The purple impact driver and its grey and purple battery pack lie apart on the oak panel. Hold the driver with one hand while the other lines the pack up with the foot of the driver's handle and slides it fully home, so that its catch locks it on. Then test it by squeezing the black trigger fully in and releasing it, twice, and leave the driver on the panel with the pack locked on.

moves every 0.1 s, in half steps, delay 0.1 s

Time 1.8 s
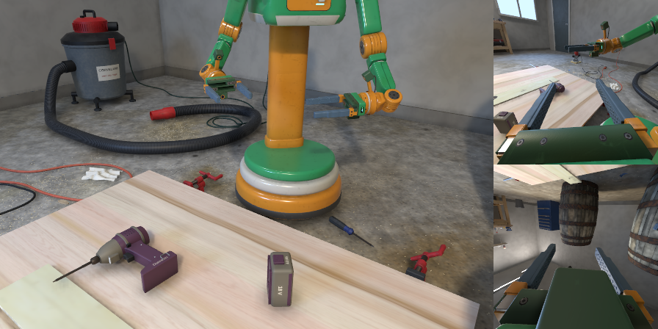C525 R493565494535507407594498535080e488529587 L547576509401506492491486599080e601538552

hold
R502496494504502495500 L503498497
R507488483508502488500 L505494491501502496500
R512474466516504475500 L508490481502506492500
R517464449524508461500 L512484474501508490500
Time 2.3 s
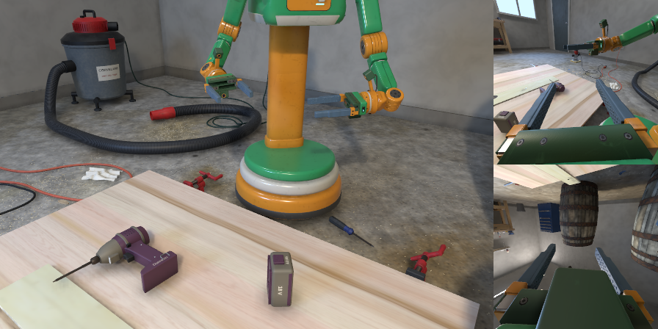C525 R494563492535508407594491534080e487529587 L548575508401508493492486599080e601538551

R521456437529512450500 L516480467502508488500
R524450434531516445500 L519478464502506486500
R526448435532518443500 L520476460503504484500
R526450435532520441500 L522474461501504484500
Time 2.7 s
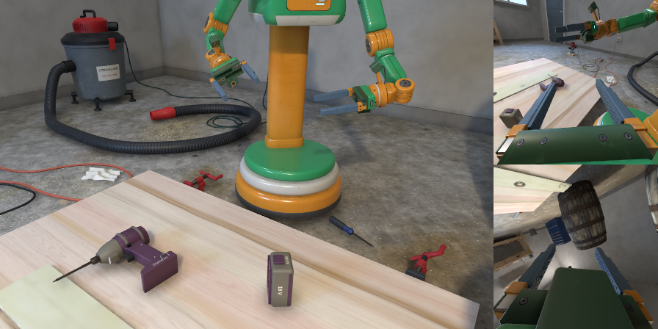C525 R499554478531517406586453520080e476527584 L551571501402518499496485599080e603536546

R526450435533522439500 L525472459501504482500
R525450437533524437500e464504410 L525472459502502480500
R525452438533526439500 L525468457502500480500
R525454443530526440500 L525468459501498482500
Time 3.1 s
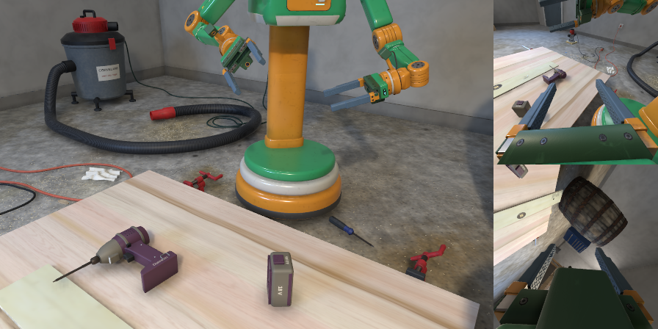C525 R504544465525527407558419492080e463525567 L556566492405532502496484599080e607532540

R524456447530530440500 L527466460501496482500
R526456449529532440500 L528466462502496480500
R525456451527534437500 L529462461502494480500
R527456452528536435500 L530458457500490479500
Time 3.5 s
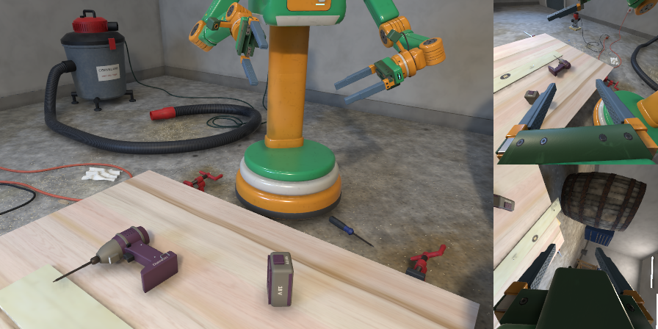C525 R509535453519538409514408465080e469531549 L562558484411545501492483598080e610527535

R526458454528540433500 L534452456499488477500
R528458456527546431500 L537446455499486475500
R527458460528552429500 L537442455499482477500
R525460464528554429500 L538440455497478476500
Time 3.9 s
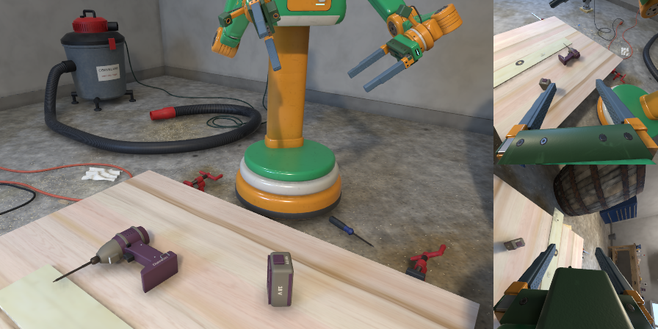C525 R515526444513549414457424451080e487534530 L569548474421561493480485597080e613520530

R526464468525556430500 L540436458496476478500
R525466472523560432500 L540432458496474478500
R521470477521562435500 L539430461495474482500
R520474483518560441500 L538430465493474483500
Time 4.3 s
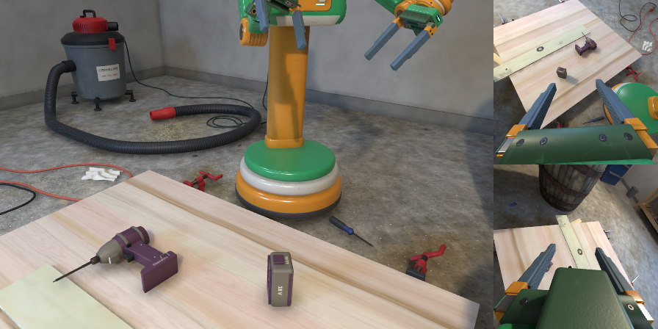C525 R520520438507559419415461464080e506525516 L577536466432571481464491593080e616512525

R516480490514550452500 L531442472493476488500
R510486495508536465500 L522458482495482490500
R505492497504522480500 L511476491495490494500
L503490497
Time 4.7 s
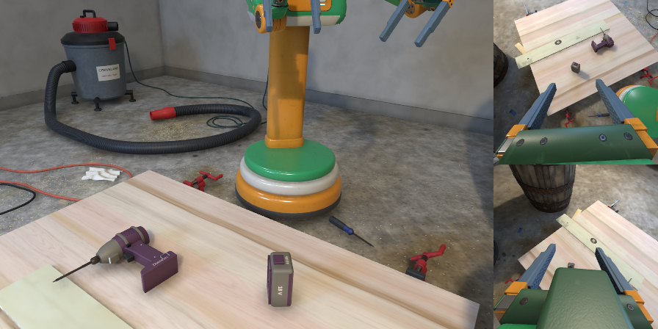C525 R524515435501567426400499497080e517516511 L584524459445577467448499585080e617505523

hold
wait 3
L499498504
R498500501
hold
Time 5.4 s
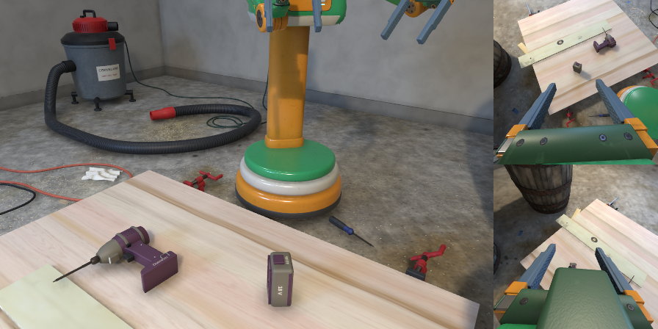C525 R524515435501567426400500499080e518515511 L584523459445577466447500585080e617504523

L497500503
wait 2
L499500502
R499502502 L499504502
R499508502e504508501 L499510502e502506501
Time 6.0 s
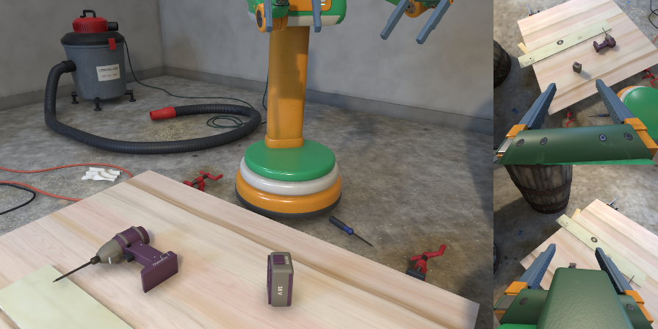C525 R524515435501567426400500499080e518515511 L584523459445577466447500585080e618505523

R499516502e504516499 L499516502e502514499
R498524501e502524499 L499522502e501522498
R498530501e501530498 L499530502e499528498
R499536502e500536500 L499536502e499534498
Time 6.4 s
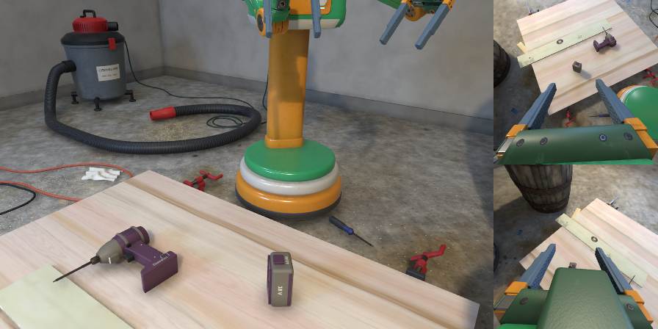C525 R524519435501567426400500499080e518518511 L584527459445577466447500585080e618508523

R499542502e500540500 L499542502e498540499
R499548502e499544502 L499546502e498544499
R499550502e499546502 L499550502e498546499
R499548502e499546502 L499548502e498546499
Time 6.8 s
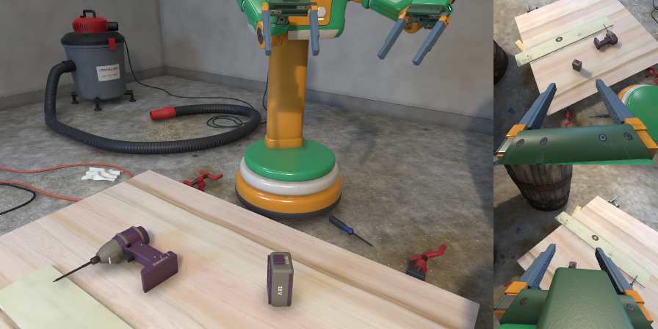C525 R524528435501567426400500499080e518527512 L584535459445577466447500585080e618516524

R499544502e500542500 L499544502e498542499
R499538502e499538498 L499538502e499538498
R499540502e499540498 L499542502e501540498
R499544502e500542500 L499542502e501542498
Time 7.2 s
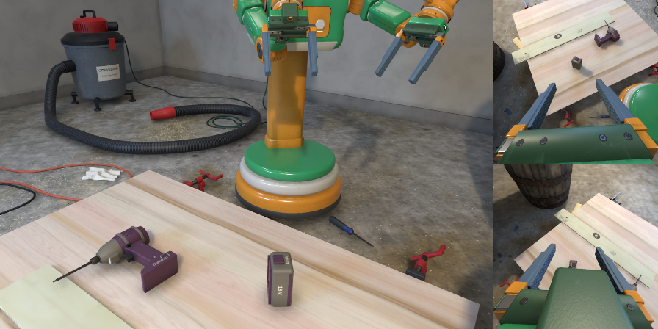C525 R524537435501567426400500499080e518536512 L584545459445577466447500585080e618525524

R499542502e501542498 L499540502e499540498
R499540502e501542498 L498540501e499542498
R498542501e499542498 L498544501e499544498
R498546501e500544500 L499546502e498544499
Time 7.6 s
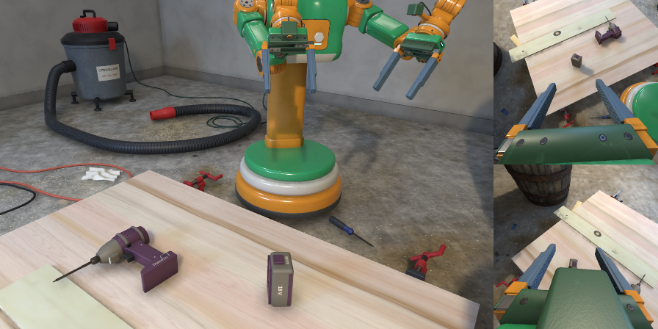C525 R524546435501567426400500499080e518545512 L584554459445577466447500585080e618534524

R499544502e500542500 L499544502e498544499
R499540502e501540498 L499540502e498542499
R499542502e498542499 L499542502e498542499
R499540502e498540499 L499540502e499538498
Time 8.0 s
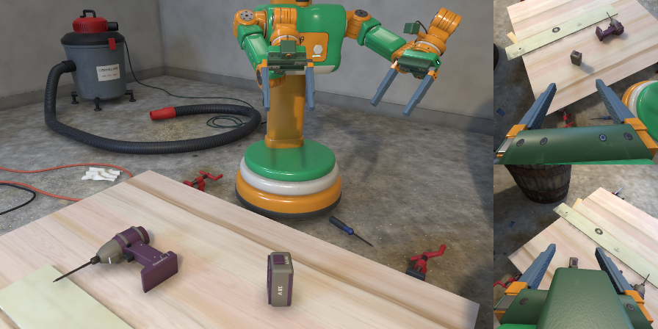C525 R524555435501567426400500499080e518554512 L584563459445577466447500585080e618544524

R499540502e501538498 L499540502e501538498
R499538502e501538498 L499538502e501538498
R500540500e501540498 L499540502e499540498
R500544500e500542500 L499544502e498542499
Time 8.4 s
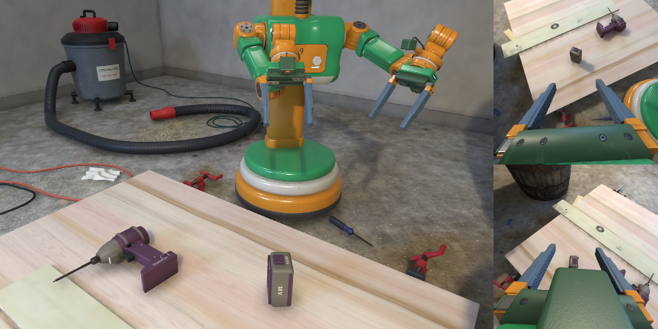C525 R524564435501567426400500499080e518563512 L584572459445577466447500585080e618552524

R499540502e500540500 L499540502e498540499
R499538502e500540500 L499538502e499538498
R498538501e501540498 L498538501e499538498
R498544501e500542500 L499544502e498542499
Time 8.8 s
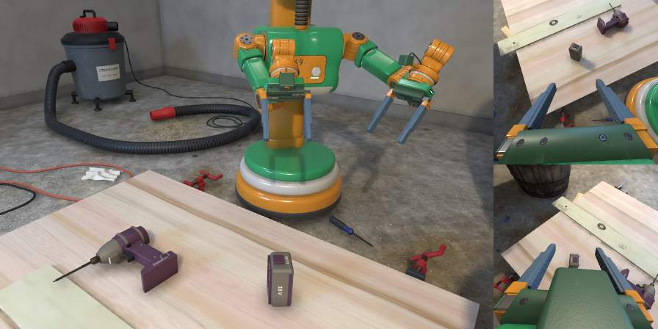C525 R524572435501567426400500499080e518571512 L584580460445577466447500585080e618561524

R499540502e498540499 L499540502e499540498
R500538500e499538498 L499536502e499538498
R500540500e501540498 L500540500e499540498
R499544502e500544500 L500544500e500542500
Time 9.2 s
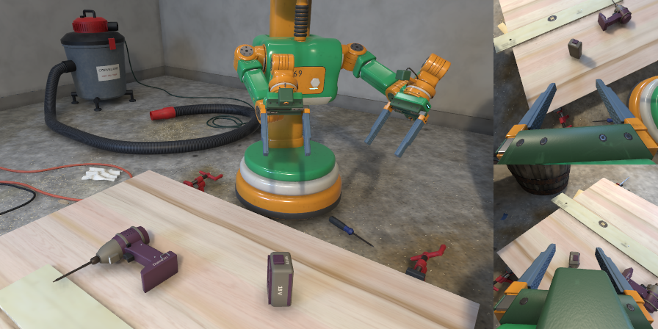C525 R524581435501567426400500499080e518580512 L584589460445577466447500585080e618569524

R499542502e500542500 L499542502e500540500
R499540502e500540500 L499540502e498540499
R500538500e501538498 L499538502e499538498
R500542500e501540498 L499542502e499540498
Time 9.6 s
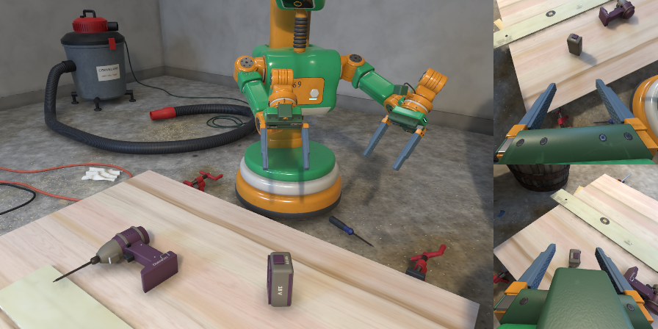C525 R524590435501567426400500499080e518589512 L584598460445577466447500585080e618578524

R499542502e500542500 L499540502e499540498
R499538502e500540500 L498538499e499540498
R499540502e498542499 L498540499e499540498
R500542500e499542498 L499542502e500542500
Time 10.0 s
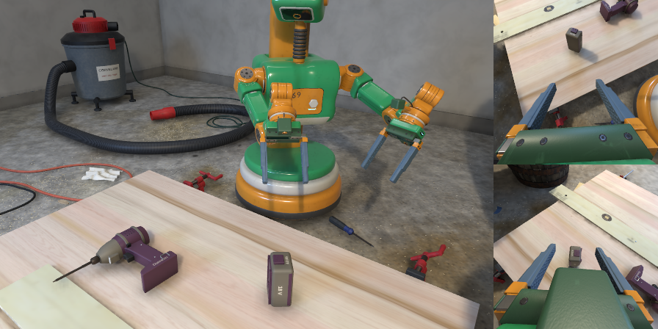C525 R524598435501567426400500499080e518597512 L584606459445577466447500585080e618586524

R498544499e500542500 L499544502e500544500
R498542501e500542500 L499542502e498542499
R499540502e500540500 L500540500e498540499
R500536500e501538498 L500538500e499538498
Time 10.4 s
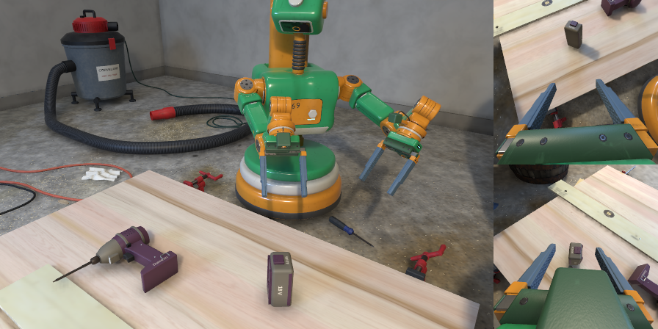C525 R523607435501567426400500499080e518606512 L584615460445577466447500585080e618595524

R500530500e501534496 L499532502e499534498
R499524502e500530494 L499524502e499530496
R499518502e501520496 L499516502e499520498
R500512500e500512500 L500510500
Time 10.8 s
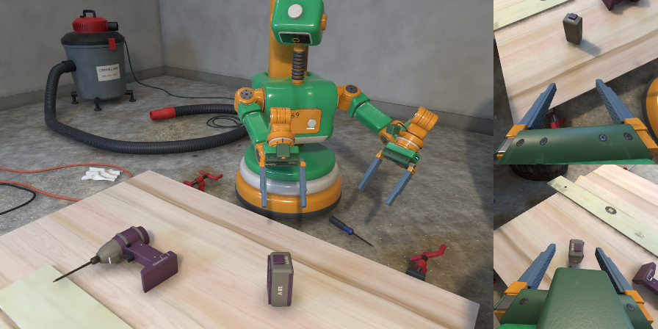C525 R524613435501567426400500499080e518613511 L584621460445577466447500585080e618603523

hold
hold
hold
R499502502 L499504502
R499514502e500514500 L499514502e500514500
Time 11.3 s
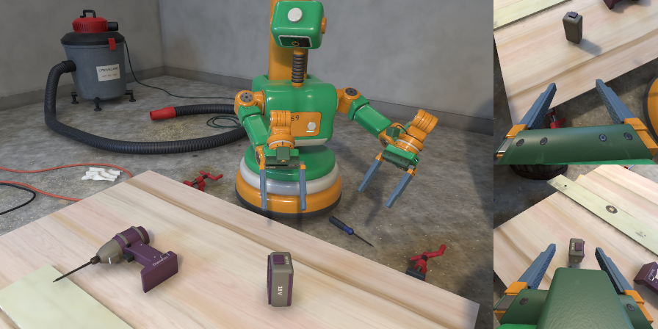C525 R524615435501567426400500499080e518614511 L584623459445577466447500585080e618604523

R499530502e500530500 L500530500e500530500
R500544500e500542500 L500542500e500540500
R500544500e500542500 L499542502e500542500
R500534500e501536498 L499534502e499538498
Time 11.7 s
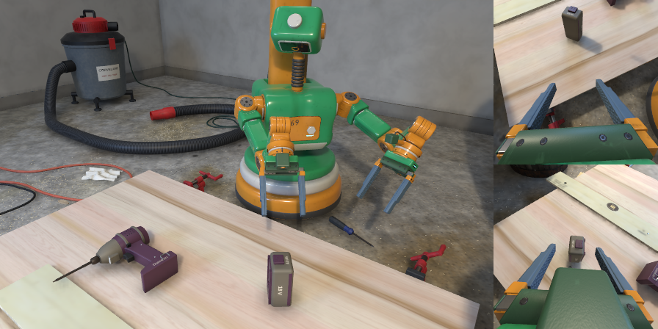C525 R524621435501567426400500499080e518620511 L584628459445577466447500585080e618609523

R499518502e501522498 L500520500
hold
hold
L499500502
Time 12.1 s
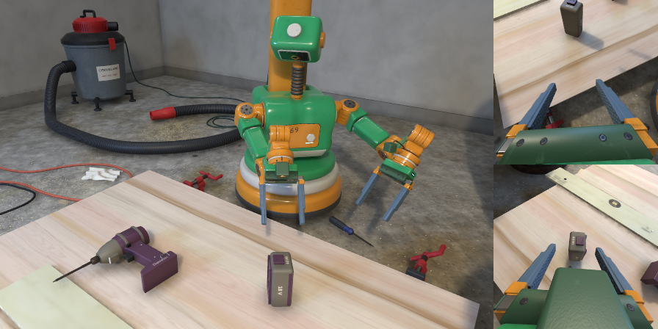C525 R524625435501567426400500499080e518625511 L584633459445577466447500585080e618614523

hold
hold
R500506500
R500516500
R500530500
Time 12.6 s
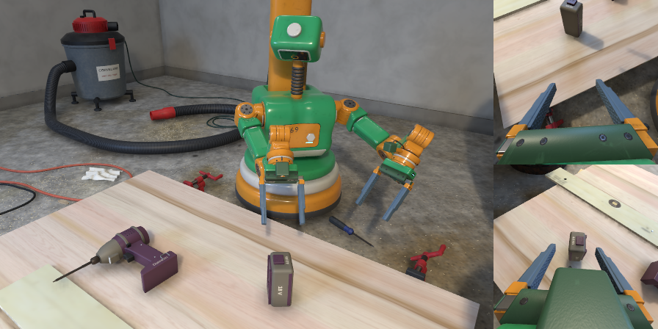C525 R524626435501567426400500499080e518625511 L584633460445577466447500585080e618614523

R500540500
R500540500
R500534500e488520511
R499520502
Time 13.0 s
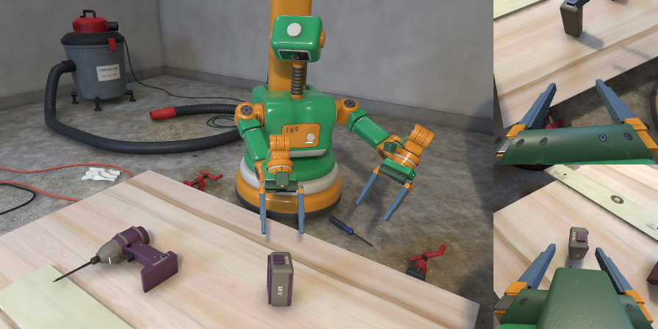C525 R524633435501567426400500499080e518629514 L584633460445577466447500585080e618614523

hold
hold
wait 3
R501500498
hold
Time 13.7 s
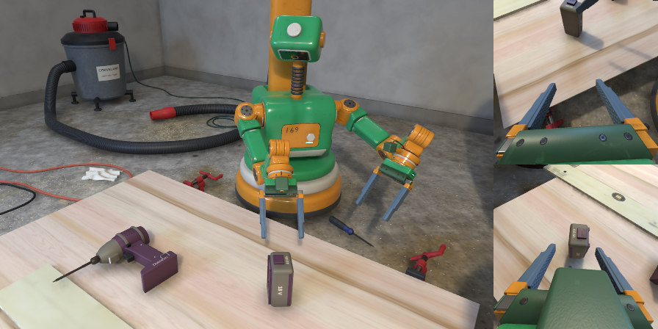C525 R524635435501567426400500499080e517631515 L584633460445577466447500585080e618614523

hold
hold
R497506495
R495516488
R490528476
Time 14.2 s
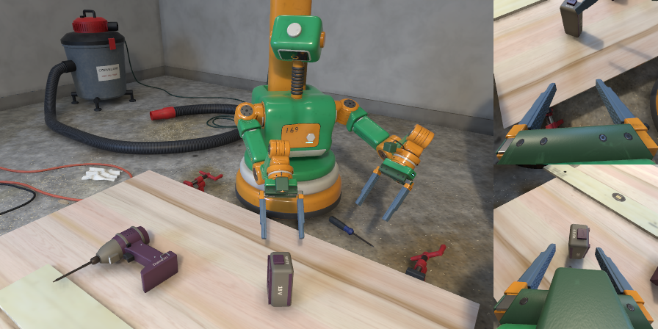C525 R524636434501567426400500499080e516631515 L584633460445577466447500585080e618614523

R489538467
R490544457
R493548452
R497548449
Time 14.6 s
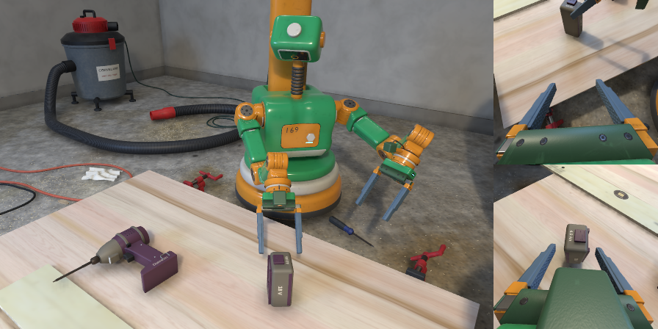C525 R522642428501567426400500499080e514631514 L584633460445577466447500585080e618614523

R498544451
R500538458
R500528466
R499518477
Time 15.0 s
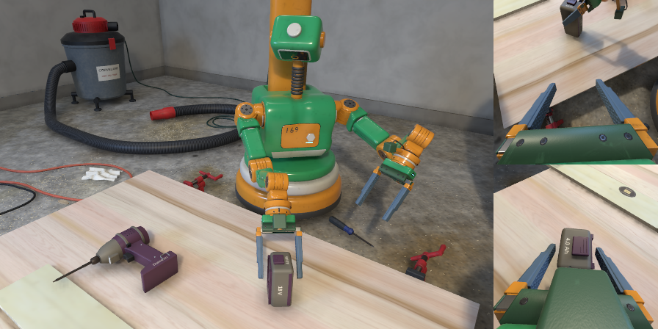C525 R522652418501567426400500499080e512626510 L584633460445577466447500585080e618614523

R500510487499500498500
hold
hold
hold
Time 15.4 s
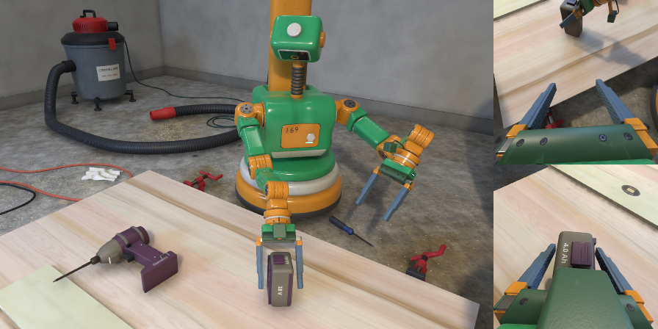C525 R522656414501567426400501499080e512623508 L584633460445577466447500585080e618614523

hold
R500500500500500500460
R500500500500500500460
R500498500500500500460
R499498502500500500490
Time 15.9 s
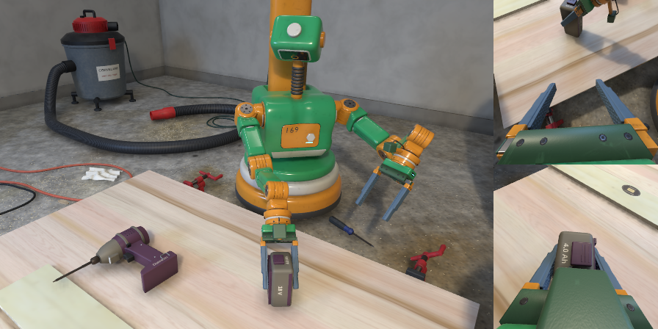C525 R522656413501567426400501499055e512623508 L584633460445577466447500585080e618614523

R499498502500500500490
R499498502500500500490
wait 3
R500498500
hold
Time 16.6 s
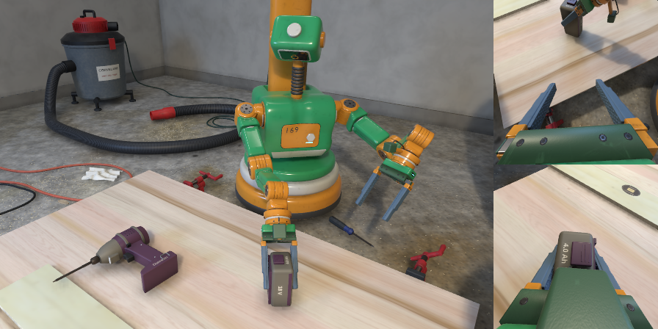C525 R522656414501567426400501499056e512623508 L584633460445577466447500585080e618614523

hold
R499490502
R501480502
R510466507500496500500
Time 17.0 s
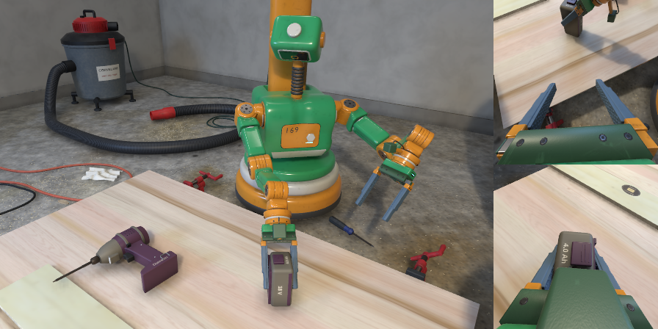C525 R522656414501567426400501499056e512623508 L584633460445577466447500585080e618614523

R522454517498490499500
R542450534498482499500
R561454547499476502500
R576466560499470502500
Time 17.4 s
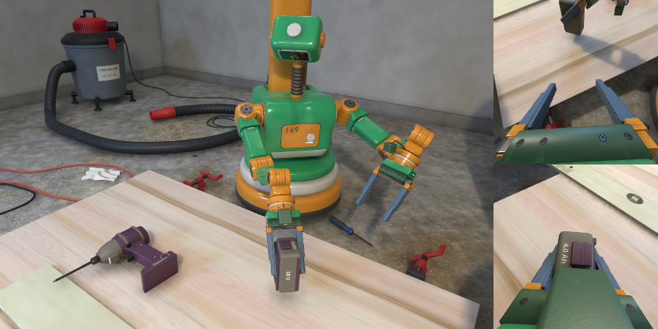C525 R528647419508567426400501490056e513625509 L584633460445577466447500585080e618614523

R584480567500464500500
R588496568501462498500e510532528
R586508568500464500500e501530525
R580522566500466500500e498530529
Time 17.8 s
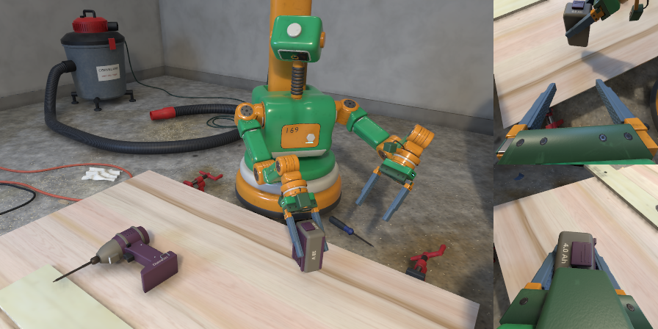C525 R543644431523567429405500470056e517631515 L584633460445577466447500585080e618614523

R573530562502468501500e489528524
R557528546502474499500e481520513
R536520532502482499500e480512504
R518508518e487504502
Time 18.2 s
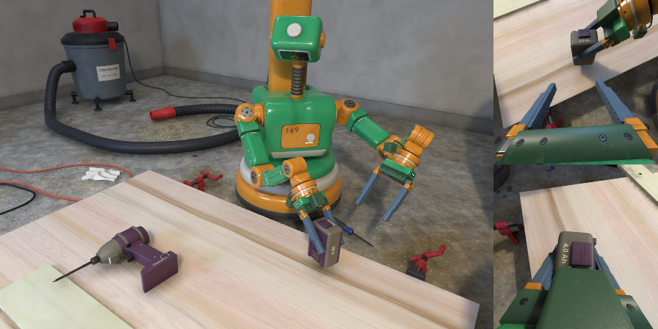C525 R558650443538567436414500449056e515637520 L584633460445577466447500585080e618614523

R507500506
hold
hold
R499500502
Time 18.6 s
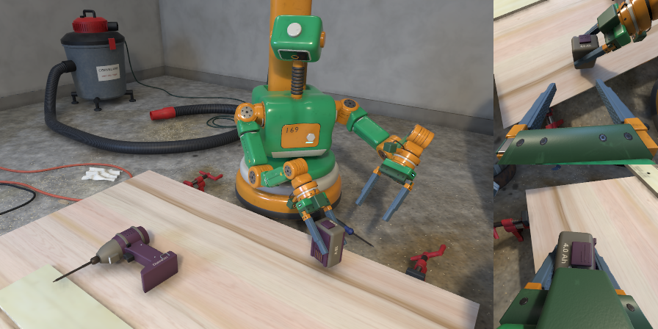C525 R559651444540567437415501447056e514637520 L584633460445577466447500585080e618614523

R499504502
R499510502
R498512501
R498512501
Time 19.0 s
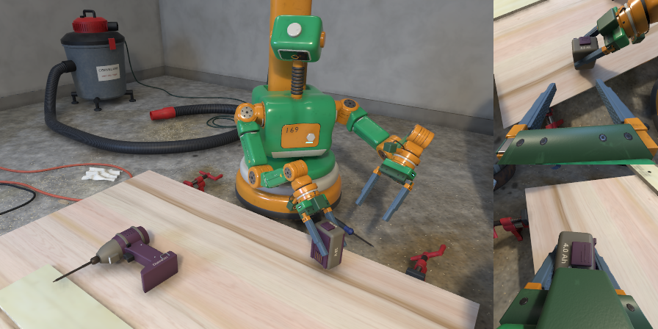C525 R560653444540567437415501447056e514638521 L584633460445577466447500585080e618614523

R499512502e489504501
R499508502
hold
R499498502
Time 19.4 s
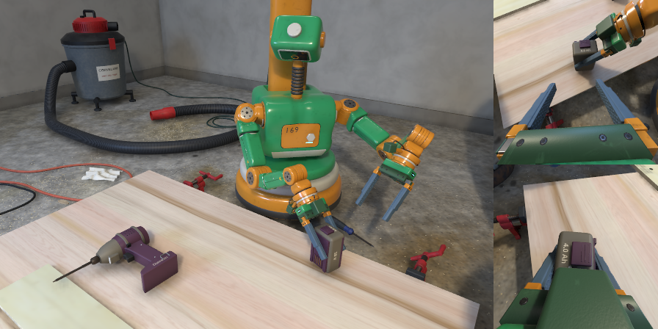C525 R559656444540567437415501447056e512639521 L584633460445577466447500585080e618614523

R500502500500500500525
hold
hold
hold
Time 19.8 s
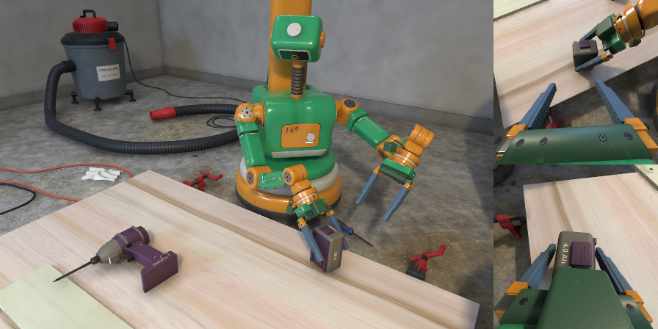C525 R559656444540567437415500447079e512639521 L584633460445577466447500585080e618614523

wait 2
R496492507
R492484514
R484474525
R480466534
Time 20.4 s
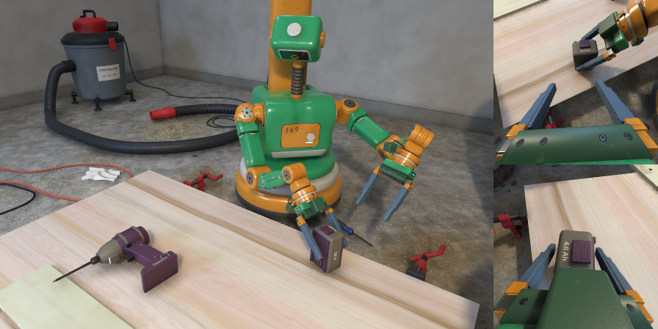C525 R559655446540567437415500447080e512639522 L584633460445577466447500585080e618614523

R473454542
R465448548501502498500
R448452543504514493500e473504500 L496498501
R432462532508526486500e468506501 L492500500
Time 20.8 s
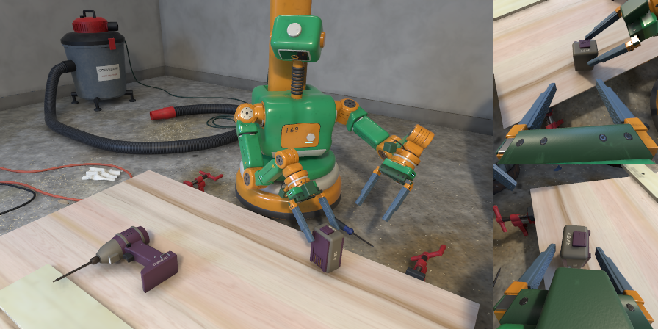C525 R553646454540566437415501448080e509641523 L584633460445576466447500585080e618614523

R412478515512542474500e474510509 L490500499
R396490500514556467500 L488500498
R387500493517564463500 L484498497
R384504490518566461500e478506510 L484498499
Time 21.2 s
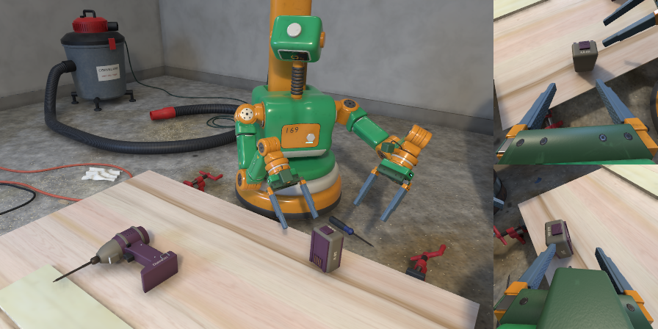C525 R536640458533565432406519473080e503643525 L582633459445577466447500585080e617615523

R384504490518568461500e476502503 L484500499
R381502492517568463500 L486500498
R383502492517568463500 L486500498
R383504494516568461500 L484500497
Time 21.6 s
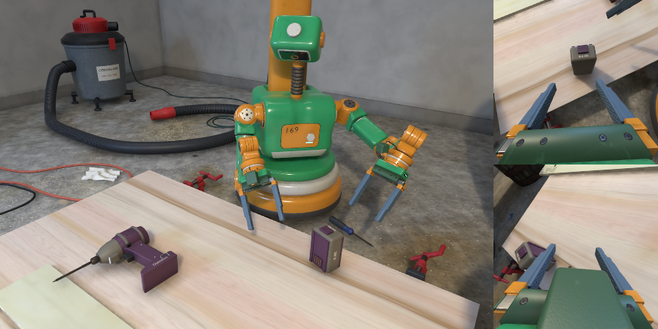C525 R512641456519567428413546520080e500644526 L579633459446577466447500585080e615615522

R381504494516570461500 L484500499
R382506496518570461500 L485498500
R384504497517568463500 L485498500
R384504497517568463500 L484500497
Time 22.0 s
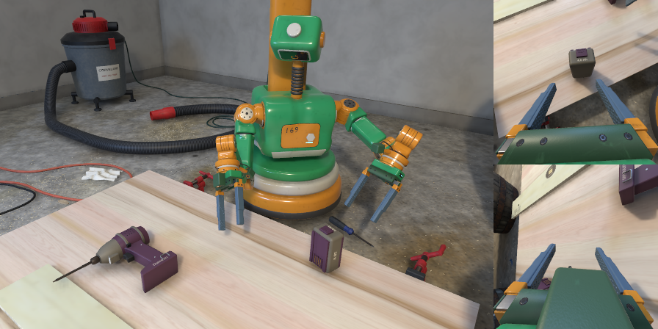C525 R491642455507572431443560556080e498640521 L576633458446577466447500585080e614615521

R384504497515568463500 L484500497
R384506499515570463500 L486500498
R389504500517566465500 L486500498
R396504500517564465500 L485500500
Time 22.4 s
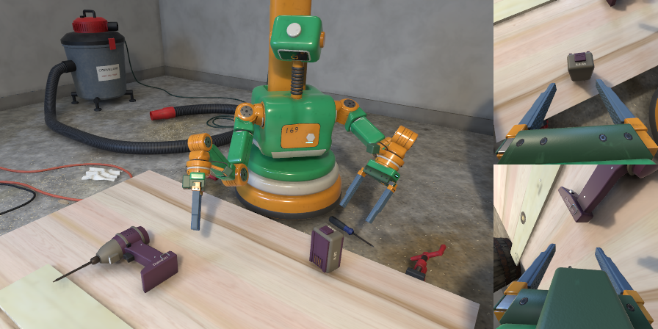C525 R468643454498580440493560580080e491632514 L573633458446577466447500585080e612615520

R406502499514558469500 L487500500
R421502499510550474500 L490500499
R442500499507536483500
R465500500505524491500 L496498501
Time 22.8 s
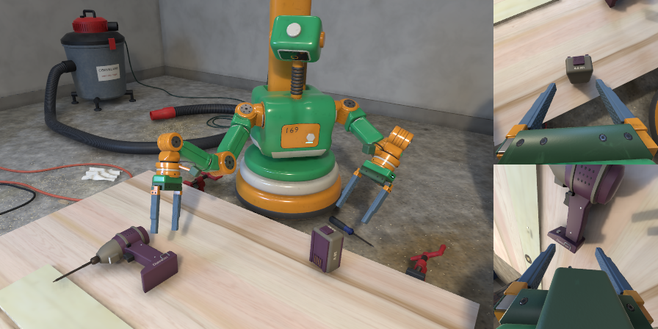C525 R446644453496588452544544578080e481619509 L570634457446577466447500585080e611615520

R481500501501512496500
hold
L500500500
hold
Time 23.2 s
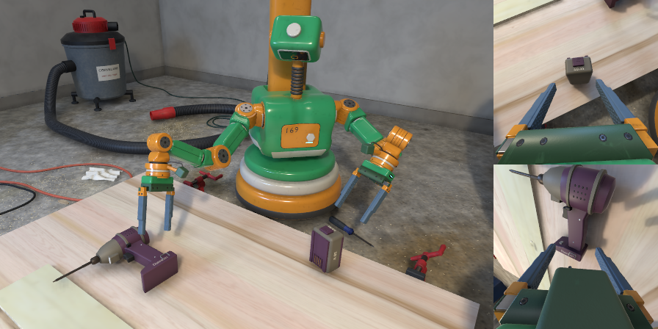C525 R441645453496589455554540574080e478615509 L569633457446577466447500585080e610615520

hold
R498504499 L494506500
R494514498500500500493 L488514498
R490526497 L478524498500498500500
R487534494498500499493 L470530495500496500500
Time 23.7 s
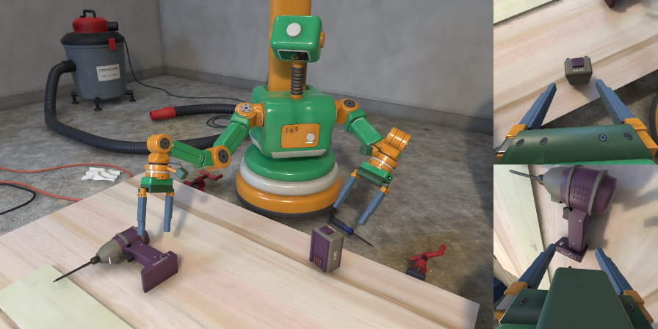C525 R440646453495589455554540574076e478616509 L568635457446577466447500585080e610616520

R488536492 L465538492
R490536491 L464542487500498500500
R493536488 L463548483
R496532484 L465548479
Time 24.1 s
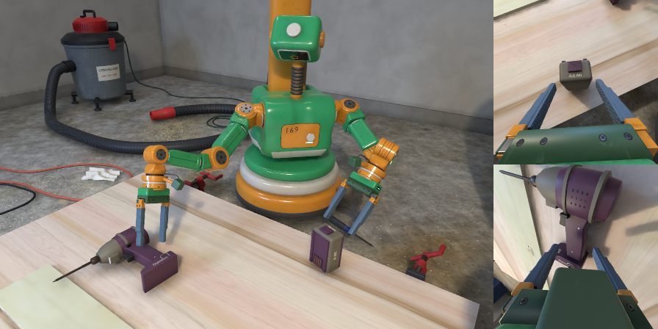C525 R438654451496589454554540574069e476617510 L561643455446577465445500584080e606619520

R498530485 L467548478
R498528485 L468544480
R498528485 L474538484
R500524487 L481528486
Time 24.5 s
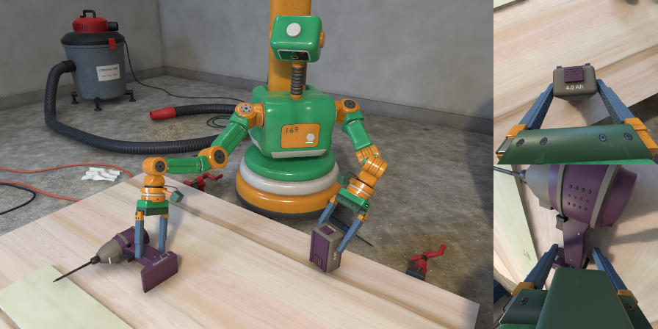C525 R437661448496589454554540574069e475616510 L554653451446577466445499584080e599620519

R500516492 L488518490
R499510496 L493510496
hold
hold
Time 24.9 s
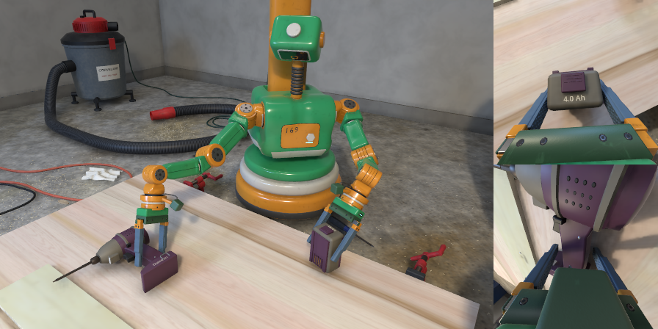C525 R437665446496589454554540574069e474615511 L550657449446577465445500584080e596620518

hold
hold
R500502500500500500460 L500500500499500502460
R500502500500500500460 L500500500499500502460
R500498500499500502460 L500498500500500500460
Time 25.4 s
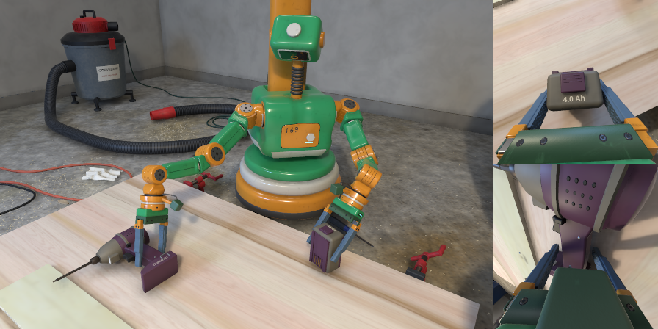C525 R437665446496589455555540574057e473614511 L550657448446577465445500584076e596620518

R500498500499500502490 L500498500500500500490
R500498500499500502490 L500498500500500500490
R500498500498500501490 L500498500500500500490
hold
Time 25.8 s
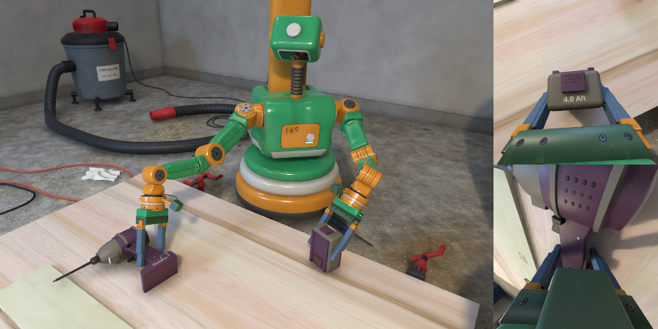C525 R437665446496589455555540574057e473614511 L550657448446577465445500584072e595620518

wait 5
L502498501
hold
hold
hold
R505498506499506502500
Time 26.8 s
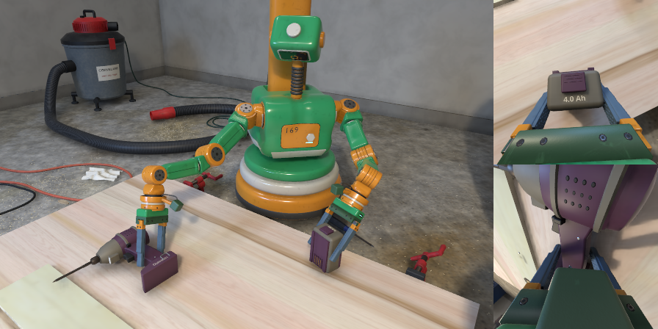C525 R437665446496589455554540574057e473614511 L550657448446577465445500584072e595620518

R511498518499512502500
R522498530498518501500
R530496540498522499500
R532496545500526500500
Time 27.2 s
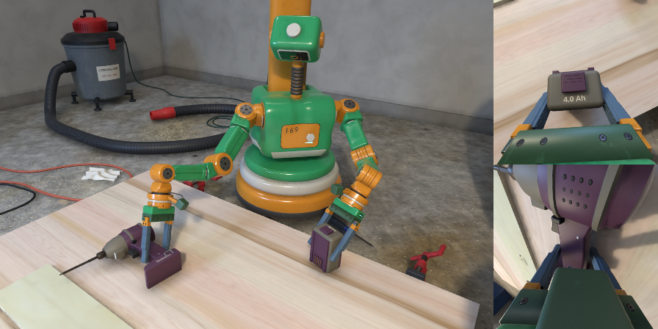C525 R440665450491589455561541568057e479623511 L550657448446577465445500584072e595620518

R530498547500524500500
R525498537500522500500
R519498527501516498500
R510496516
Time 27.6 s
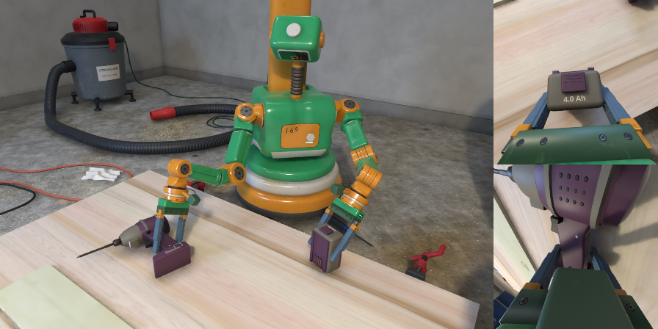C525 R445665458485589456570541558058e490633515 L550657448446577465445500584072e595620518

R504498507500504500510
R502498501500502500509
hold
hold
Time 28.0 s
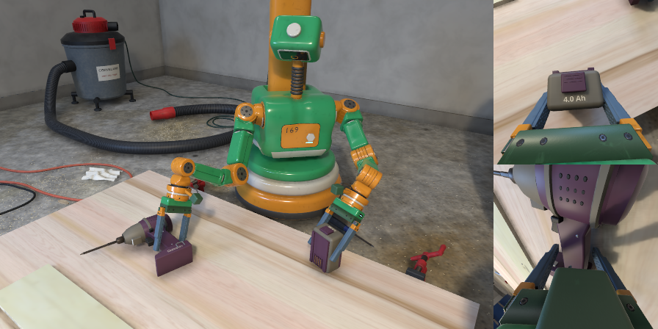C525 R447665460483589458572540556067e492634515 L550657448446577465445500584072e595620518

hold
R502500501500500492500
R502500501502498480500
R502500501501498469500
R504498501501496461500
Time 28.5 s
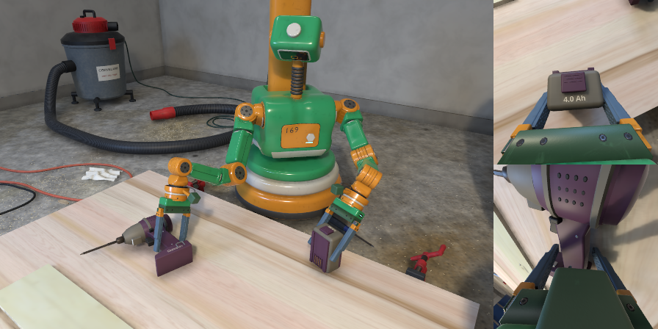C525 R447666460489590458575535557067e489632514 L550657448446577465445500584072e595620518

R504498501502496457500
R504496501504496457500
R504496501503498463500
R504496501502498473500
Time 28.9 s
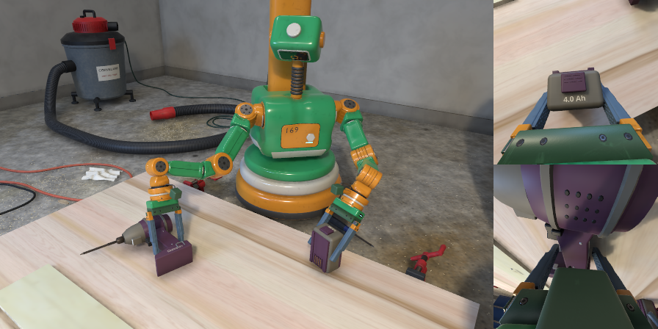C525 R448666460518590461580510560067e478622512 L550657448446577465445500584072e595620518

hold
R502498501499500498460
R500500500500500500460
R499500502500500500460
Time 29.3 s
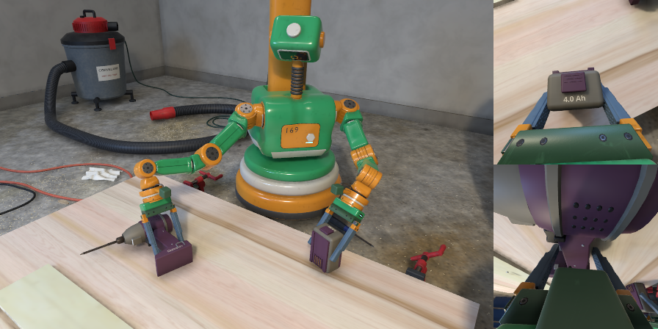C525 R448665460529588462580500560057e471616513 L550657448446577465445500584072e595620518

R499500502499502502490
R499500502499502502490
R500500500499500502490
hold
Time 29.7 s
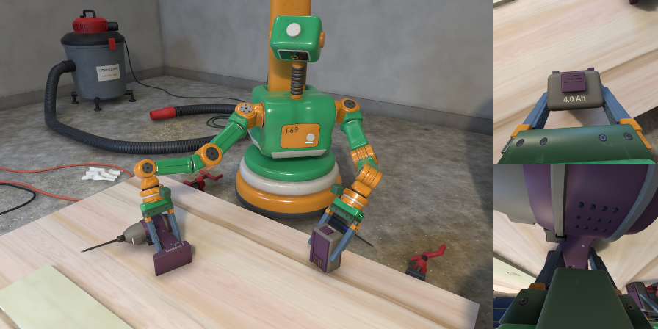C525 R448665460530588462580499560049e471616513 L550657448446577465445500584072e595620518

hold
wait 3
R498500499e496506505
Re493510510
hold
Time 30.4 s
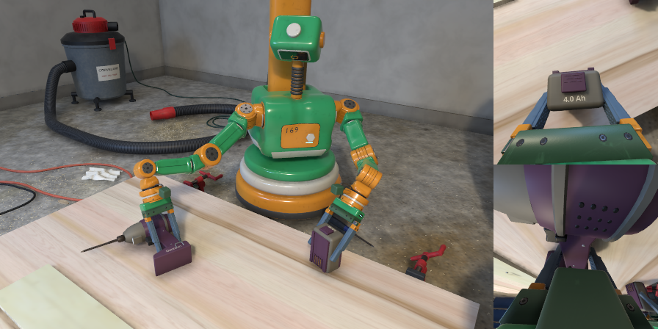C525 R448665460530588462580499560049e471616513 L550657448446577465445500584072e595620518

hold
hold
Re496506507
Re490510514
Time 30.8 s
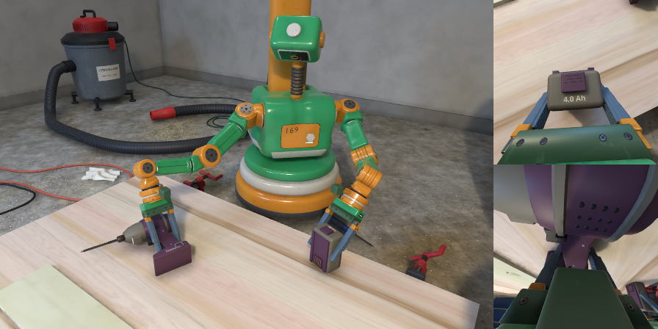C525 R448665460530588462580499560049e470617514 L550657448446577465445500584072e595620518

Re484512520
Re481510521
Re480506523
Re480504523
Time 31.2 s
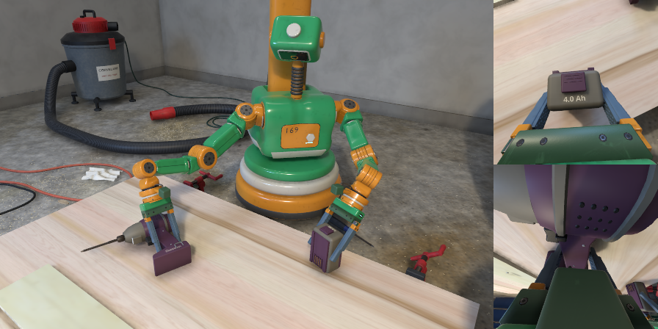C525 R448665460530588462580499560049e467619518 L550657448446577465445500584072e595620518

Re479500523
Re479496523
Re479492521
Re480490519
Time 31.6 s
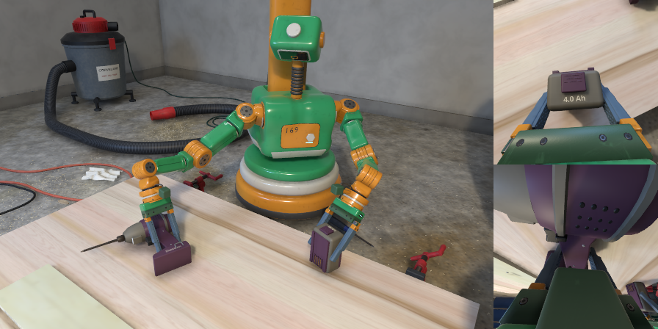C525 R448665460530588462580499560049e462618522 L550657448446577465445500584072e595620518

R498498501496502505500 L501494502
R499498502495502511500 L501492502
R501496502490500518500 L500484500
R504494501484498526500e485532556 L500476500
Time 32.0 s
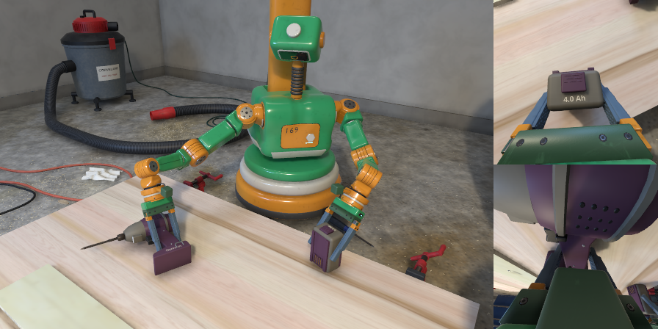C525 R448665460526588460580503560049e459619526 L551657448446577465445500584072e596620518

R506492502480498532500 L500472500
R509492505480496534500 L502470501
R509492505481496536500 L501466502
R511492505481496534500 L501466502
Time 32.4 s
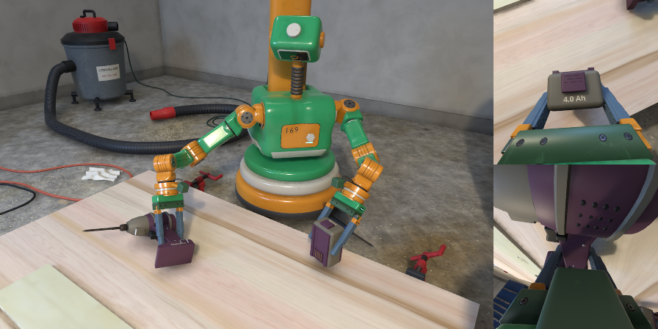C525 R449663461508585448577528558049e456625538 L551652448446577465445500584072e596618517

R511492505480496534500 L502466501
R511494505480498534500 L500464500
R509496505480498534500 L500464500
R511496505480498534500 L500464500
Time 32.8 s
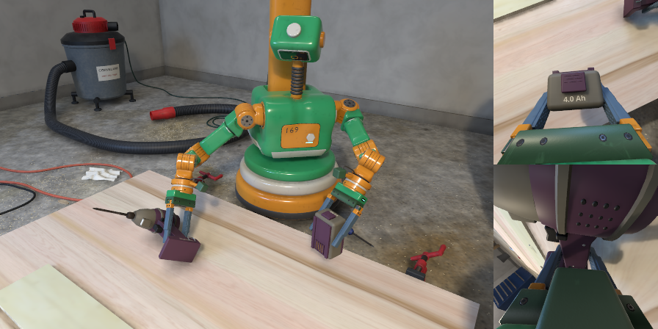C525 R451661462488576436566554552049e458631548 L551645448446577465445500584072e596615516

R511498505481496534500 L500460500
R513498506482496532500 L500458500
R513500506482496532500 L500458500
R513500506482496532500 L502460501
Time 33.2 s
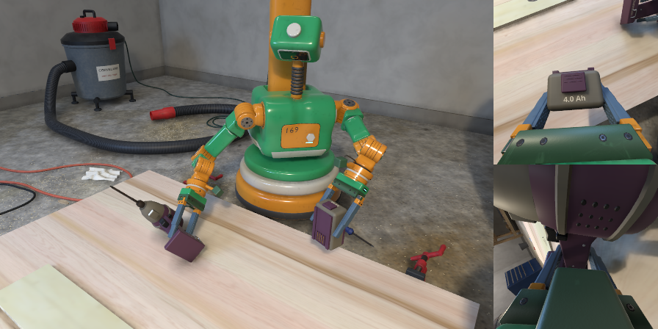C525 R453660463473562427552574544049e463637556 L551638448446577465445500584072e596611515

R513500506483498530500 L501460502
R513500506483498530500 L499462502
R513498506483498530500e537518530 L499462502
R511496505481496528500e538516528 L499464502
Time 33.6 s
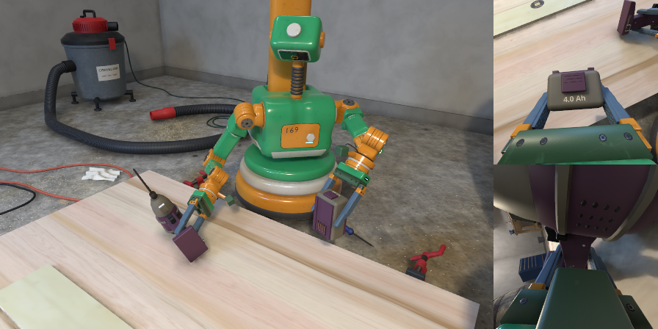C525 R455659465460542419531590532049e472643563 L551631448446577465445500584072e595606514

R509488497483492522500e527510521 L494466505498502501500
R504476487484486518500e507500511 L488468513498506501500
R499458475483478514500e477486501 L479470521496512501500
R495446467488472513500e456476493 L472472529496518501500
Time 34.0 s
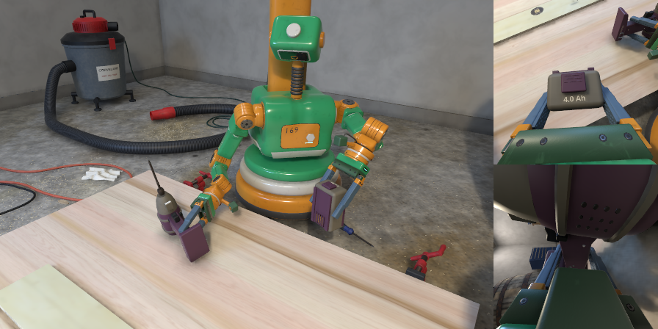C525 R457657463461523411512597520049e477645567 L549624450445577466448500585072e594603513

R500438466488470511500 L466474536496522499500
R507438471488468511500 L464474537496522499500
R521446479488466511500 L461474539496524501500
R531456486488464511500 L461474539496524501500
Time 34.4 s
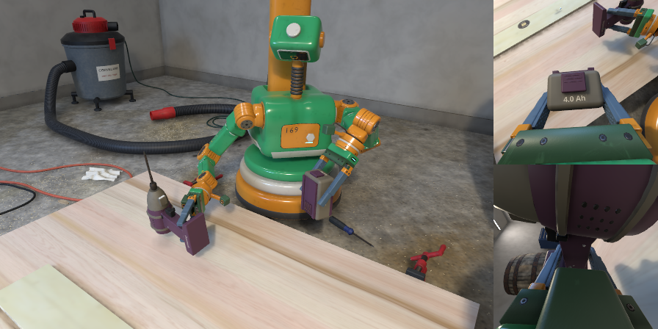C525 R457647456482513403503599513049e467639566 L541619457441576472461503592072e593602513

R543464494487464509500 L462474537494522500500
R553470503487464509500e489488501 L461474539494522500500e488486498
R565478513489466509500e494490507 L463474539496524501500
R575482522486466511500e497494510 L463472539496524499500
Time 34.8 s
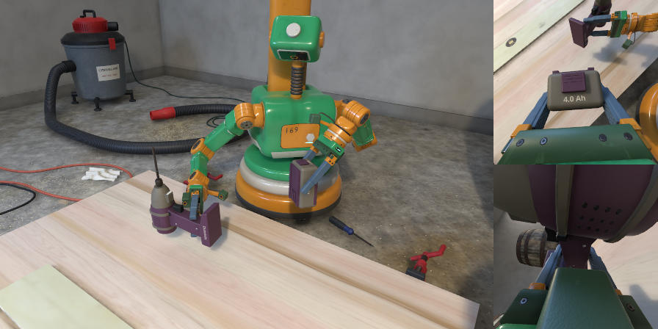C525 R467641456508504400496600504049e461634566 L533615464438576480477507597072e590600513

R589494531489464509500 L464472537496522499500
R597502537489462507500 L464474537496522501500
R600506542489464507500e505502504 L467476534496522501500e487482502
R597510546491470508500e518512516 L472478531496518501500e489480501
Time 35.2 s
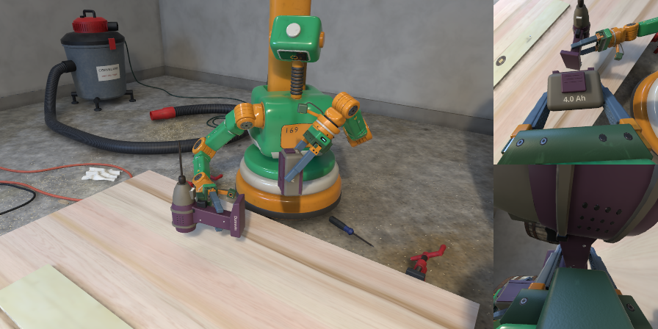C525 R486641462532497405492599494049e462634569 L525610472436576488493510599072e586596513

R578508540492476506500e521514515 L478482525496514499500e491482502
R555504527494482505500e512508508 L486486519498510499500e493486502
R531502516e502500501 L493490510e498492501
R513498506e498498499 L499494504499502502500e500498500
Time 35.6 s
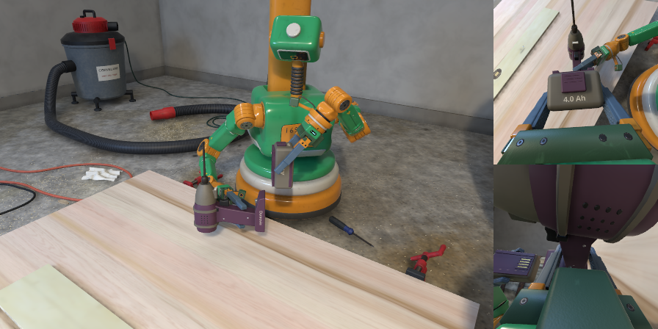C525 R500644469547494412491599488049e466636572 L520607476435576493503512599072e584593513

R504496501499500504500
hold
hold
R500494500498500506500 L499498504
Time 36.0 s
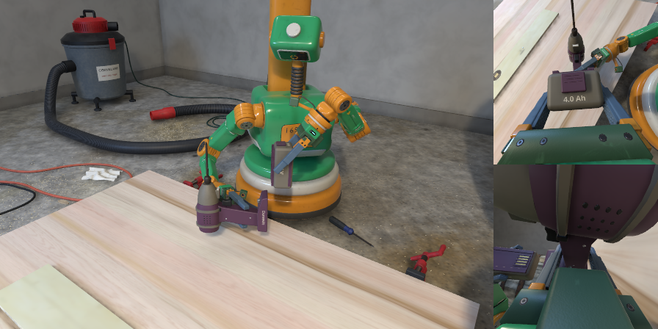C525 R501644470547494412491599488049e466636572 L520607476435575493503512599072e584592513

L496502505499500498500
L494510505
L492516506499502498500
L494522505
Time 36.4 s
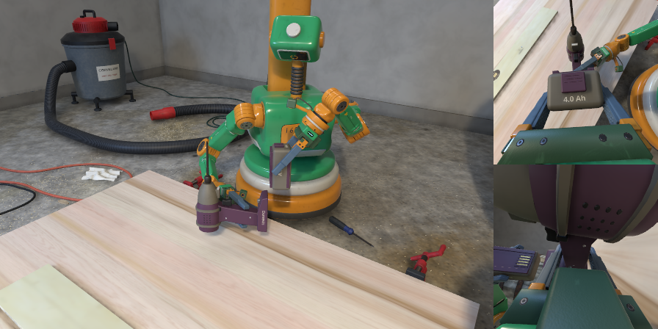C525 R501644470547494412490599488049e466636572 L519609477436576493503512599072e583593513

L498528501
L502530499
L503532497
L503538497
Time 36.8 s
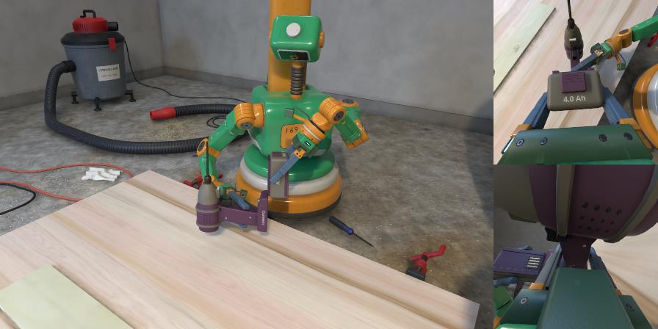C525 R501644470547494412490599488049e466636572 L518615477436576493504512599072e583598513

L501544496
L501544496
L501544496
L501544496
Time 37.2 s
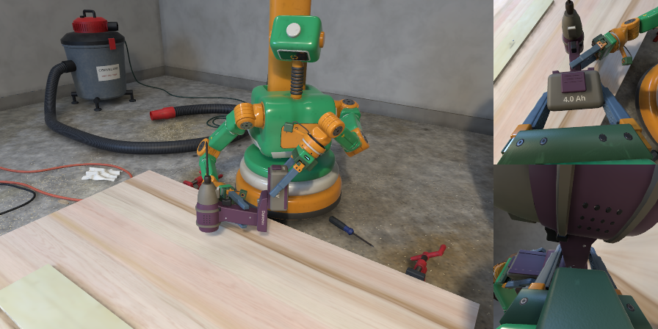C525 R501644470547494412490599488049e466636572 L518626475436576493504512599072e584605514

L501540496
L501532496
L501520498
L502510501
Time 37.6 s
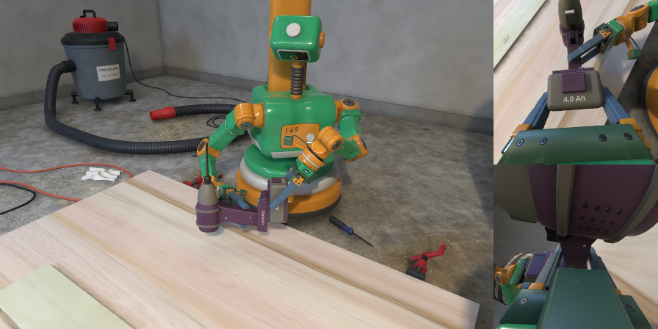C525 R501644470547494412490599488049e466636572 L518634474436576493504512599072e585610515

hold
hold
L500494500
hold
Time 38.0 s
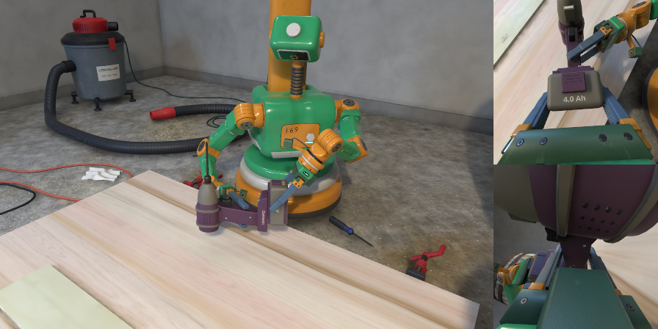C525 R501644470547494412490599488049e466636572 L518636474436577493504512599072e585611515

hold
L502496501
L502498501
L502502501
L502504501498500501500
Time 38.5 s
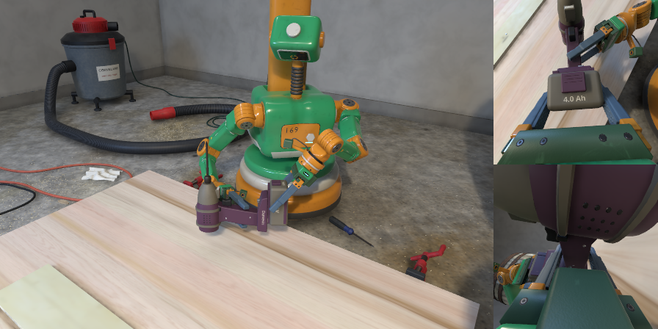C525 R501644470547494412490599488049e466636572 L518636474436576493504512599072e585611515

L502506499
L502508499
L501512498
L501512498
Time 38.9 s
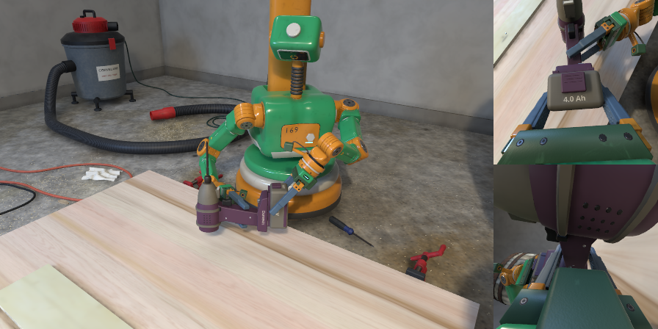C525 R501644470547494412490599488049e466636572 L518638473436576493504513599072e585613515

L502512501
L502512501
L502510501
L501506498
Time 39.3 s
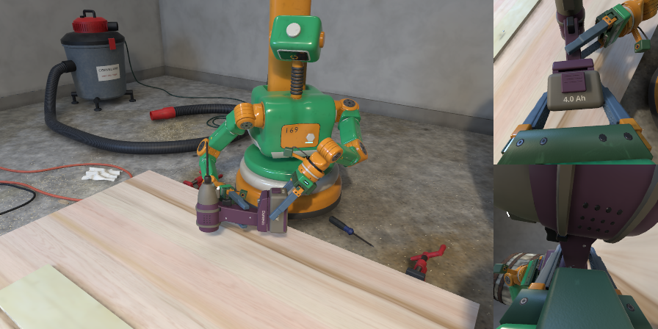C525 R501644470547494412489599488049e466636572 L518642473435576493504513599072e585614516

hold
hold
L502496501
L502492501
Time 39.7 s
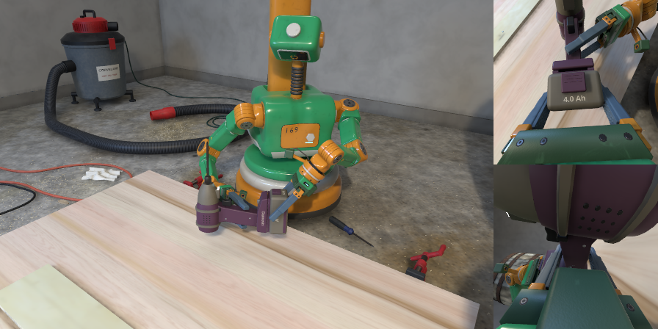C525 R501644470547494412489599488049e466636572 L518642473434575494504512599072e585615516

L501486502
L499484502
L499484502
L499484502
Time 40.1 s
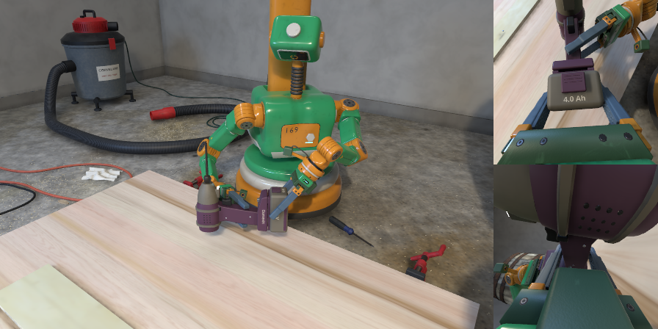C525 R501643470547493412491599487049e466636572 L518641473436577493504513599072e585614516

hold
hold
hold
L502492501
L502496501
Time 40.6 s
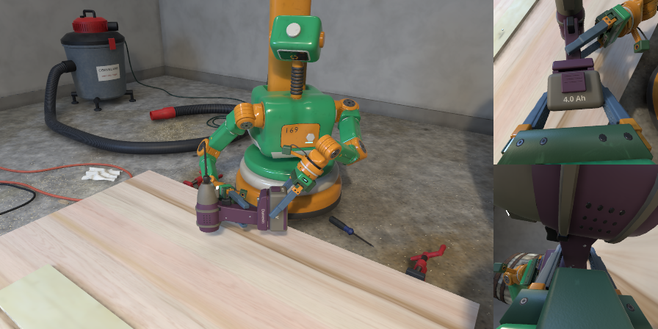C525 R501643470547493412491599487048e466636572 L518640473437578493504513599072e585613516

L502498499
L501502498499500504510
hold
hold
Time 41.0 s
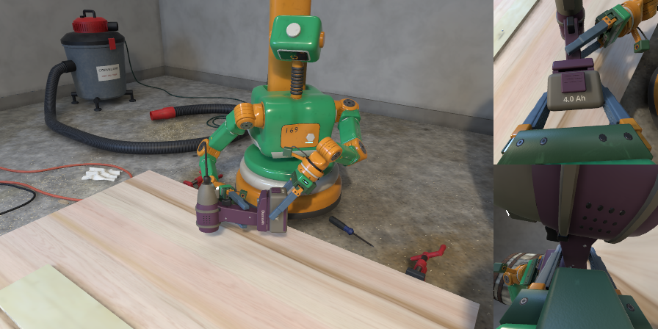C525 R501644470547495412489599488048e466636572 L518641473436576493504513599079e585614516

hold
hold
L508494502
L513484504
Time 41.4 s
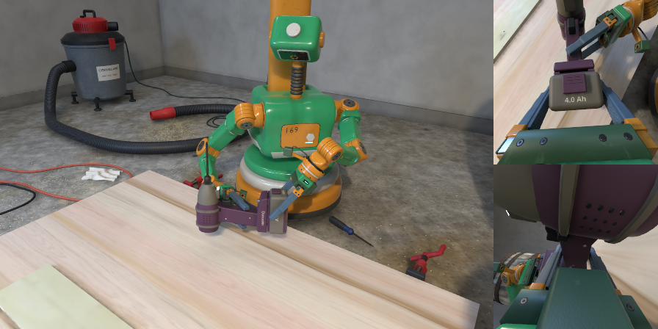C525 R501644470547495412488599488048e466636572 L518641473436576493504513599080e585614516

L525470506
R499492502 L536456505e529482492
R497490503 L548442506
R490488505500504500500 L552434507
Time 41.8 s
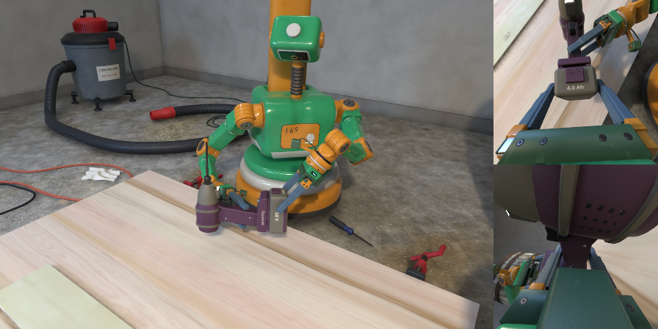C525 R501644470547495412488599488048e466636572 L524634474436576492504513599080e589613515

R472478510502510499500 L548434508
R453472517506518495500 L540440506
R434470520509526492500 L530448505
R422470516512530493500 L524458505
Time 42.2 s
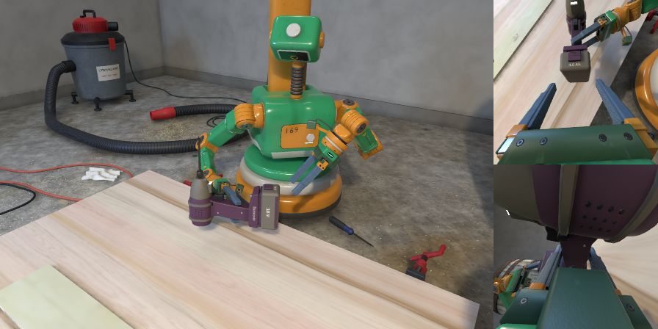C525 R493641473539498408488599493048e465632577 L534621475435576492504513599080e595607514

R416476510512532493500 L522466504
R416486500512532495500 L522474502
R417502490512534495500 L522484502
R418512482512534495500 L522492504
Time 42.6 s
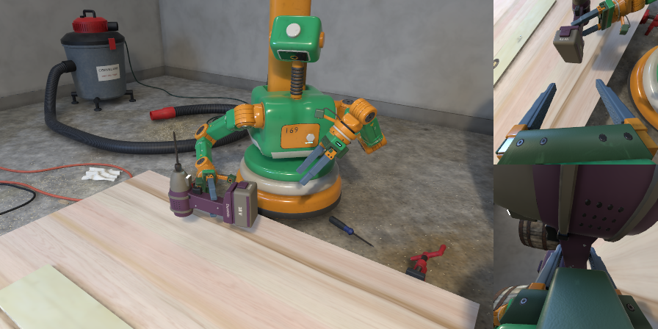C525 R478639475519506402492600505048e463626583 L538615475435576492504513599080e597602513

R418522473510532495500 L522500504
R419530465510532495500 L522506504e520506504
R425538459511532497500 L520514504e525506506
R435540458509528497500 L518516503
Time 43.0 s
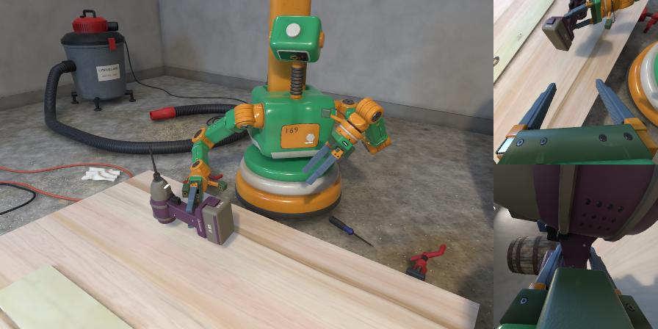C525 R459646467494517402500598517048e461628578 L542615476436576492504513599080e600603514

R452532467507522498500 L515514505
R469518478502514499500 L510510503
R484502491499506502500 L506506502
R494494498498502501500
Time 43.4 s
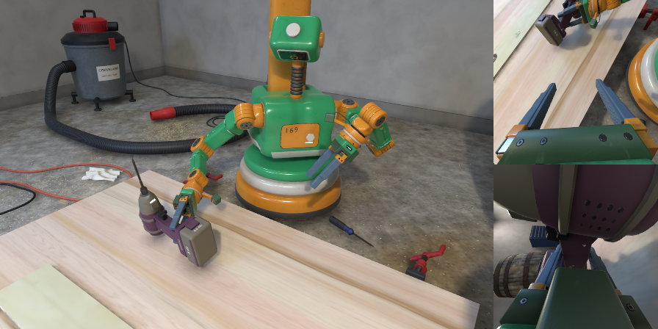C525 R451653461482523405505597523048e461633569 L545618476435576492504513599080e604605515

L501498502
hold
R500490500496500499500
hold
R500494500499500498500
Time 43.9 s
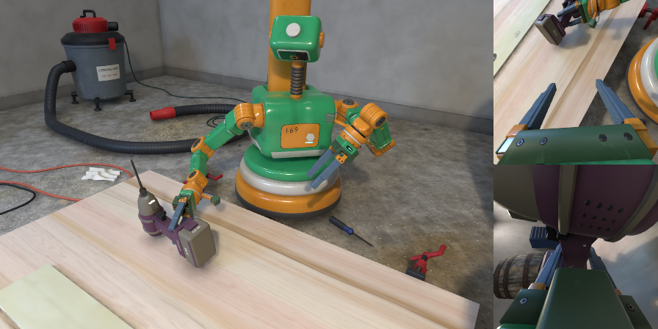C525 R450654460481523405506597523048e461633568 L545618476436576493504513599080e604605515

R498500499501500496500
R495508496507502492500
R491514495512502489500
R492512493515500486500e471472477
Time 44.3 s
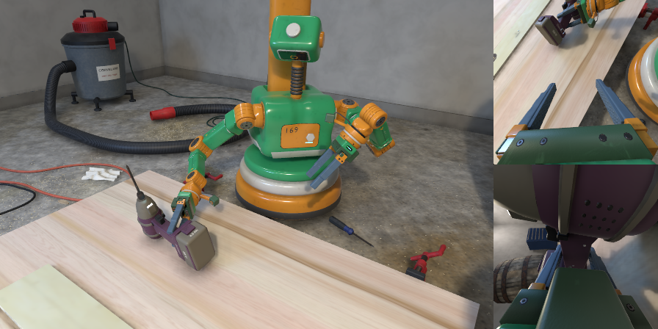C525 R449656460482529406511595528048e460632567 L545618476436576493504513599080e604605515

R491506495516500482500e468462474
R491498495518502480500e465450471
R490498497520502481500e467444469
R490498497520502481500e471440464
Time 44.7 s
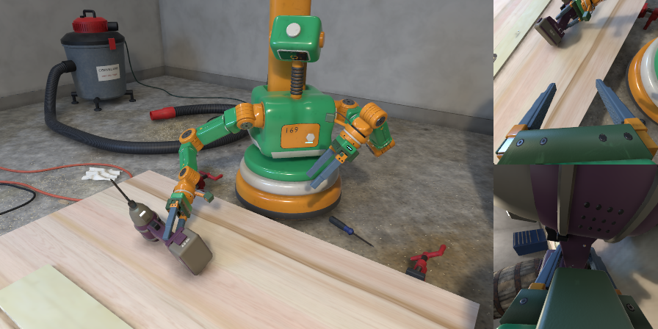C525 R448659458488545411524588541048e452622561 L545618476436576492504513599080e604605515

R490498497522500482500e477440460
R490500497522500482500e484444457
R490500497524502482500e490452457
R489500497524502482500e496464459
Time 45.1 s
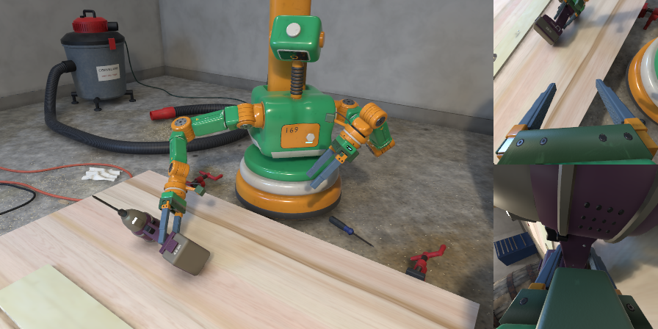C525 R447659456496560420537575555048e447609554 L545618476436576492504513599080e604605515

R489502497524500484500e499468454
R489500497522500484500e503464449
R486500498522500484500e510456440
R482500497524500484500e521456431
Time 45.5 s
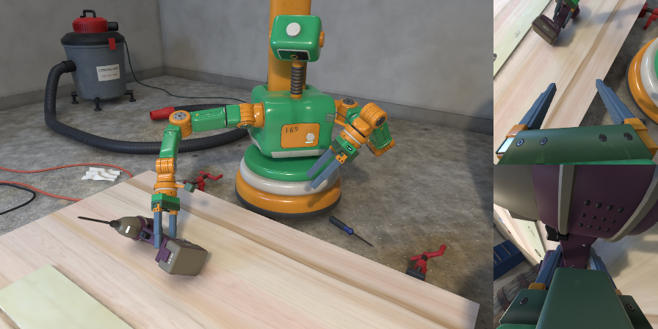C525 R446660455508573433548557567048e447600545 L545618476436576492504513599080e604605515

R481498494523502486500e522466434
R485500495519502487500e525482437
R495496494512500489500
R496490493506500495507
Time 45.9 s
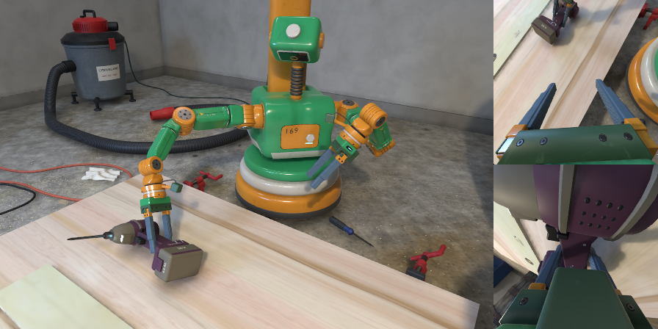C525 R444662455519582446555537575048e451593532 L545618476436576492504513599080e604605515

R496488493e518496468
R496496493499502502510e513494479
hold
hold
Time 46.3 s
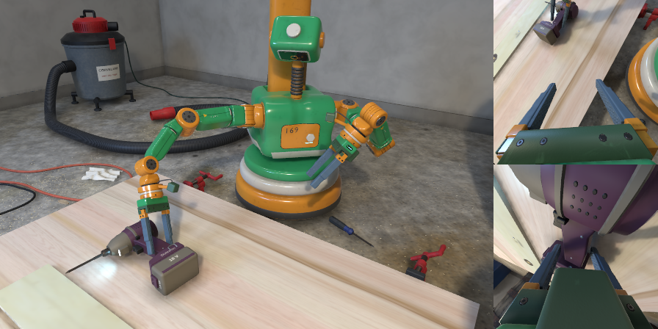C525 R444661453521583448555534576059e454593526 L545618476435576492504513599080e604605515

hold
R499502502
R499500502500500500492
hold
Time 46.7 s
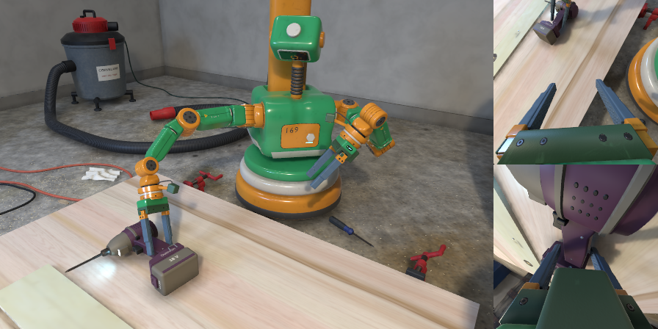C525 R443662453520583448555534576059e455593525 L545618476436576492504513599080e604605515

hold
R500498500499500502493
hold
hold
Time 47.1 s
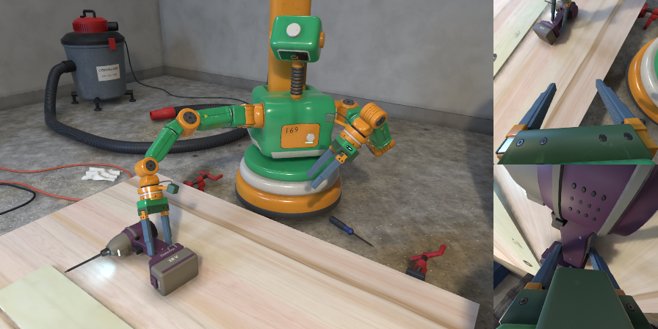C525 R443662453520583448556534576055e455593525 L545618476436576492504513599080e604605515

R500498500498500501510
R500496500498500501503
hold
hold
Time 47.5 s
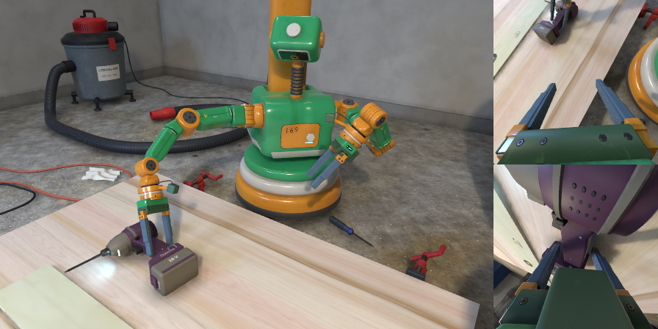C525 R443662453520583448555534576058e455593526 L545618476436576492504513599080e604605515

R502498501500500500506
hold
hold
R499498502
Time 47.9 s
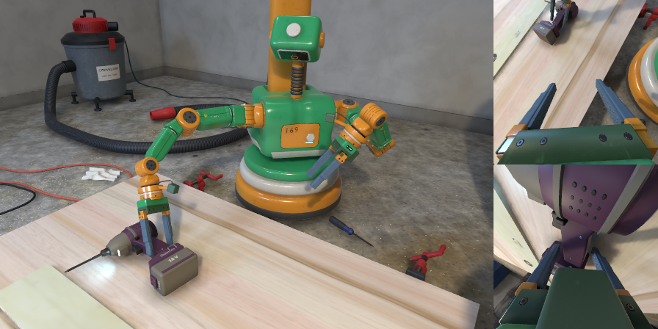C525 R443662453520583448555534576064e455593526 L545618476436576492504513599080e604605515

R499498502500500500507
hold
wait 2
R499496502
R498490506
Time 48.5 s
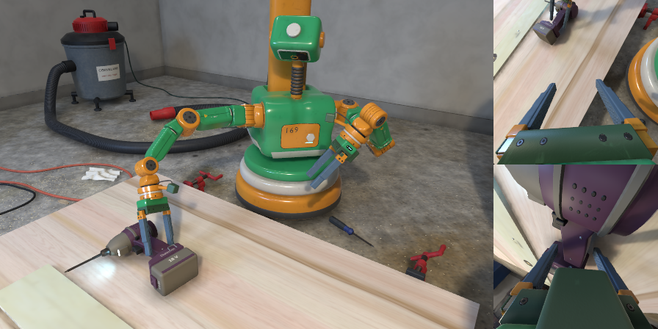C525 R443662453520583448555534576071e455593526 L545618476436576492504513599080e604605515

R497482510499500502505
R493476517501502502500e487490523
R489472522505506506500e485486529
R484476518509510513500
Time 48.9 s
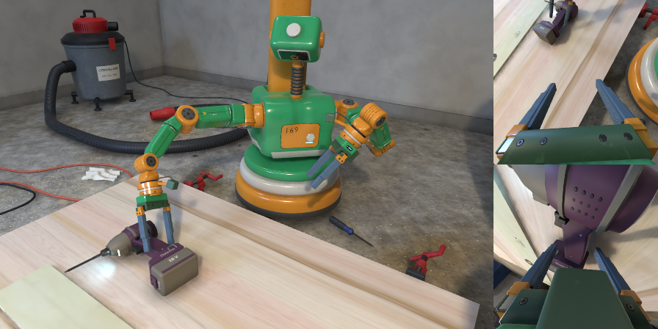C525 R442659455519583448555534576076e453591529 L545618476435576492504513599080e604605515

R481484515513514519503
R477490514516518522500
R476494512518520524500
R476494510518520524500
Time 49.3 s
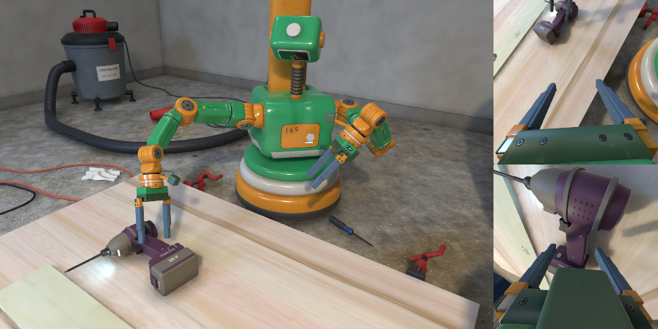C525 R438656458505589454559535573079e453585530 L545618476436576492504513599080e604605515

R478494510516518524500
R483494507511514518500
R490496505507508511500
R497498503505504506500
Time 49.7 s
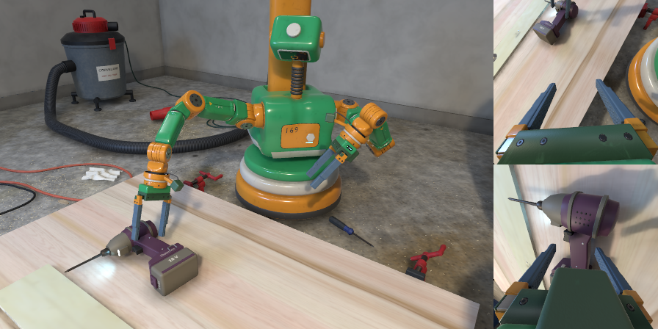C525 R434655460485592465562536569079e459578525 L545618476436576492504513599080e604605515

hold
hold
hold
R499502502501502498500
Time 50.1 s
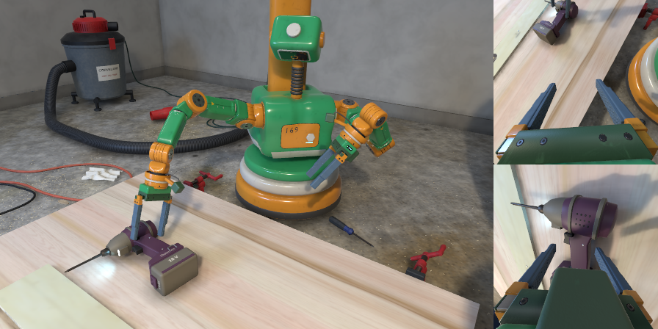C525 R433655460482593467562537569079e460577523 L545618476436576492504513599080e604605515

R499506504
R496512505503502497500
R496516505505502497500
R496524501
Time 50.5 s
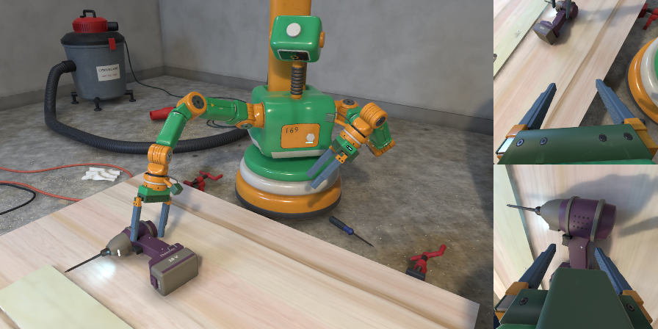C525 R433657461483594469564534569079e460579523 L545618476436576492504513599080e604605515

R495528496
R495528494500502500500
R496526493
R496520493
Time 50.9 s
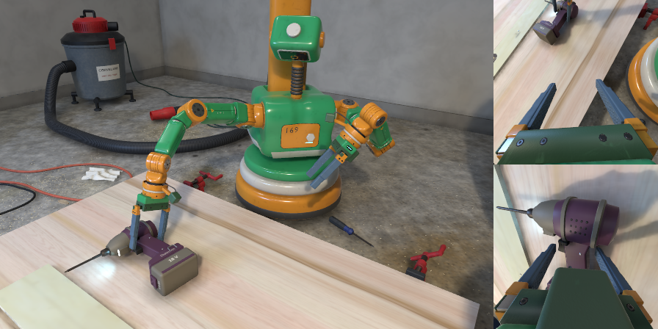C525 R432662461483594471565533569079e460584520 L545618476436576492504513599080e604605515

R497512495
hold
R500500500
hold
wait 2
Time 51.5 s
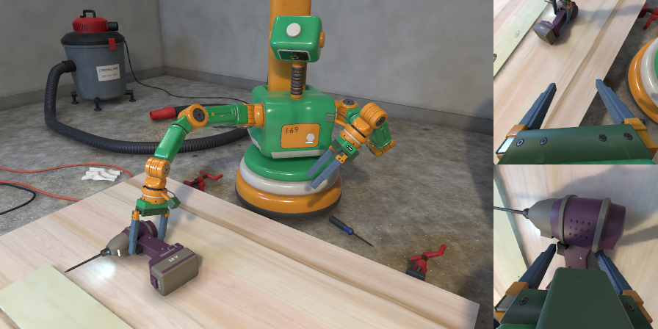C525 R431665459483594471565533568079e461587519 L545618476436576492504513599080e604605515

R502498501500500500460
R502498501500500500460
R501498502500500500460
R502496501500500500490
R502496501501500498490
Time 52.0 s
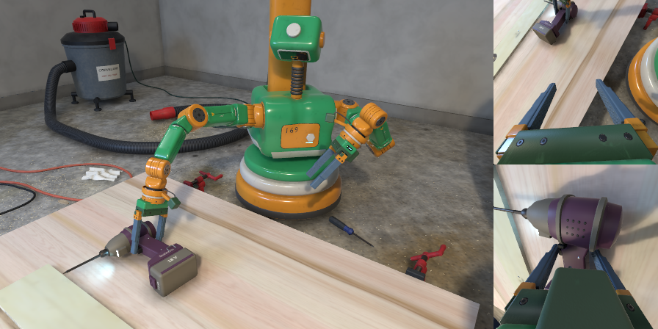C525 R431665459483594471565533568066e461587519 L545618476436576492504513599080e604605515

R501496502501500498490
hold
hold
hold
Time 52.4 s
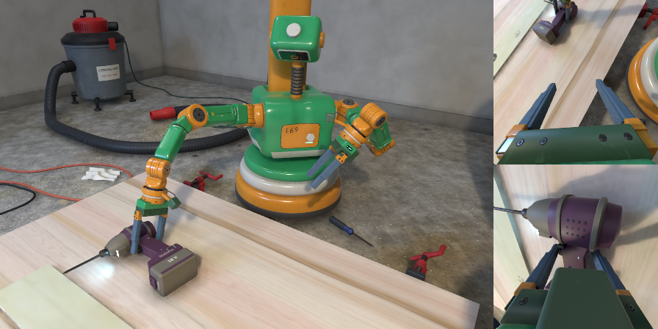C525 R431665459483594470565533568066e461587519 L545618476436576492504513599080e604605515

hold
hold
hold
hold
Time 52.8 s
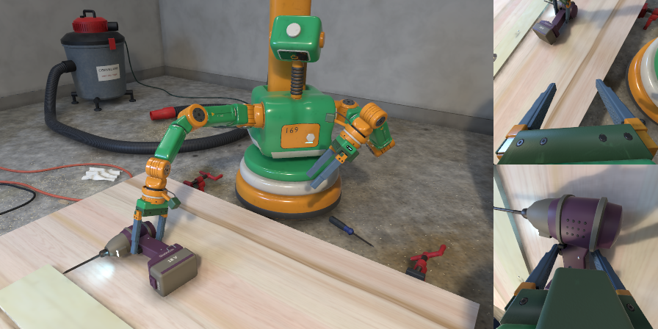C525 R431665459483594470565534568066e461587519 L545618476436576492504513599080e604605515

hold
hold
hold
R502496501501500498514
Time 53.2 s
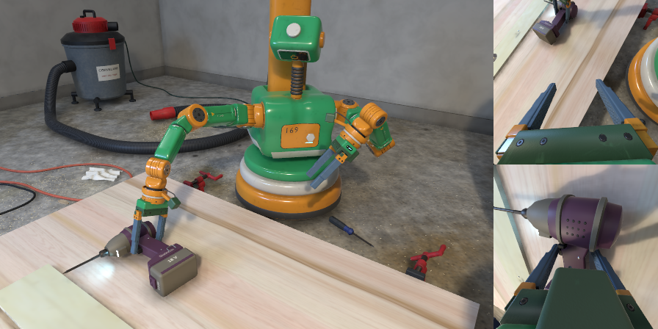C525 R431665459483594470565533568066e461587519 L545618476436576492504513599080e604605515

hold
hold
R501500502
hold
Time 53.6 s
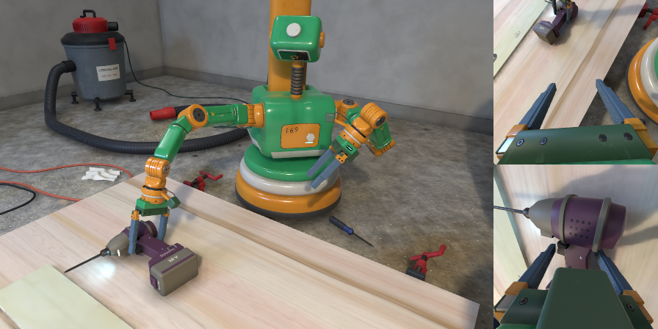C525 R431665459483594471565533569080e461587519 L545618476436576492504513599080e604605515

R499498502500500500460
R499498502500500500460
R502498501500500500460
R502498501500500500490
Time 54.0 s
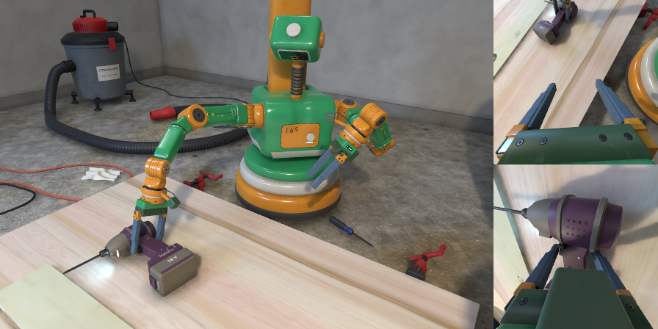C525 R431665459483594471565533569066e461587519 L545618476436576492504513599080e604605515

R502496501500500500490
R502496501501500498490
hold
hold
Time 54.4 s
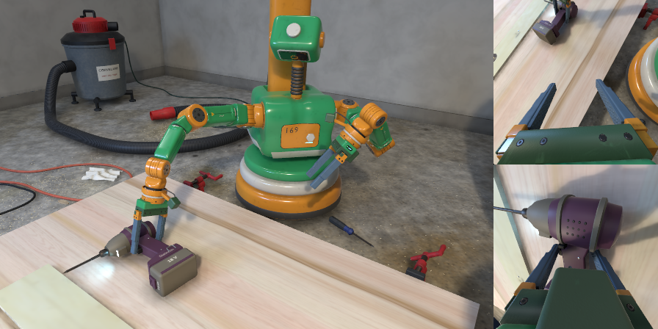C525 R431665459483594470565533569066e461587519 L545618476436576492504513599080e604605515

hold
hold
hold
hold
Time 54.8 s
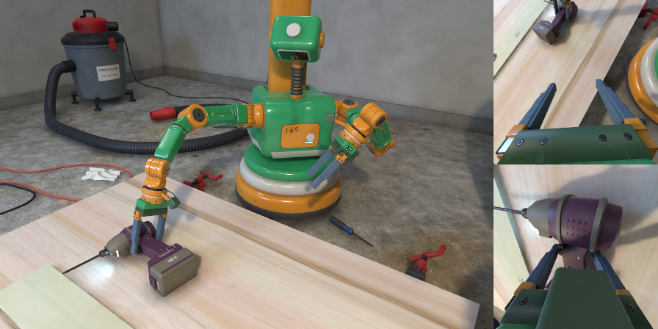C525 R431665459483594470565533569066e461587519 L545618476436576492504513599080e604605515

hold
hold
hold
hold
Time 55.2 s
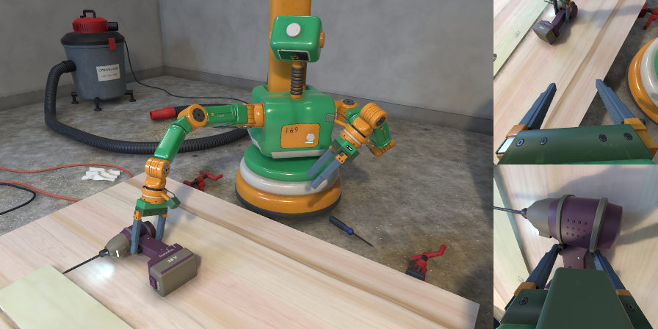C525 R431665459483594470565533569066e461587519 L545618476436576492504513599080e604605515

hold
hold
hold
hold
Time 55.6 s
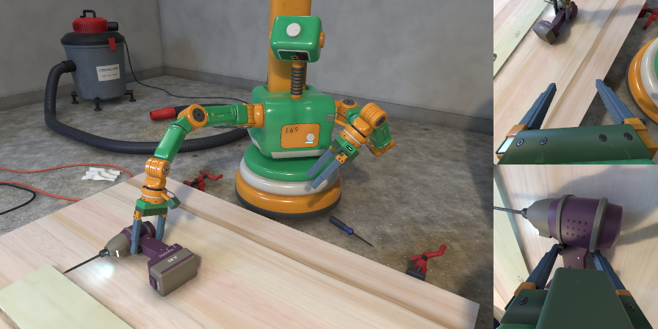C525 R431665459483594470565533569066e461587519 L545618476436576492504513599080e604605515

hold
hold
hold
hold
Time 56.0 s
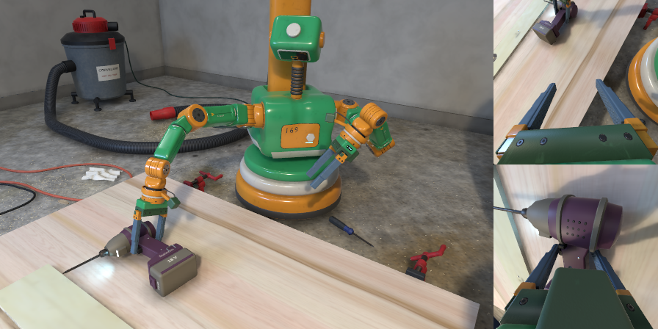C525 R431665459483594470565533569066e461587519 L545618476436576492504513599080e604605515

hold
hold
hold
hold
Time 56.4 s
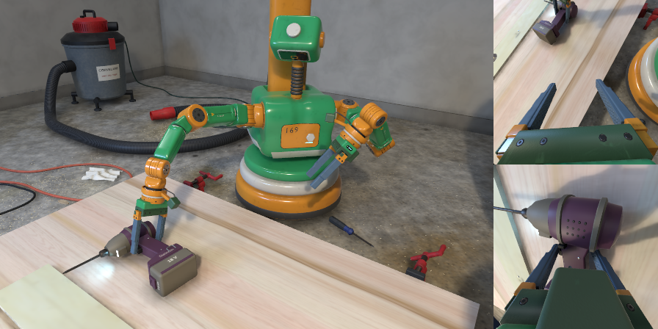C525 R431665459483594470565533569066e461587519 L545618476436576492504513599080e604605515

hold
hold
hold
hold
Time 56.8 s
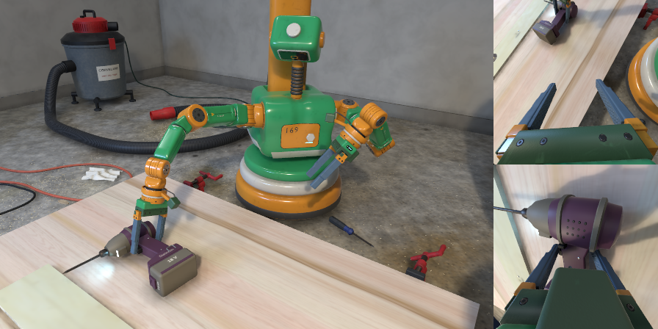C525 R431665459483594470565533569066e461587519 L545618476436576492504513599080e604605515

hold
hold
hold
hold
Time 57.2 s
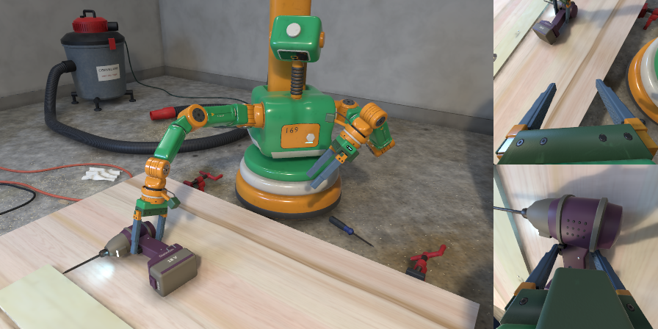C525 R431665459483594470565533569066e461587519 L545618476436576492504513599080e604605515

hold
R502496501500502500514
hold
R503498503
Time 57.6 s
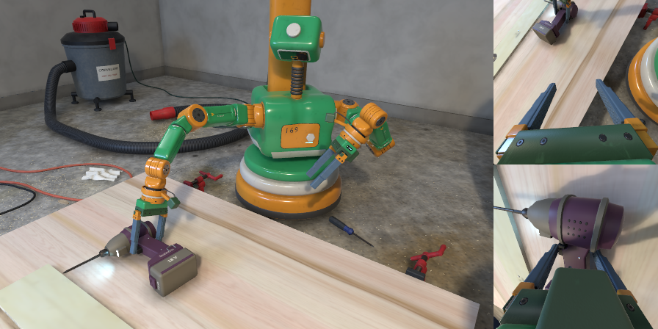C525 R431665459483594470565533569068e461587519 L545618476436576492504513599080e604605515

hold
R501498502
R501492504
R502482507
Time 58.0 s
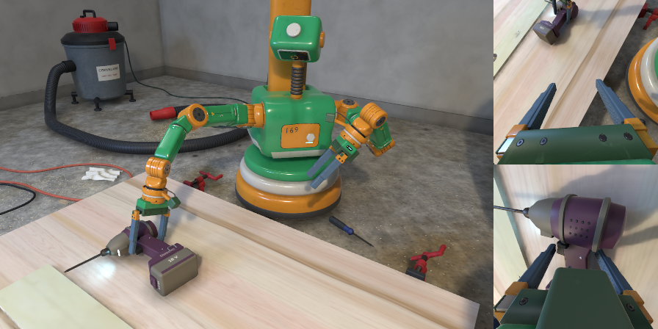C525 R431665459483594471565533568080e461587519 L545618476436576492504513599080e604605515

R505466510
R511454514
R513442519
R515434525
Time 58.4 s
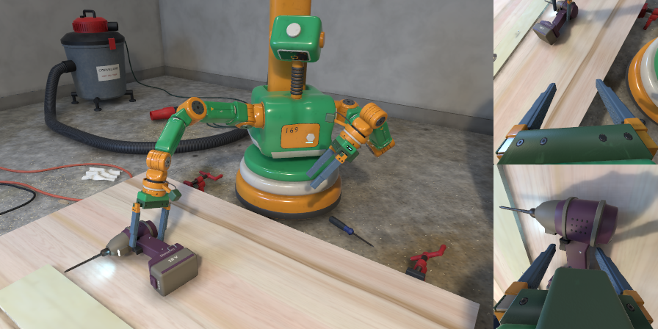C525 R432659461483594470565533568080e460581522 L545618476435576492504513599080e604605515

R518426530
R521420534
R521420534
R520426531e514454536
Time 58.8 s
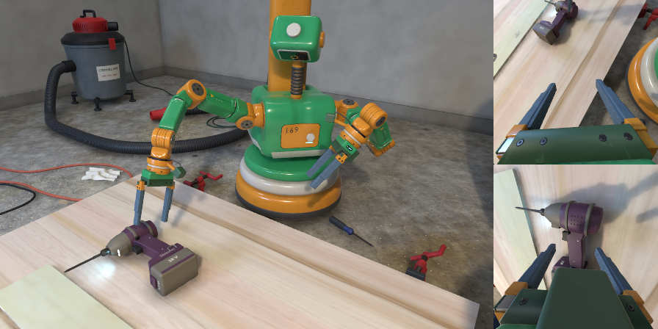C525 R435646466483594470565534568080e460570531 L545618476435576493504513599080e604605515

R515444525
R510464516502500499500
R506484508
R501494502
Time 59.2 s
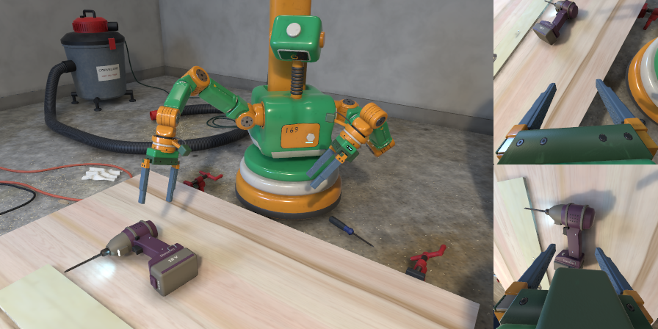C525 R439632472483594470565533568080e462563537 L545618476435576492504513599080e604605515

hold
hold
hold
R502498501
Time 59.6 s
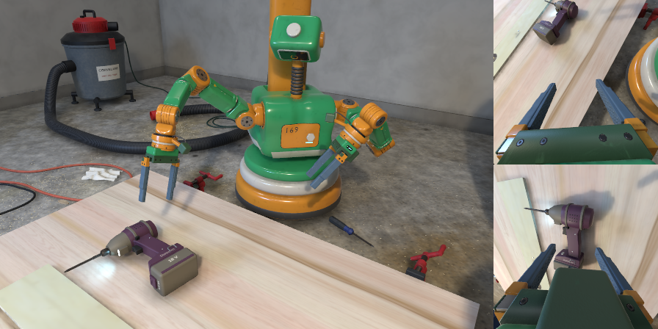C525 R439632472484594471565533569080e462563537 L545618476436576492504513599080e604605515

hold
hold
hold
hold
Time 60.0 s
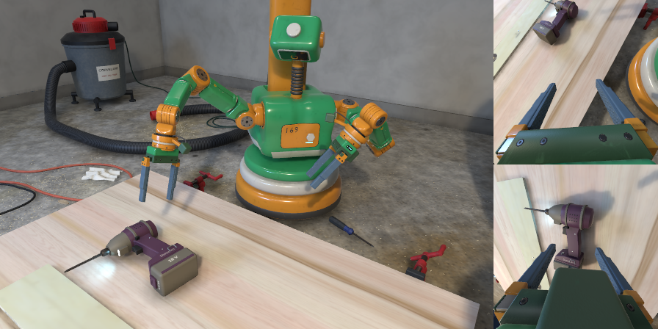C525 R439632472483594471565533569080e462563537 L545618476436576492504513599080e604605515

hold
hold
hold
hold
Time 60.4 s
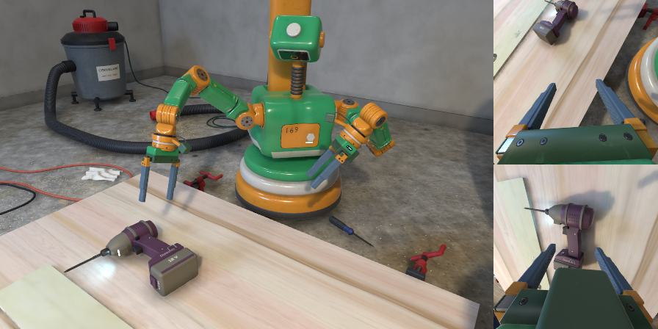C525 R439632472483594471565533569080e462563537 L545618476436576492504513599080e604605515

done
